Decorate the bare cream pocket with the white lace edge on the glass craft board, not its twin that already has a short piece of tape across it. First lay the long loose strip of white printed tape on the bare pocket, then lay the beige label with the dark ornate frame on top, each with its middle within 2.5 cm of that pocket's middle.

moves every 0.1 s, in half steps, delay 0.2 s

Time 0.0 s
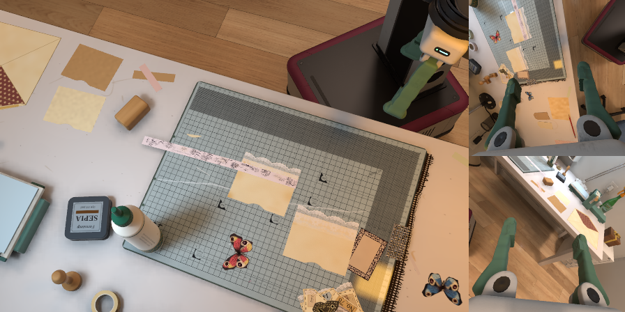C568 R423686462502541409405472486100e478636506 L546664343469594487534524591100e605578323

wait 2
L495500502503500503500
L487500506505498507500
L479500507508496509500
L469500509513494514500
L462500512517494519500
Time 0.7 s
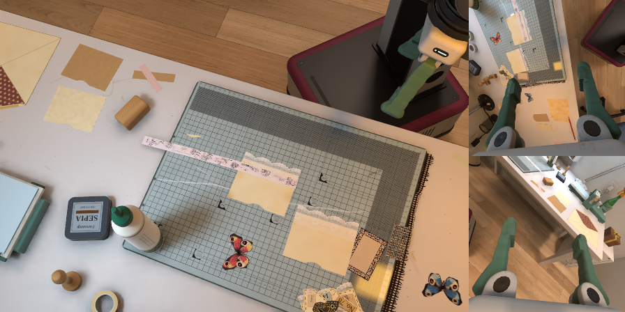C568 R423686462502541409405472486100e478636506 L545664343467594489533522592100e606579323

L454496514519492524500
L445492513521490528500
L437486510523490532500
L431480506525488537500
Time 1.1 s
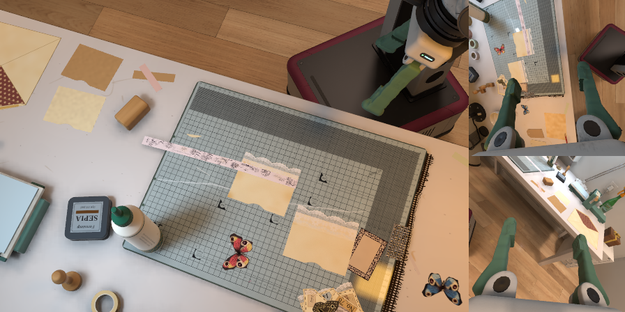C568 R423686462502541409405472486100e478636505 L537663345455589498525515596100e609587323

L426474500527484543500
L423468494529482546500
L422460486530480548500
L425456474529476551500
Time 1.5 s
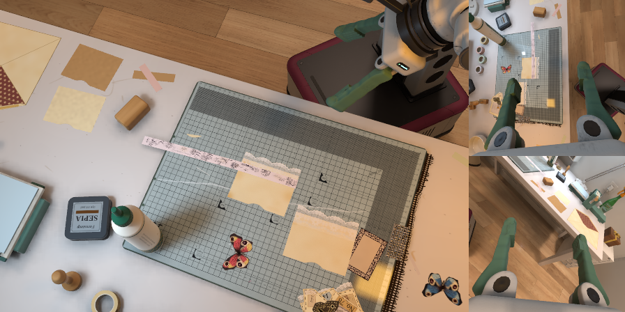C568 R423686462502541409405472486100e478636506 L522659347432573508513502599100e614602325

L430454461530470553500
L438454448530466553500
L448458440528462553500
L460462434528458553500
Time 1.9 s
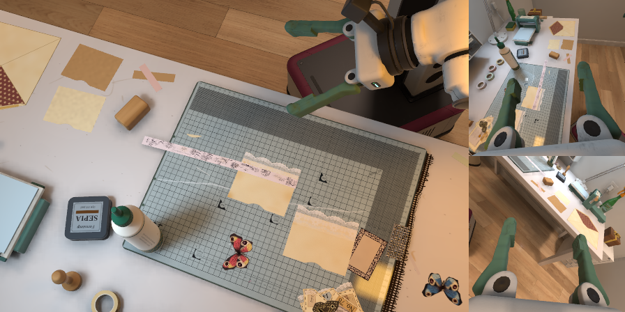C568 R423686462502541409405472486100e478636506 L506650341409542506498482598100e615623332

L474466431527456552500e470596572
L488472429526452550500e462596582
L505478426523444547500
L522486425520436541500
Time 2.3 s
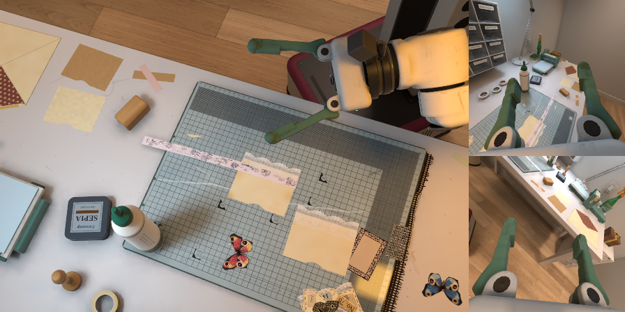C568 R423686462501541409405472486100e478636505 L496641327402505483482458589100e609644344

L539504424523430532500
L548536420527424517500
L538576422532422499500
L513616440540432476500
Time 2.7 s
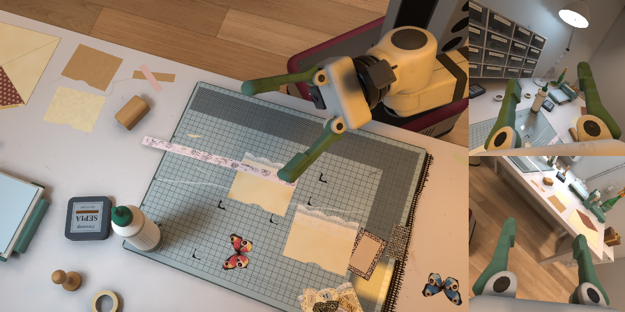C568 R423686462502541409405472486100e478636506 L501639311421484440463436567100e599660363

L479638468547452458500
L451642498549472448500
L432632525549488443500
L428614549547502442500
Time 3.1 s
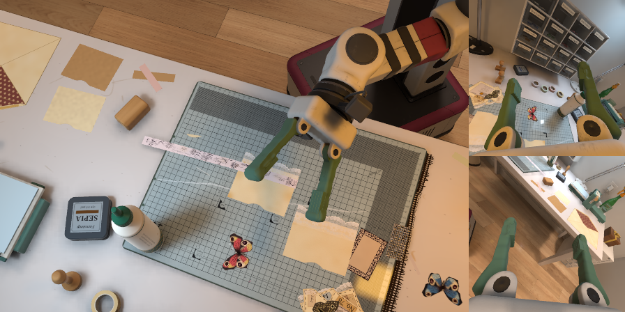C568 R423686462501541409405472486100e478636506 L505657298455507411434430528100e578666375

L429596566544514446500
L433578575540520452500
L441560580537524455500
L452544580533526460500
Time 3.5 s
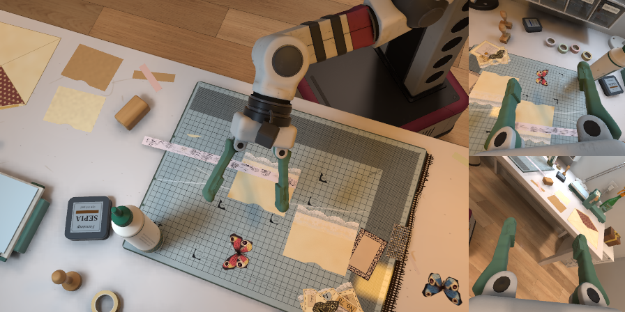C568 R423686462501541409405472486100e478636506 L488687307474557422407463504100e554663379

L460532574529526466500
L470524566524524474500
L478516553520522480500
L485510540513516485500
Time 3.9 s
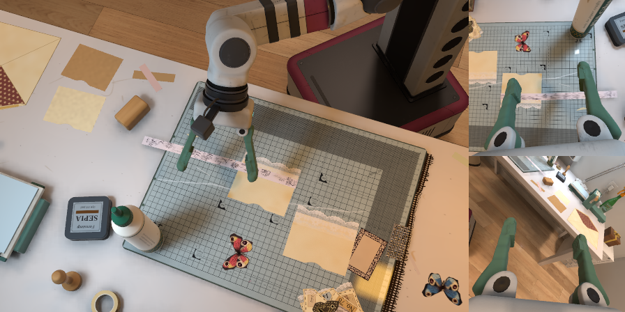C568 R423686462502541409405472486100e478636506 L476698324483581443402490516100e540657381

L491506524509510490500
L496502511
hold
hold
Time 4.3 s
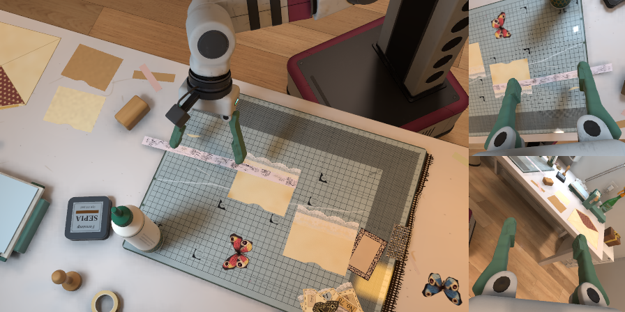C568 R423686462502541409405472486100e478636506 L472700333487588454404500528100e535653383

L500500500500500500460
L498504501500500500460
L496508502500500500460
L494510501
L494512501501500502460
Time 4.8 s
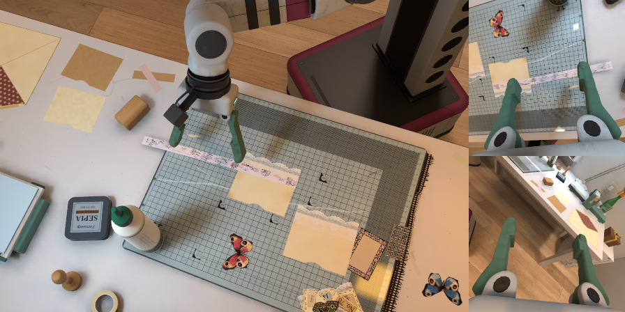C568 R423686462502541409405472486100e478636506 L472701334487588455404500528100e534653383

L495512502501502502460
L496512502500502500460
L495510502498500501460
L495510502498500501460
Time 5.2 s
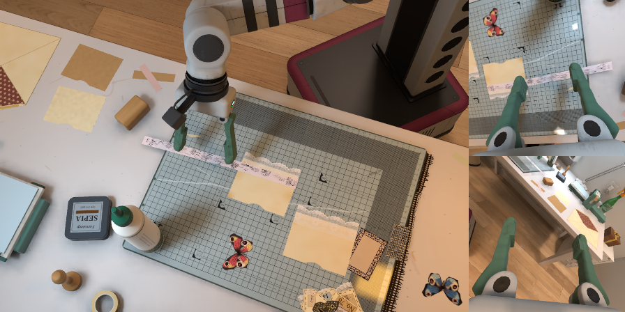C568 R423686462502541409405472486100e478636506 L471703334487588455404500528072e534653383

L495510502500502500464
L494510501
L494512501
L495512502
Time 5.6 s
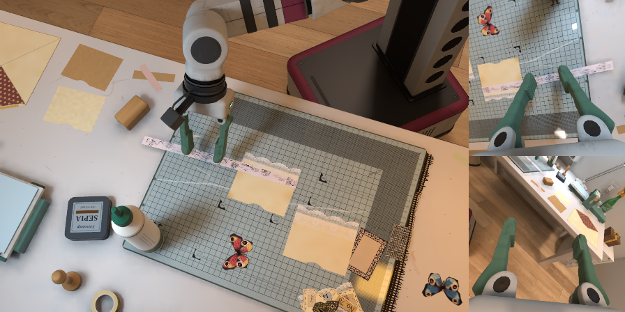C568 R423686462502541409405472486100e478636506 L470706334486588454404500529041e533652383

L496514502
L496516502
L498520501
L498522501
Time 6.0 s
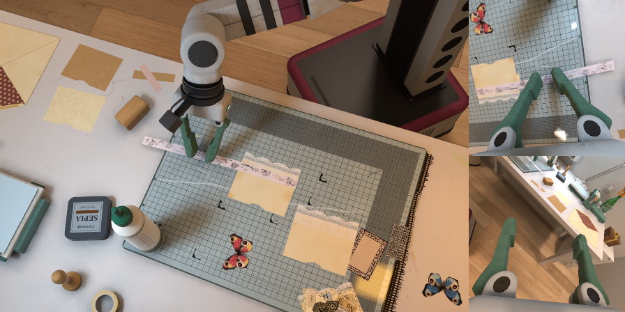C568 R423686462502541409405472486100e478636506 L468709335486588455404500529018e531651382

L498522501
L500522500
L503524501
L503524501502500499491
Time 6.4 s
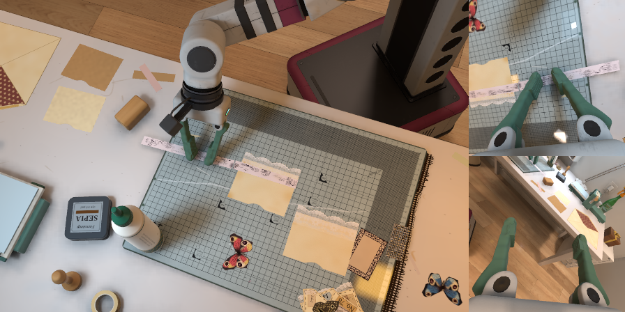C568 R423686462502541409405472486100e478636506 L468712335486588454404500529018e529649381

L503524501504500498491
L503524501504500498491
hold
L504524500503500497493
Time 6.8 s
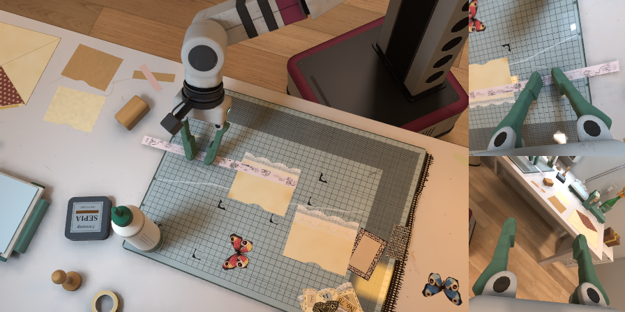C568 R424685463501540409405472486100e478636506 L468712335485587453404499529018e529649381

hold
L506522499502500499495
hold
hold
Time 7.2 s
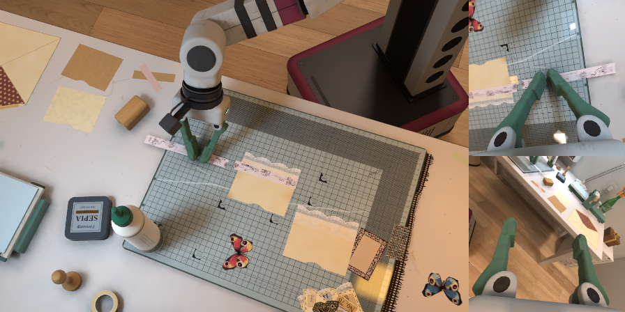C568 R423686463501540409405472486100e478636506 L467712335485587454405499530004e529649381

hold
hold
hold
L506518499
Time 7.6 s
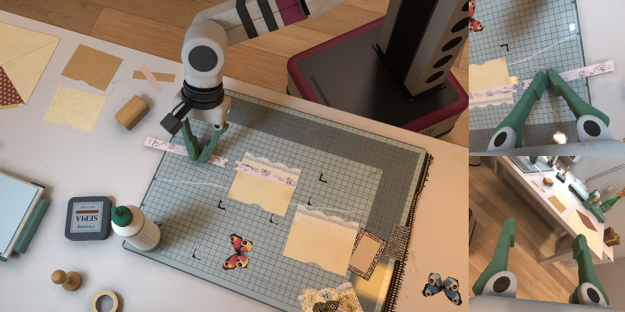C568 R423686463501541409405472486100e478636506 L467713335484587453405499530001e529649381

L506500499
L506478499
L502450499
L501430502
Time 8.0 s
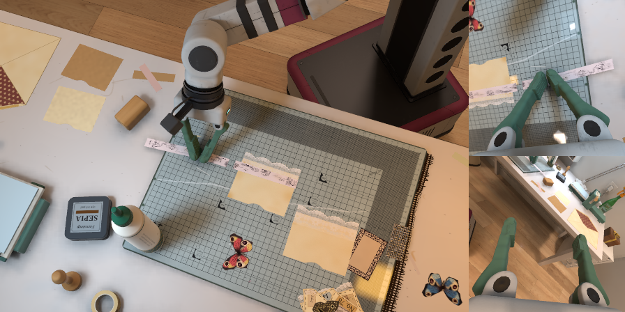C568 R423686463502541409405472486100e478636506 L468712335485588454405499530001e530650382

L503416501
L502412499
L499426498
L499448498
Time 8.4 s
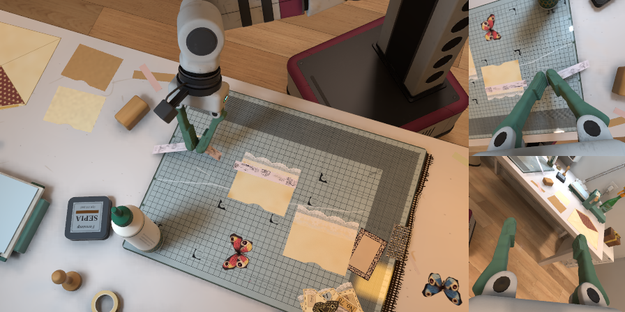C568 R423686462502541409405472486100e478636506 L468698335485588454405499530001e532651383

L499472498
hold
hold
hold
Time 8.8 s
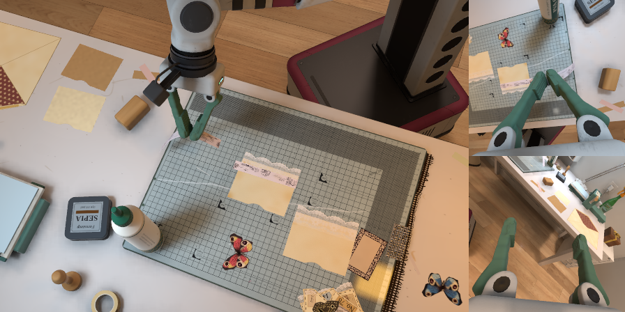C568 R423686462502541409405472486100e478636506 L468686335485588455405499530001e531650383

hold
hold
hold
hold
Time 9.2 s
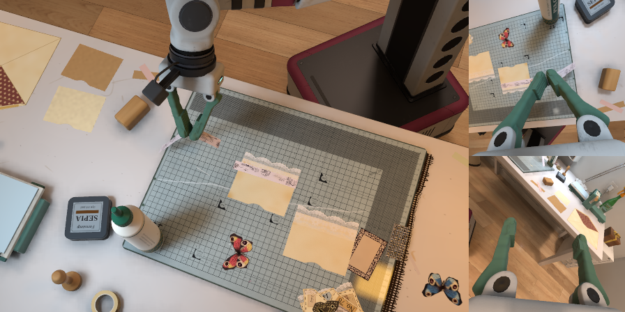C568 R423686462502541409405472486100e478636506 L468686335485588454405499530001e530650383

hold
hold
hold
hold
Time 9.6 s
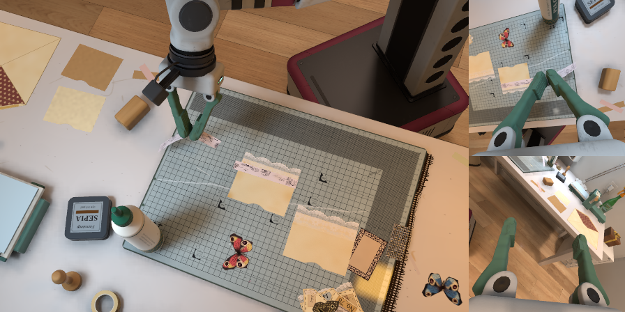C568 R423686462502541409405472486100e478636506 L468686335485588454405499530001e530650383

hold
hold
hold
hold
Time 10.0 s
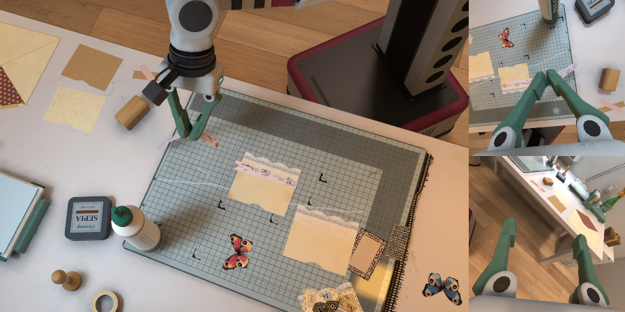C568 R423686462502541409405472486100e478636506 L468686335485588454405499530001e530650383

hold
hold
hold
hold
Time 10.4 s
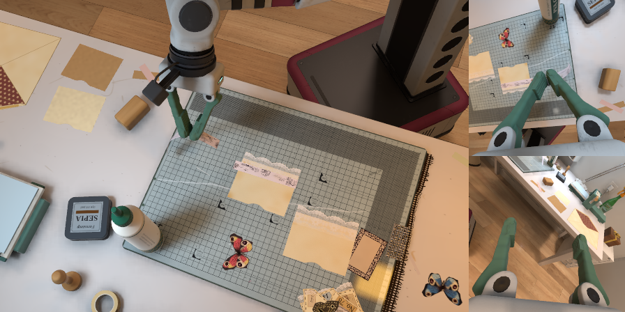C568 R423686462502541409405472486100e478636506 L468686335485588454405499530001e530650383

hold
hold
hold
hold
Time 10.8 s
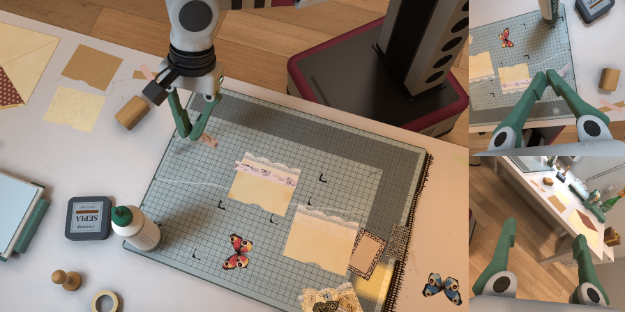C568 R423686462502541409405472486100e478636506 L468686335485588454405499530001e530650383

hold
hold
hold
hold
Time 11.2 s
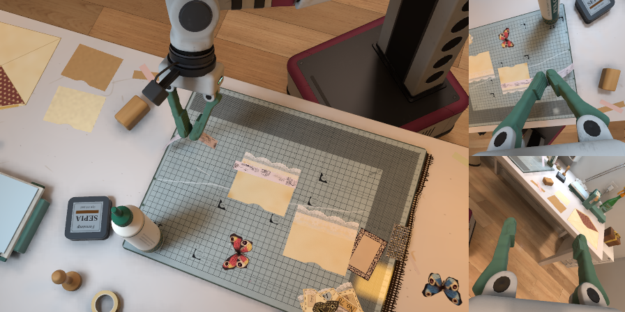C568 R423686462502541409405472486100e478636506 L468686335485588454405499530001e530650383

hold
hold
hold
hold
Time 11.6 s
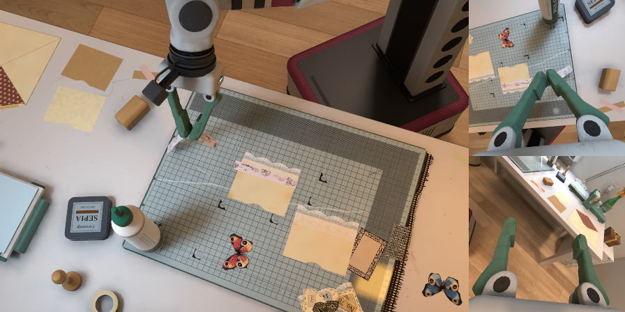C568 R423686462502541409405472486100e478636506 L468686335485588454405499530001e530650383

hold
hold
hold
hold
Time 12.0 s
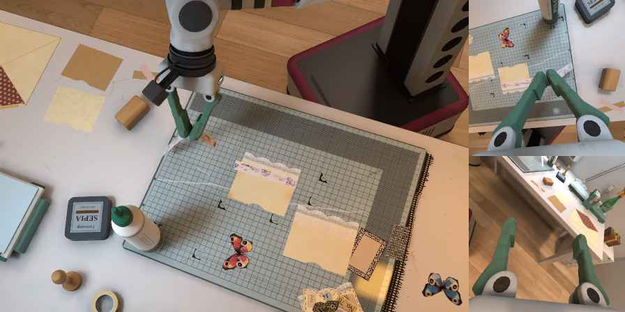C568 R423686462502541409405472486100e478636506 L468686335485588454405499530001e530650383

hold
hold
hold
hold
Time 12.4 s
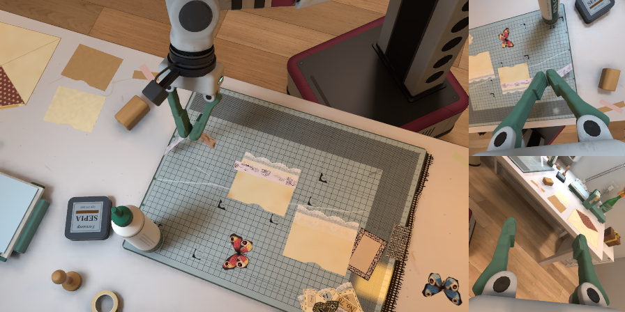C568 R423686462502541409405472486100e478636506 L468686335485588454405499530001e530650383

hold
hold
hold
L518500486497492499500
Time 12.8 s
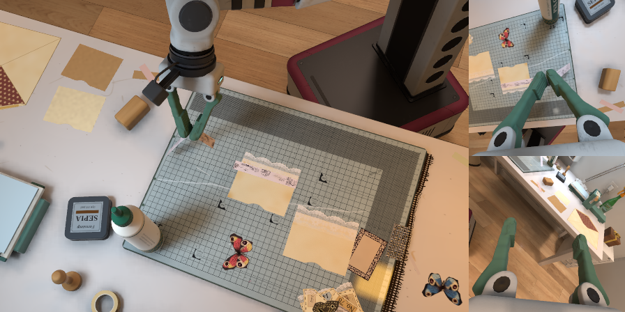C568 R423686462502541409405472486100e478636506 L468686335485588454405499530001e530650383

L535502471495484498500
L552502460491476500500
L565502450488470499500
L570502445488466499500
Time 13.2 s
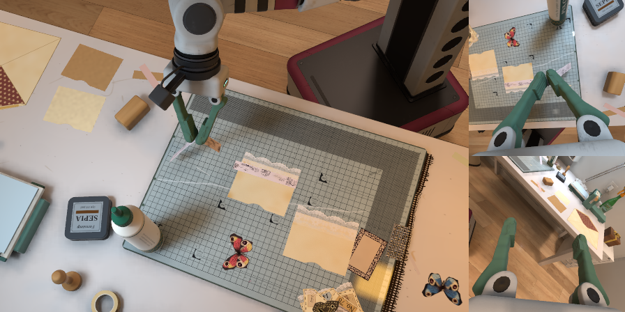C568 R423686462502541409405472486100e478636506 L471686332488587452403500524001e532651382

L574504444488466497500
L573504442486466497500
L572502445486466497500
L572502445486466497500
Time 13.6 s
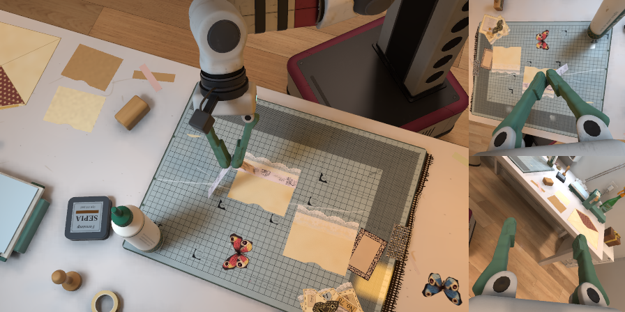C568 R423686462502541409405472486100e478636506 L484687322500583444400502503001e538655378

L572502445487466499500
L573502446488466499500
L573504446488466499500
L572518455488468497500
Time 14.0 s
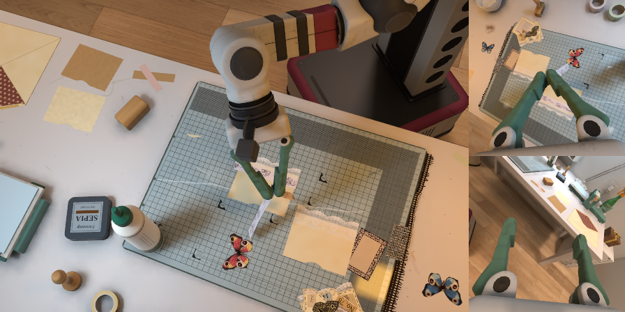C568 R423686462502541409405472486100e478636506 L503688308518576438403502474001e544657371

L568532466490474498500
L555548485493484499500
L540558502496492500500
L532562512
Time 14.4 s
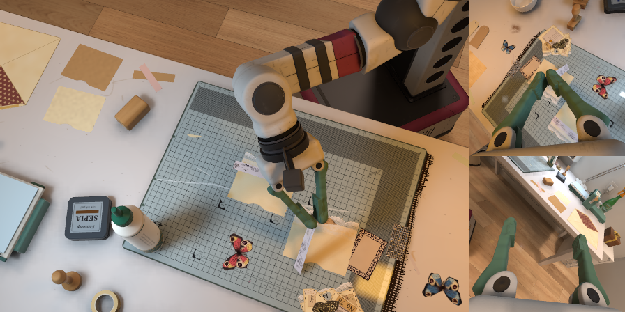C568 R423686462502541409405472486100e478636506 L518692299534571438412500452001e550658365

L526562515
L518556512
L512546508
L504536505
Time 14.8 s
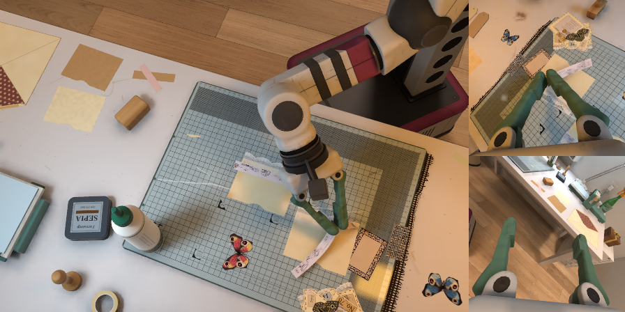C568 R423686462502541409405472486100e478636506 L525703300537569438414500449001e555661368

L501526502
L499516503
L501516502504500500519
L500516500504500500500
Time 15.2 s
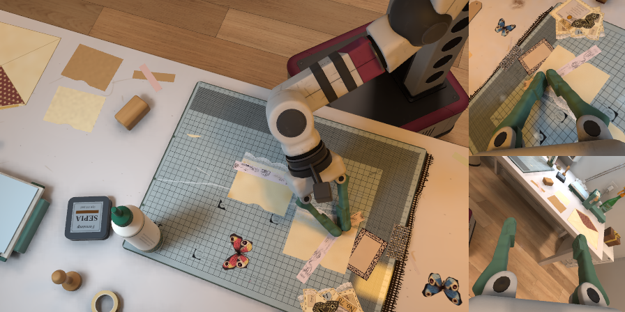C568 R423686462502541409405472486100e478636506 L527712301537569437414499449001e555661369

hold
hold
hold
L504518500
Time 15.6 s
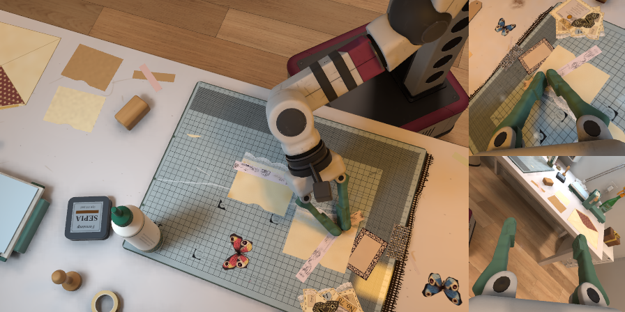C568 R423686463502540409405472486100e478636506 L527712301536569437414499449002e555661369

hold
L507520501
L507520501
hold
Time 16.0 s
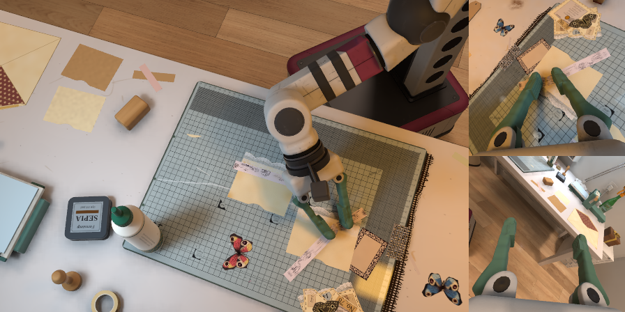C568 R423686463501540409405472486100e478636506 L526711301536569437414499450019e555661369

R498500496
hold
hold
L507508501
L507494501
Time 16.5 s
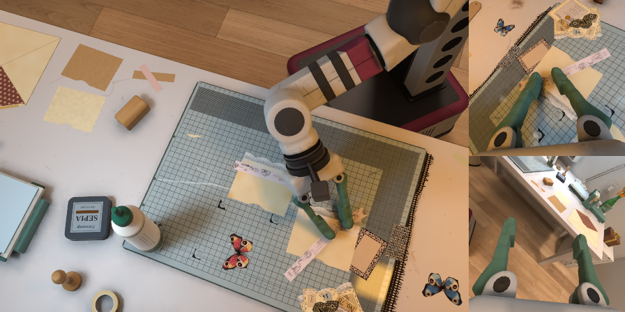C568 R423686463502540409405472486100e478636505 L526711301536569437414499449018e555661369

L505476498
L501456497500502500497
L504448498500508500500
R501500502 L507450497500516500500
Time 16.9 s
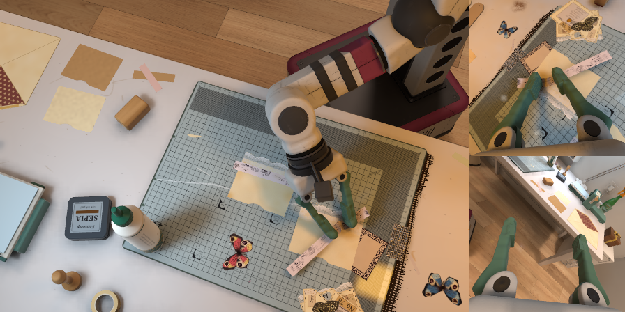C568 R423686462502541409405472486100e478636505 L527708301536570438414500449020e557662369

L510466493500524500500
L513486490499530498500
L515498489499534498500
L514500492498536501500
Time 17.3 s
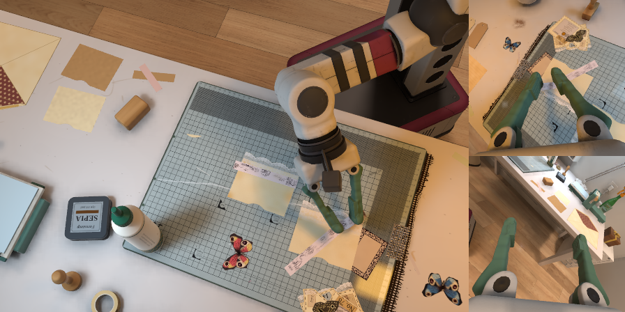C568 R423686463502541409405472486100e478636506 L529699300526570434407500463017e563664370

L514500492498534501500
L514500492500534500500
L514500492500534500500
L514500492500534500500
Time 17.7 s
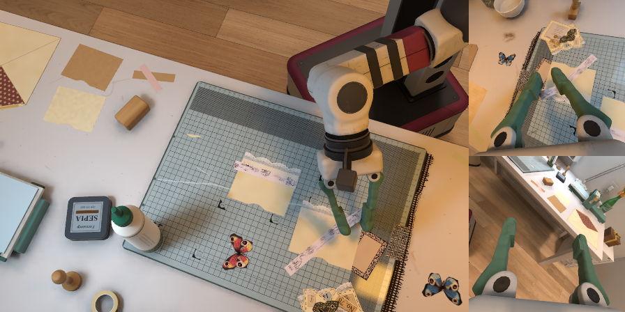C568 R423686462502541409405472486100e478636506 L532699298509570429401500488017e575666372

L514500492500536500500
L515500494500536500500
L515502494501534502500
L513500494501534502500
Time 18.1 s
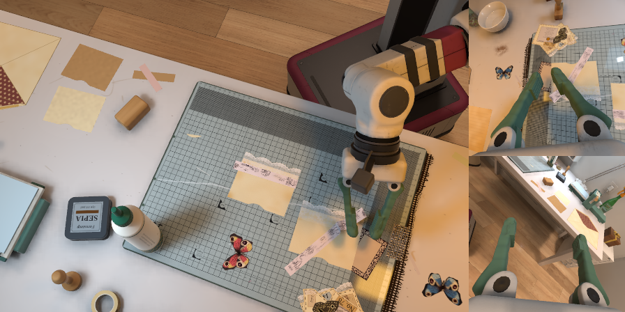C568 R423686462502541409405472486100e478636506 L535699297489570429401500515017e588665372

L513500494500534500500
L513500494500530500500
L509500496500524500500
L507500497500518500500
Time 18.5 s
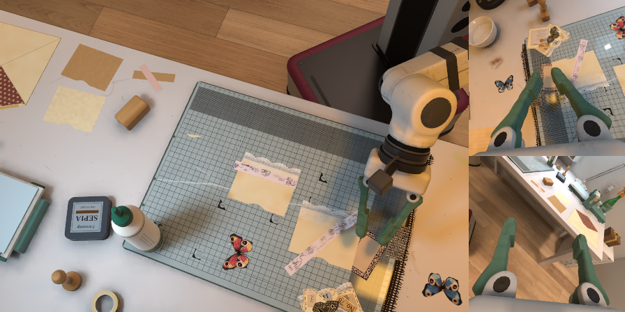C568 R423686462502541409405472486100e478636505 L538699295472570434408500539017e601662369

hold
hold
hold
L498498501500492500500
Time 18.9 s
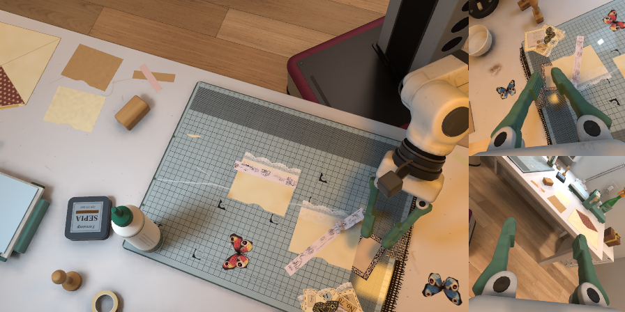C568 R423686462502541409405472486100e478636505 L539699295465570438413500549017e607658366

L497498503500484500500
L493498505500478500500
L491496504500476500500
L493496503500474500500
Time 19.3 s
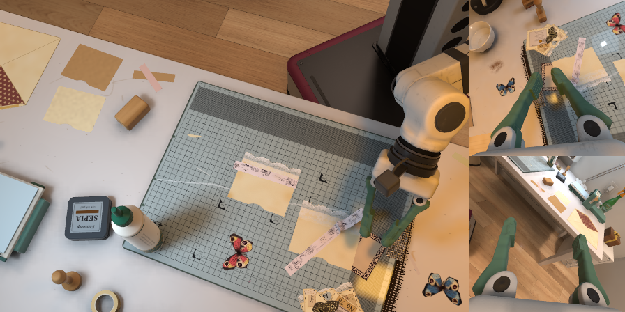C568 R423686462502541409405472486100e478636506 L539699295470570435409500542017e605660367

L493498503500472500500
L493498505500472500500
L493496505500474500500
L493496505500474500500
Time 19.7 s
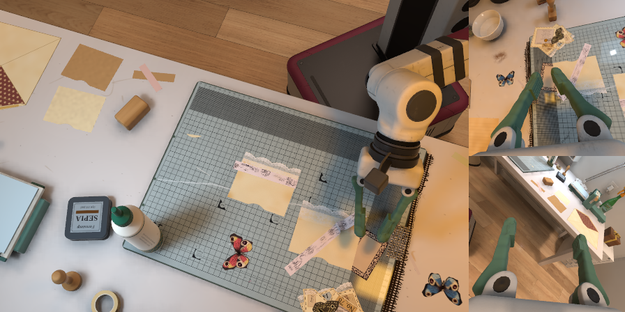C568 R423686462502541409405472486100e478636506 L537698296483570430403499523017e596663370

L491496504500474500500
L492498506500472500500
L492500506500472500500
L492504506499474498500
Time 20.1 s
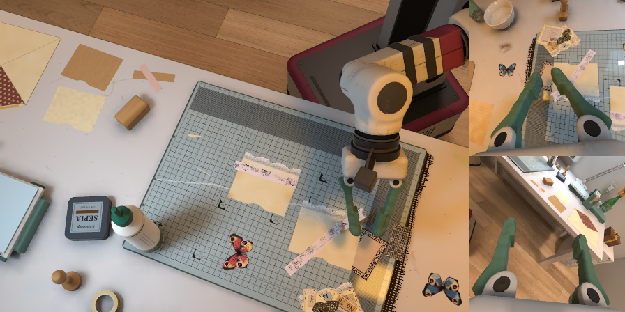C568 R423686462502541409405472486100e478636506 L535697297497570428400499503017e587665372

L492506506499474498500
L492508506500474500500
L492508506500474500500
L491508508500474500500
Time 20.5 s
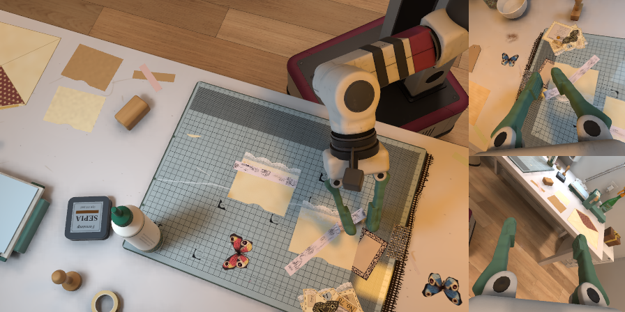C568 R423686462502541409405472486100e478636506 L534698299512570429402500483017e577666372

L491508508500474500500
L492512506502474499500
L492518506500476500500
L493530505500482500500
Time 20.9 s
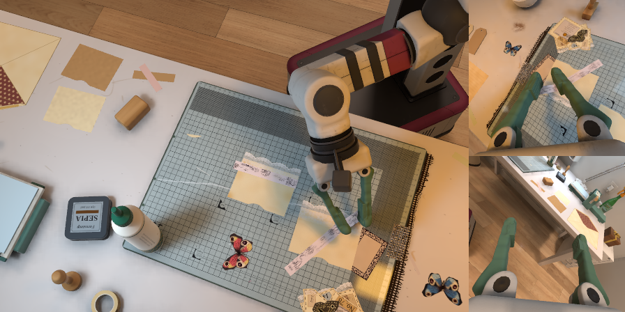C568 R423686462502541409405472486100e478636506 L532700300526570433407500463017e568665371

L497542503500490500500
L498542501501496502500
L500536500
L500530500
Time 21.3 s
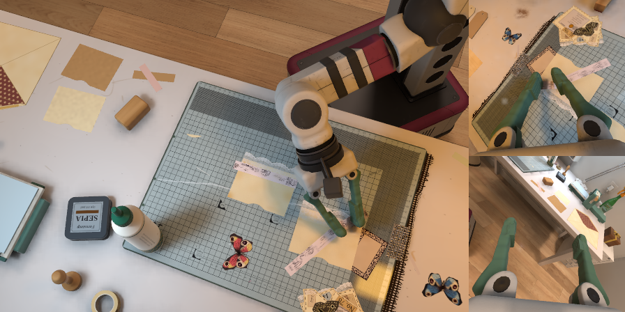C568 R423686462502541409405472486100e478636506 L530708301534569437412500453017e561663370

L499526503
L501520502
L501520502504500500515
hold
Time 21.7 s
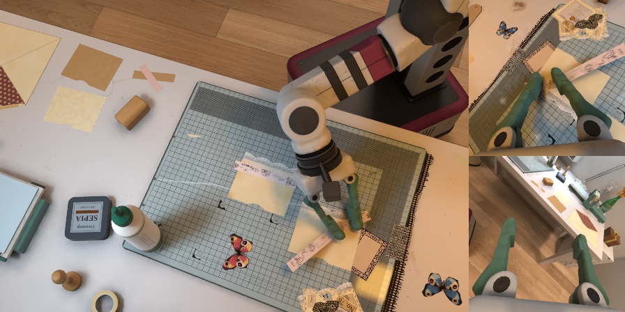C568 R423686463502540409405472486100e478636505 L530711301534569436412499453017e560663370

hold
hold
hold
hold
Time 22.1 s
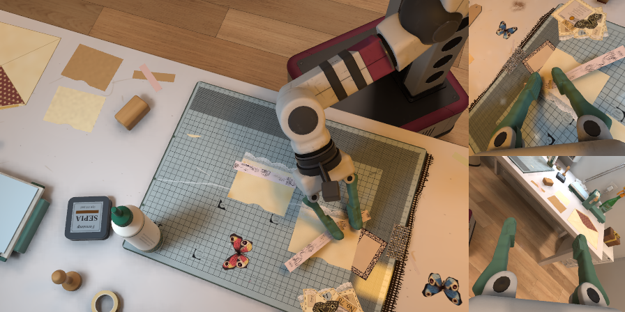C568 R423686463502540409405472486100e478636505 L530711301534569436412499453022e559662369

hold
R500498496
hold
hold
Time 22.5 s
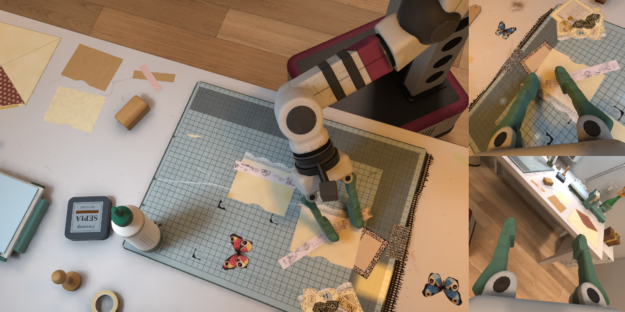C568 R423686463501540409405472486100e478636506 L529711301534569436412499453030e559662369

L507508501
L507494501
L505474498
L503456497500502500490
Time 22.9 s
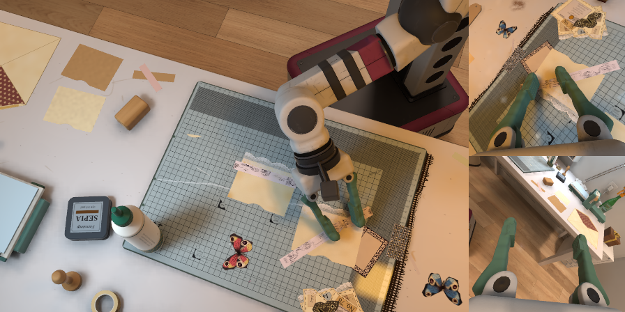C568 R423686463502541409405472486100e478636506 L530711301534569437412500452031e559663370

L504448498498510501485
L505450498498518501500
L508470494500526500500
R501500497 L509490492501532497500
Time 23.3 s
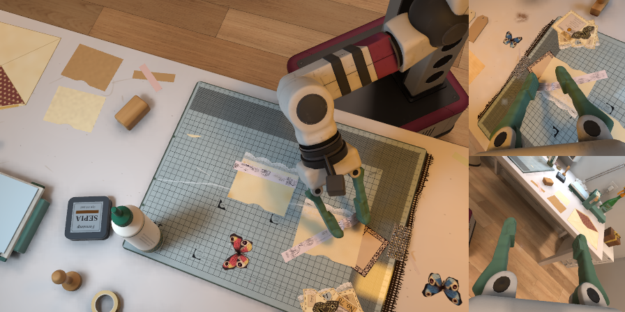C568 R423686462502541409405472486100e478636506 L531702301530570435410499457032e563664370

L509498492499534498500
L510500493500536500500
L511500495500536500500
L511500495498536501500
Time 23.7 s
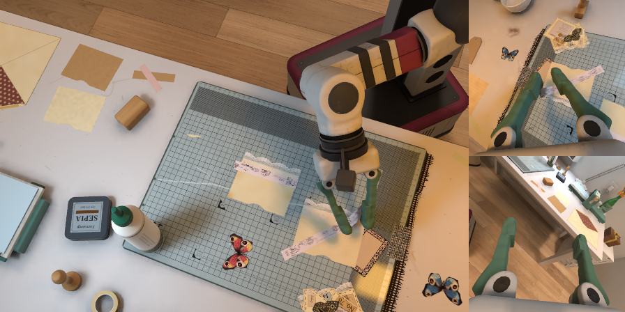C568 R423686462502541409405472486100e478636506 L532699299517570431403500477017e572665372

L510500493499536503500
L512500493500536500500
R500500500 L510500493500534500500
L509500496500534500500
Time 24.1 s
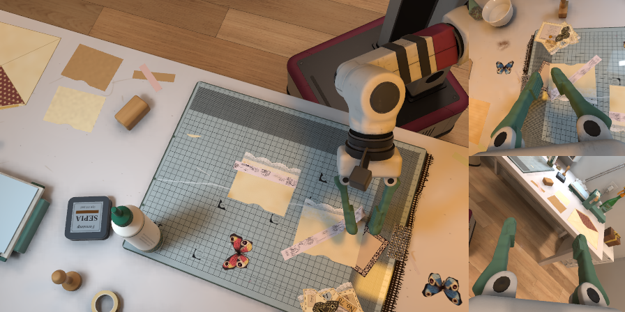C568 R423686462502541409405472486100e478636506 L535699298494570429400500508017e585666373

L509500496500536500500
L511500495501536502500
L511500495501534502500
L509500496500532500500
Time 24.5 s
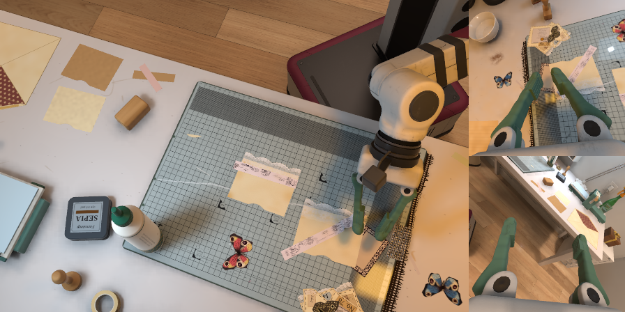C568 R423686462502541409405472486100e478636506 L537699297476570433406500534017e597663371

L508500499500526500500
L505498498500518500500
L502500499500510500500
L500500500
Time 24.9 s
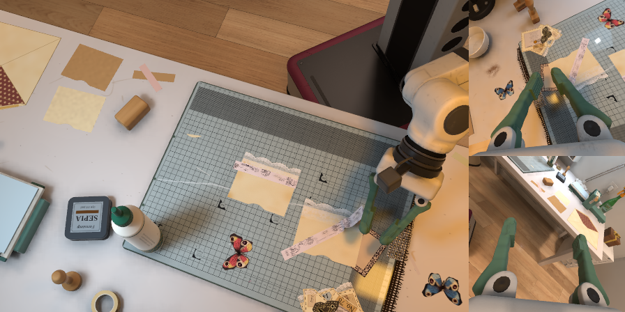C568 R423686462502541409405472486100e478636506 L539699296462570440415500553017e608658367

hold
hold
L498498501500492500500
L496496502500482500500
L495496504500476500500
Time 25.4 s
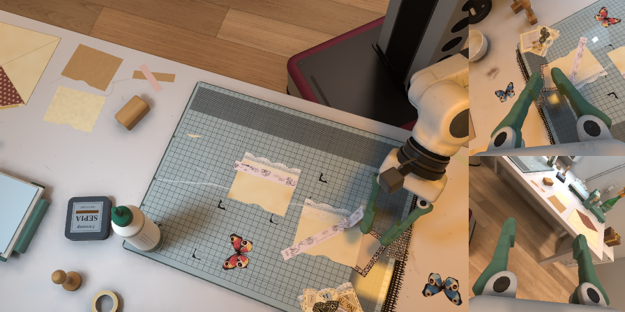C568 R423686462502541409405472486100e478636506 L539699296460570441417500556017e609657366

L493494505500474500500
L493494505500474500500
L493494503500472500500
L493494503500472500500
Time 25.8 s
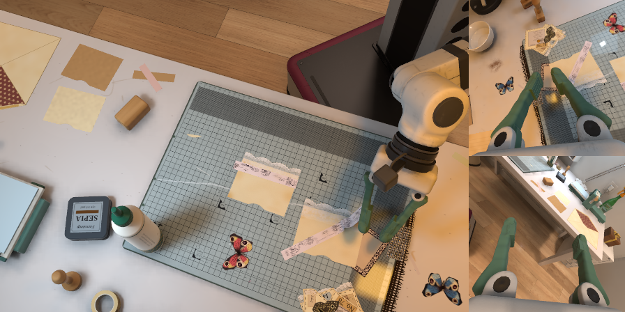C568 R423686462502541409405472486100e478636506 L538698297468570436410500544017e603661369

L493492505500472500497
L493492505500472500500
L493494505500472500500
L493498505500472500500
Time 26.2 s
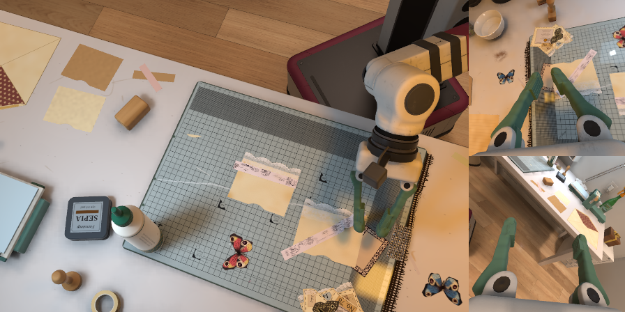C568 R423686462502541409405472486100e478636506 L537696298484570430402499522017e594664372

L492500506500474500500
L492504506502474499500
L492506506501472497500
L492508508499472498500
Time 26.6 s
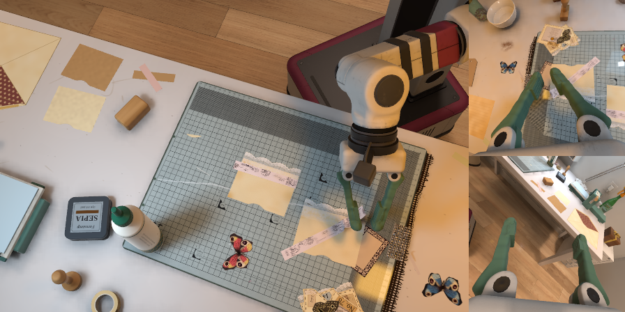C568 R423686462502541409405472486100e478636506 L535696299499570428400499501014e585666373

L492510508500472500500
L492510508500474500500
L492510508500474500500
L494516507500474500500
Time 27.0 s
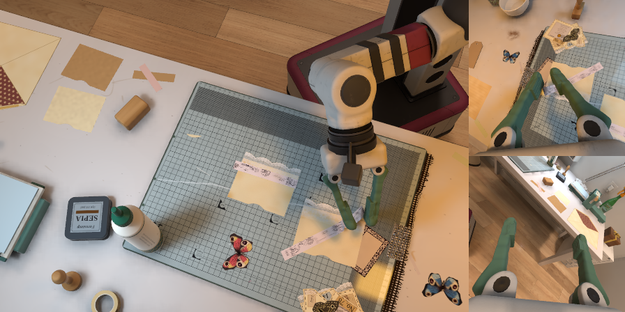C568 R423686462502541409405472486100e478636506 L533697301514570430402500480014e575666373

L493524505500476500500
L495536504500486500500
L497546503500494500500
L500544500
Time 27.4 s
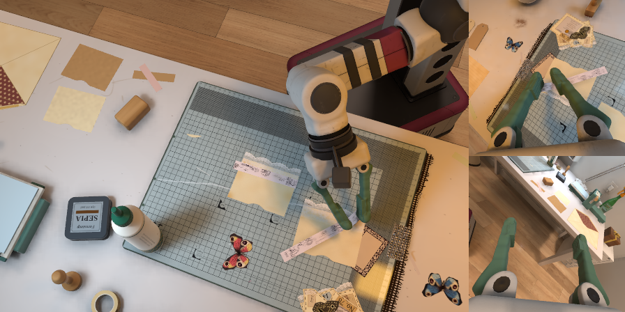C568 R423686462502541409405472486100e478636506 L532701302528570434408500461014e566665372

L500536500
L500530500
L500526500
L501520502503500501500
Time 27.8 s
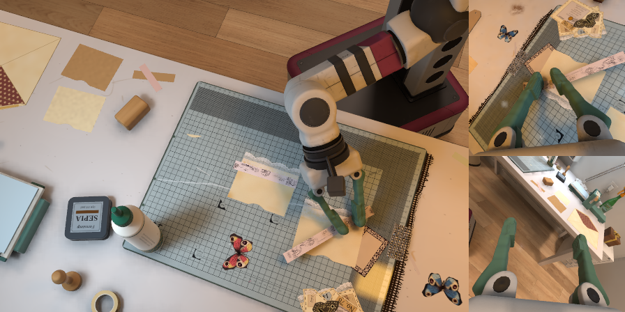C568 R423686462502541409405472486100e478636506 L531710302530570435409500458014e564664372

L501520502505500502493
hold
L503520501504500500500
hold
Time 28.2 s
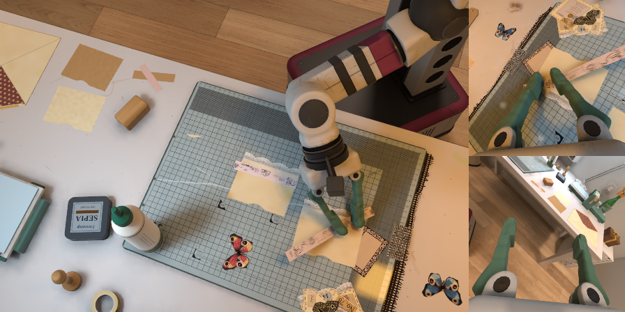C568 R423686463501540409405472486100e478636506 L531711302529569434409499459014e563664372

hold
hold
hold
hold
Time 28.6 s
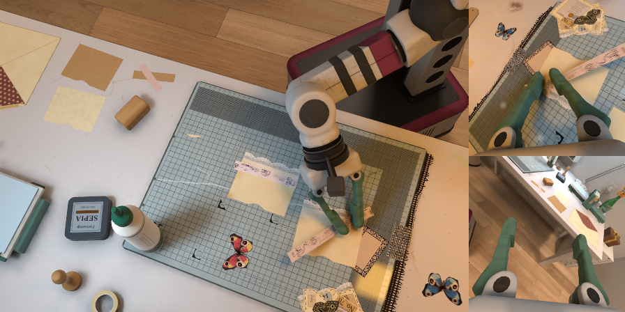C568 R423686463502540409405472486100e478636506 L531711302529569434409499459011e564664372

L500518500
L491516500
L481514497
L479510496
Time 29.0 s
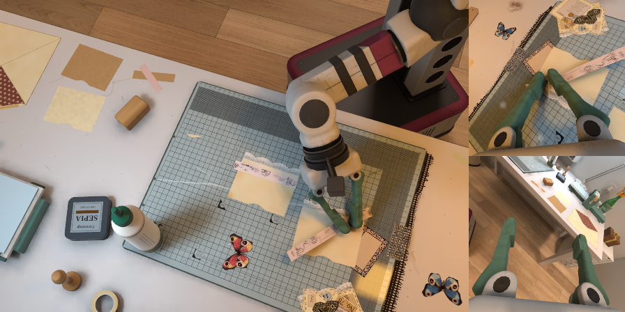C568 R423686463501540409405472486100e478636506 L531712302529569434409499459005e564664372

L479506498503500501497
L488498499
L496492500
L499492498500500500509
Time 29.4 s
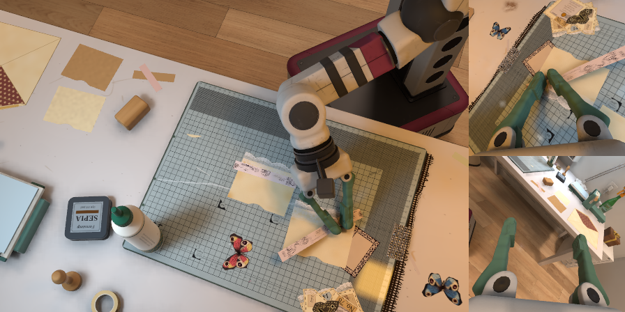C568 R423686463501541409405472486100e478636506 L528712302529570435409500459005e560663371

L502496499500500500511
hold
hold
hold
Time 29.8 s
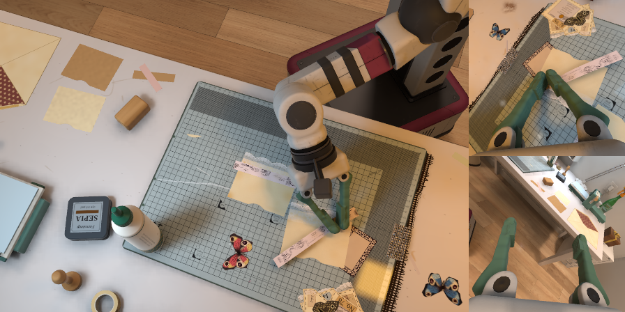C568 R423686462502541409405472486100e478636506 L527711302529570435409499459000e560663371

L500500500
hold
hold
hold
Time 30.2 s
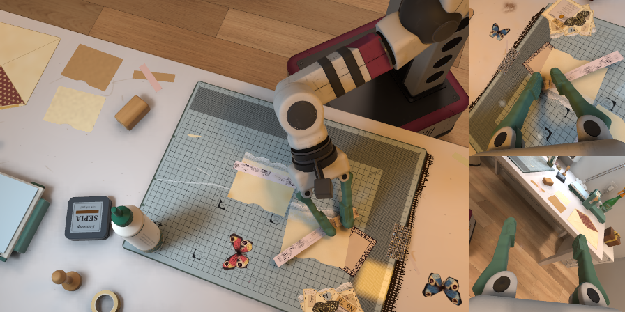C568 R423686462502541409405472486100e478636506 L527710302529570435409499459015e560663371

hold
hold
hold
L500480500
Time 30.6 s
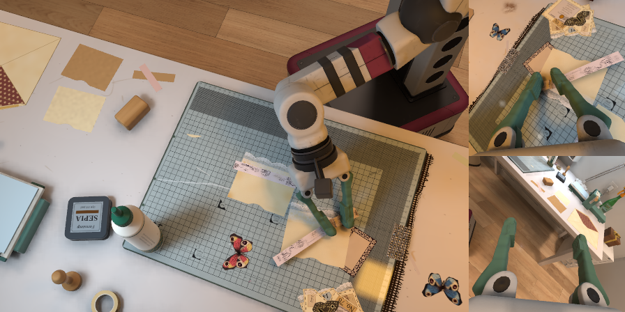C568 R423686462502541409405472486100e478636506 L527710302529570435409499459015e560663371

L500460500500502500503
L502448499500506500500
L505448496499512498500
L508464492499520498500
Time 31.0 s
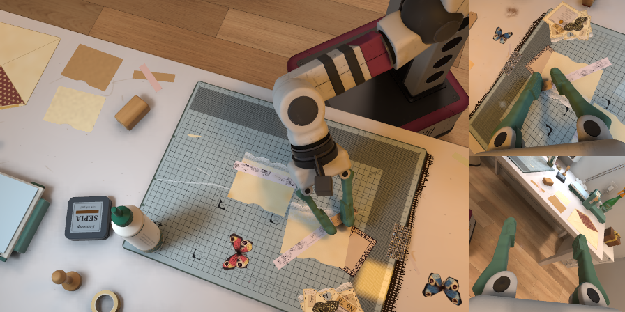C568 R423686462502541409405472486100e478636506 L527706302528570435409499459015e561663371

L509484492500528500500
L509496492500534500500
L509500492500536500500
L510502493500534500500
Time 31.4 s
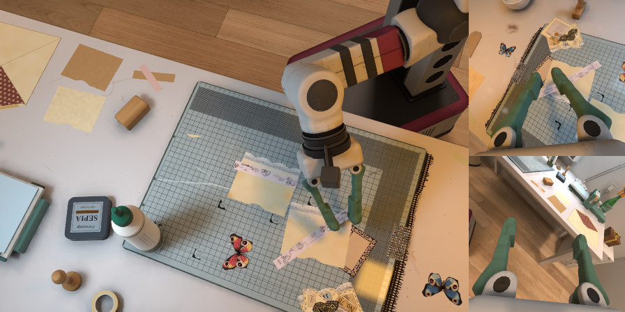C568 R423686462502541409405472486100e478636506 L528698301519570431404500473018e567665372

L510502493498534501500
L512502493498536501500
L512502493500534500500
L510502493500534500500
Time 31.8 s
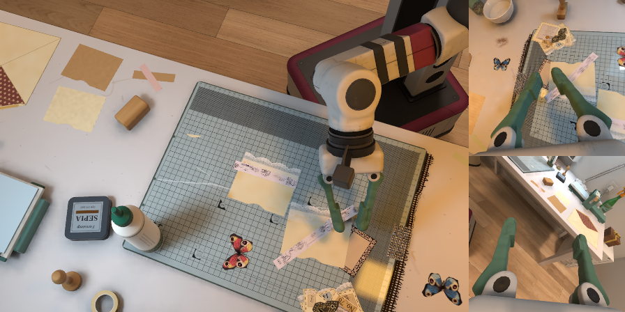C568 R423686462502541409405472486100e478636506 L530698299502570429400500496018e579666373

L508502494500536500500
L510500493500536500500
L511500495500534500500
L509500496501532502500
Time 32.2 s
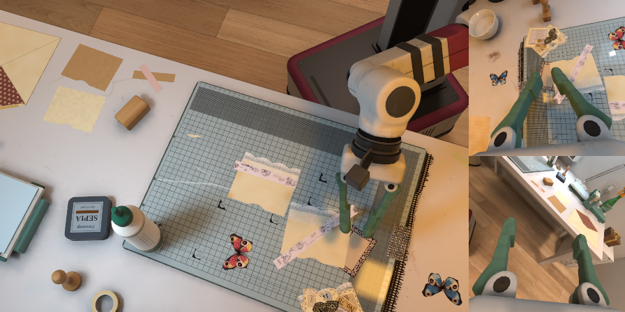C568 R423686462502541409405472486100e478636506 L532699298481570431404500526018e591665372

L509500496501530502500
L507502497500526500500
L505502498500518500500
L504500498
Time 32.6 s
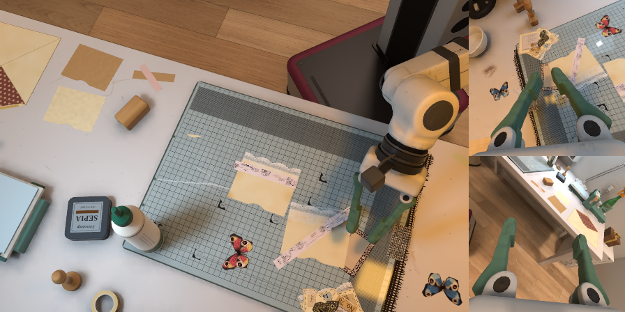C568 R423686462502541409405472486100e478636506 L534699297464570438413500549018e602661368

L502500499500502500500
hold
hold
L500518500
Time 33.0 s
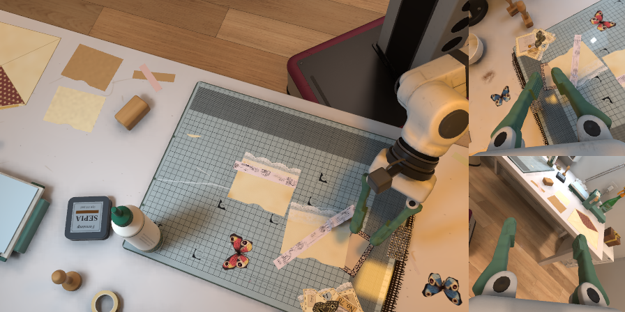C568 R423686462502541409405472486100e478636506 L535699296460570441417500556018e606659366

L500536500
L498546501
L499546503
L501538502
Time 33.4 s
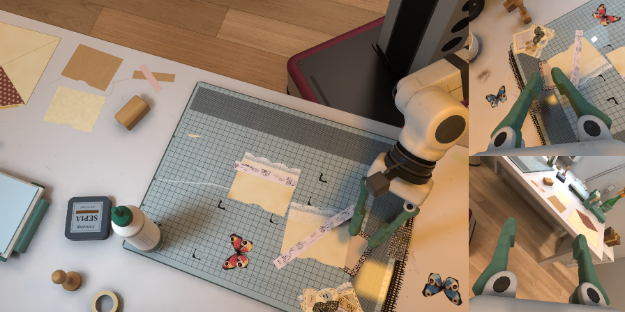C568 R423686462502541409405472486100e478636506 L535704296460570441417500556018e605660367

L501530502
L500524500
L502522499
L504524500502496499500
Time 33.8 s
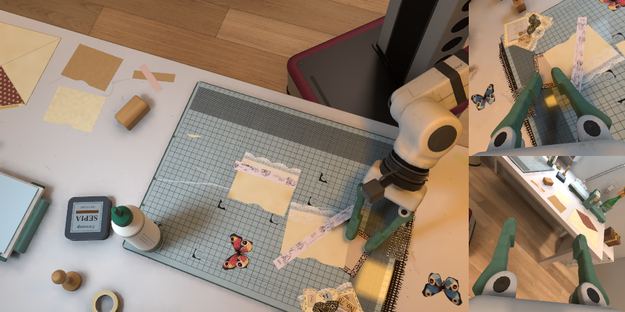C568 R423686462502541409405472486100e478636506 L535711296459569441418500557018e601661369

L506524499504490498500
L509524496505488498500
L511524495505486498500
L511524495504486498500
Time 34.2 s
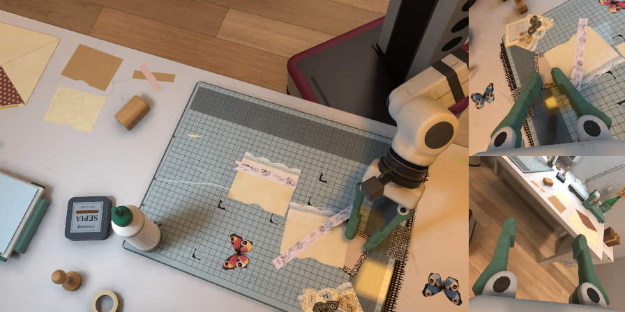C568 R423686463501540409405472486100e478636506 L535711297460568439416500555018e600662370

L512524497504486498500
L514524496505486498500
L513524494505486498500
R499500494 L513524494505486498500
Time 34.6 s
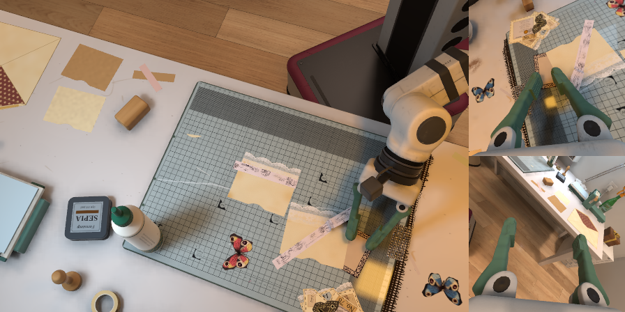C568 R423686463501540409405472486100e478636506 L535711296465568435412500547018e599663371

L514524496505486498500
L515524495505486498500
L517524495505486498500
L515524495504486498500
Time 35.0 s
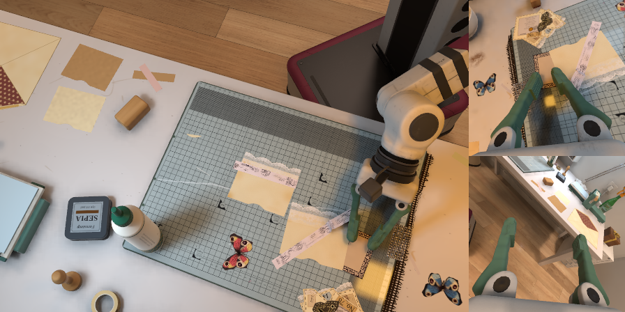C568 R423686463502540409405472486100e478636506 L536711296471568433408499539018e597663372

L514524496504486498500
L514524496505486498500
L514524496505488498500
hold
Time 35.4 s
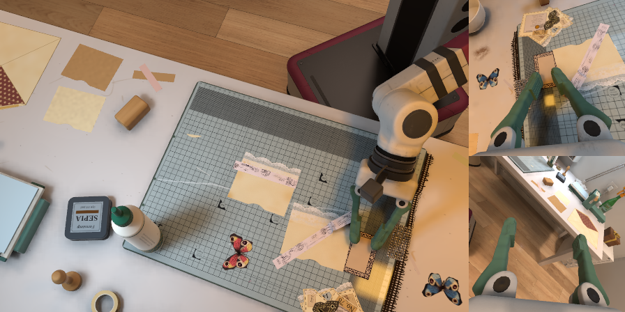C568 R423686463502540409405472486100e478636506 L537711296476568431405499532018e595664372

L512524497505496498491
L510524498505496498491
L510524498504496498491
hold
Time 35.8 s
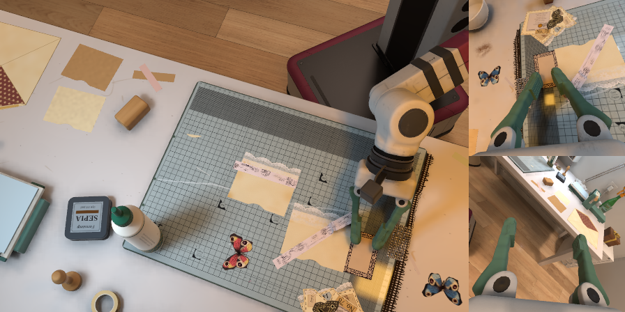C568 R423686463502540409405472486100e478636506 L537711296479568430404500528018e594664372

L510524498505498498492
L507522497505498498495
R498500495
hold
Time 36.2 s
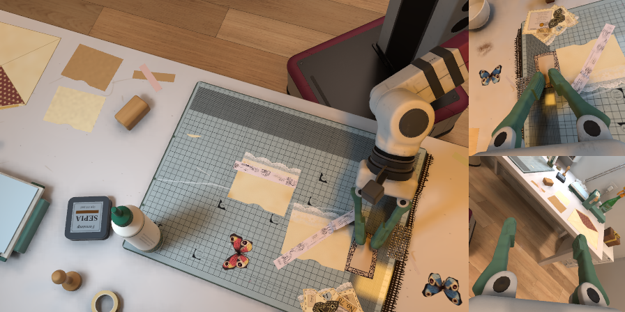C568 R423686463502540409405472486100e478636506 L538712296480568430404500527008e594664373

L505522498
hold
hold
hold
hold
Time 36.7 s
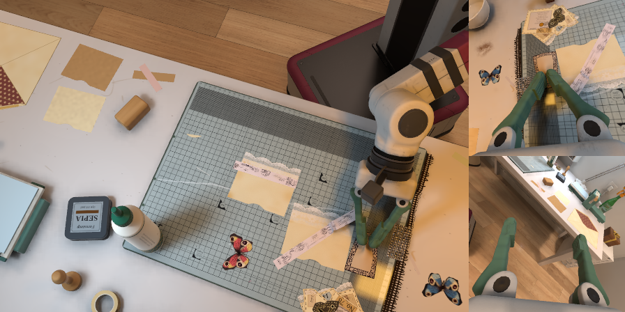C568 R423686463501540409405472486100e478636506 L538712296480568430404500527002e594664372

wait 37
L507518497
L507506497
L507492497
L511472495
L512454497
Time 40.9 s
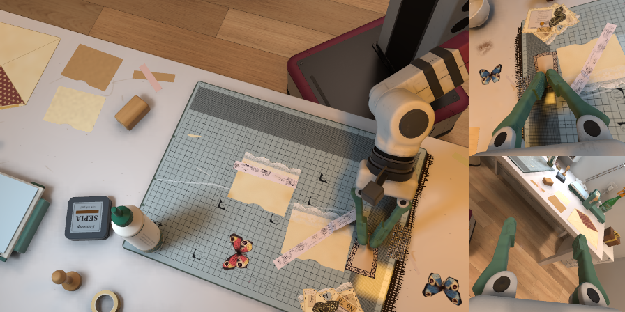C568 R423686463502541409405472486100e478636506 L538712296481569431404500527002e594664372

R502500504 L509450500
L504456500
L499474498500500500500
hold
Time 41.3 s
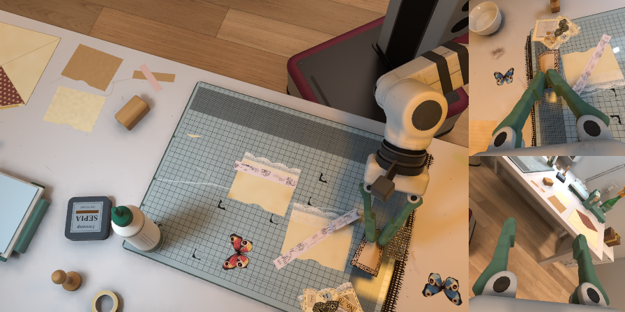C568 R423686462502541409405472486100e478636506 L540702295481570431404500527002e598663371

hold
hold
L493500503500492500500
L483500505500484500500
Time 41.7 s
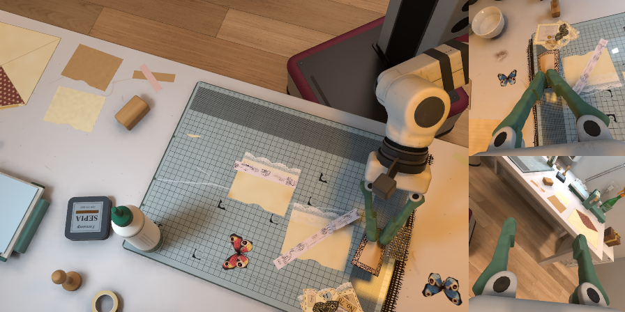C568 R423686462502541409405472486100e478636506 L540700295481570431404500527002e599662370

L475502509500476500500
L471502508500470500500
L471500508500470500500
L472500510497470499500
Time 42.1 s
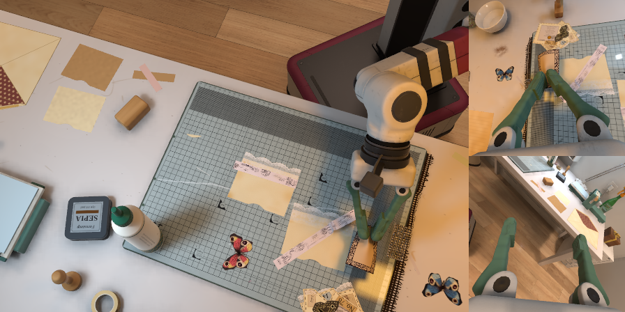C568 R423686462502541409405472486100e478636506 L536700296490570429401500513002e592664371

L470500511497468499500
L470500511500470500500
L470500511500470500500
L470500511500470500500
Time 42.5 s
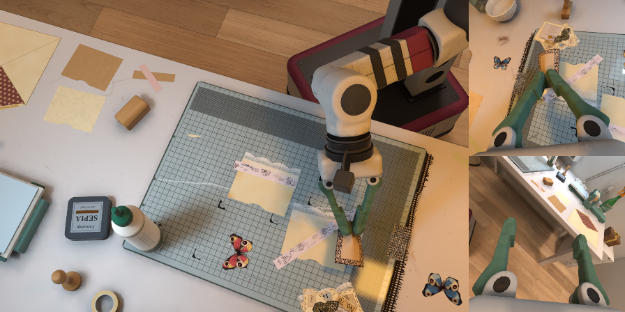C568 R423686462501541409405472486100e478636506 L529700298507569428401500489002e576666372

L470500511500470500500
L470502511500470500500
L472504510500470500500
L472508510500472500500
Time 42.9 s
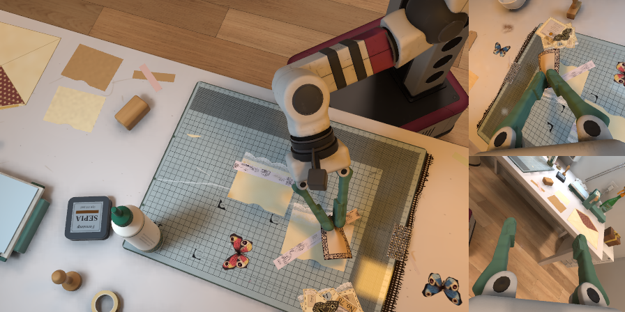C568 R423686462502541409405472486100e478636506 L523700301524569432406500467002e562664371

L477524508500478500500
L485540506500486500500
L495544502501492502500
L498542501
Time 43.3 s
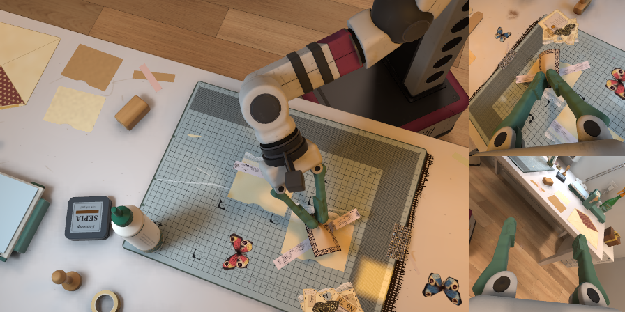C568 R423686462502541409405472486100e478636506 L517704302537569437414500450002e549659369

L500534500
L501526502
L501518502
L501518502504502498518
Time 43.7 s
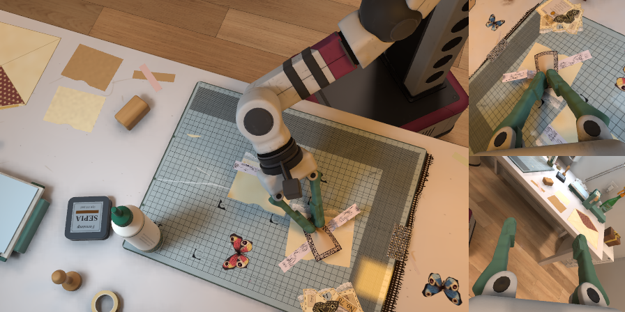C568 R423686462502541409405472486100e478636506 L517712302538568438415499448002e544656368

L502518499504500498500
hold
L503518501
hold
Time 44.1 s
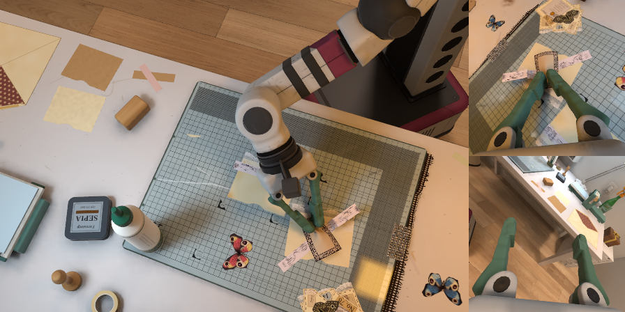C568 R423686463502540409405472486100e478636505 L517712303538568437415499448003e543655368

hold
L507520501504500500500
hold
hold
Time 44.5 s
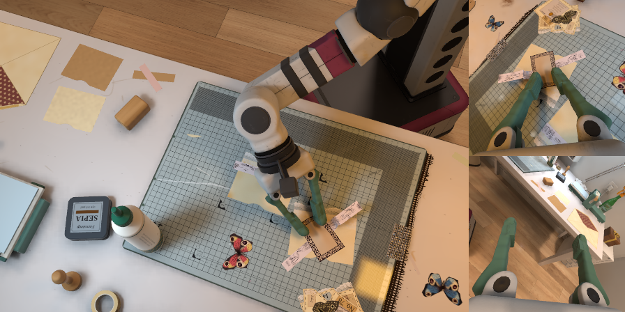C568 R423686463501540409405472486100e478636506 L516711303538568437415499448018e543655368

hold
L507502501
L507482501503500501540
L503456501500500500540
L497436508500500500500
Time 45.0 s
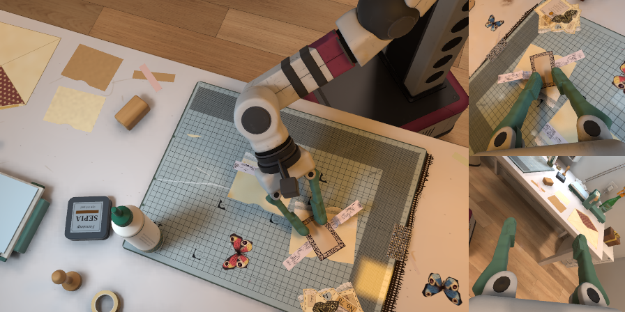C568 R423686463502541409405472486100e478636506 L516711303538569438415500448019e544656368

L483434531
L470436552
L464442562
R499500498 L465448559
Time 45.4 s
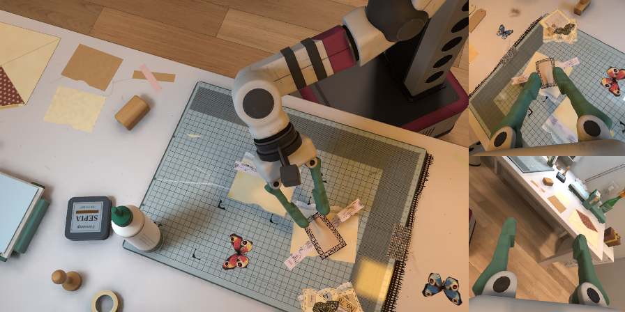C568 R423686462502541409405472486100e478636505 L516701304537569438414499448023e546658370

L472460545
R502500499 L481472532
L490484517
hold
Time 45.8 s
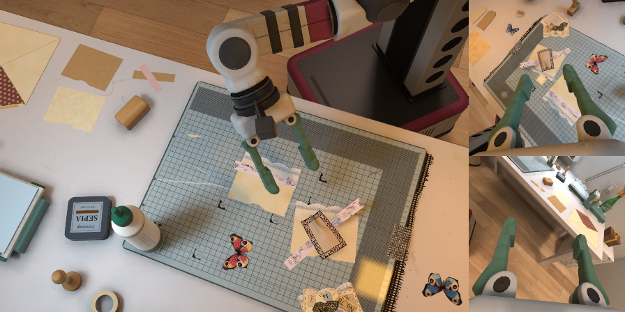C568 R423686462502541409405472486100e478636506 L508689317537569438414499448056e541657378

hold
hold
hold
hold
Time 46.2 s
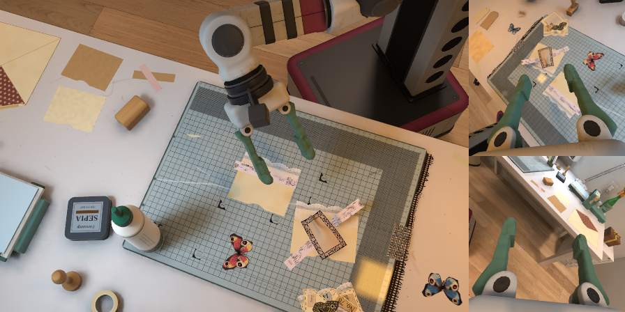C568 R423686462502541409405472486100e478636506 L506686320537569438415500448059e540656379

hold
hold
hold
hold
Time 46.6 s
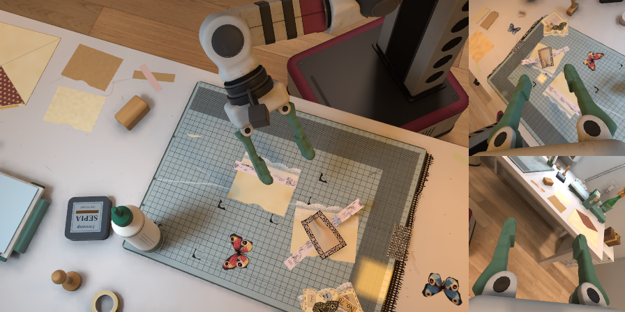C568 R423686462502541409405472486100e478636506 L506686320537569438415500448059e540656379

hold
hold
hold
hold
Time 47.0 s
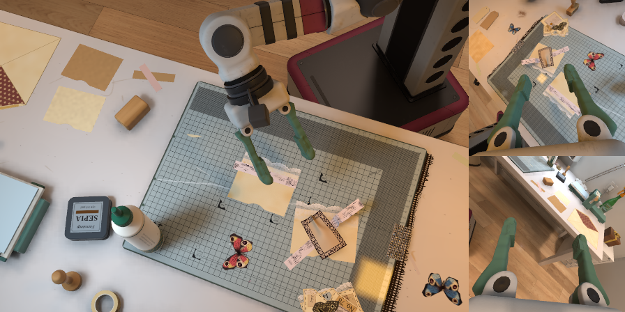C568 R423686462502541409405472486100e478636506 L506686320537569438415500448059e540656379

done
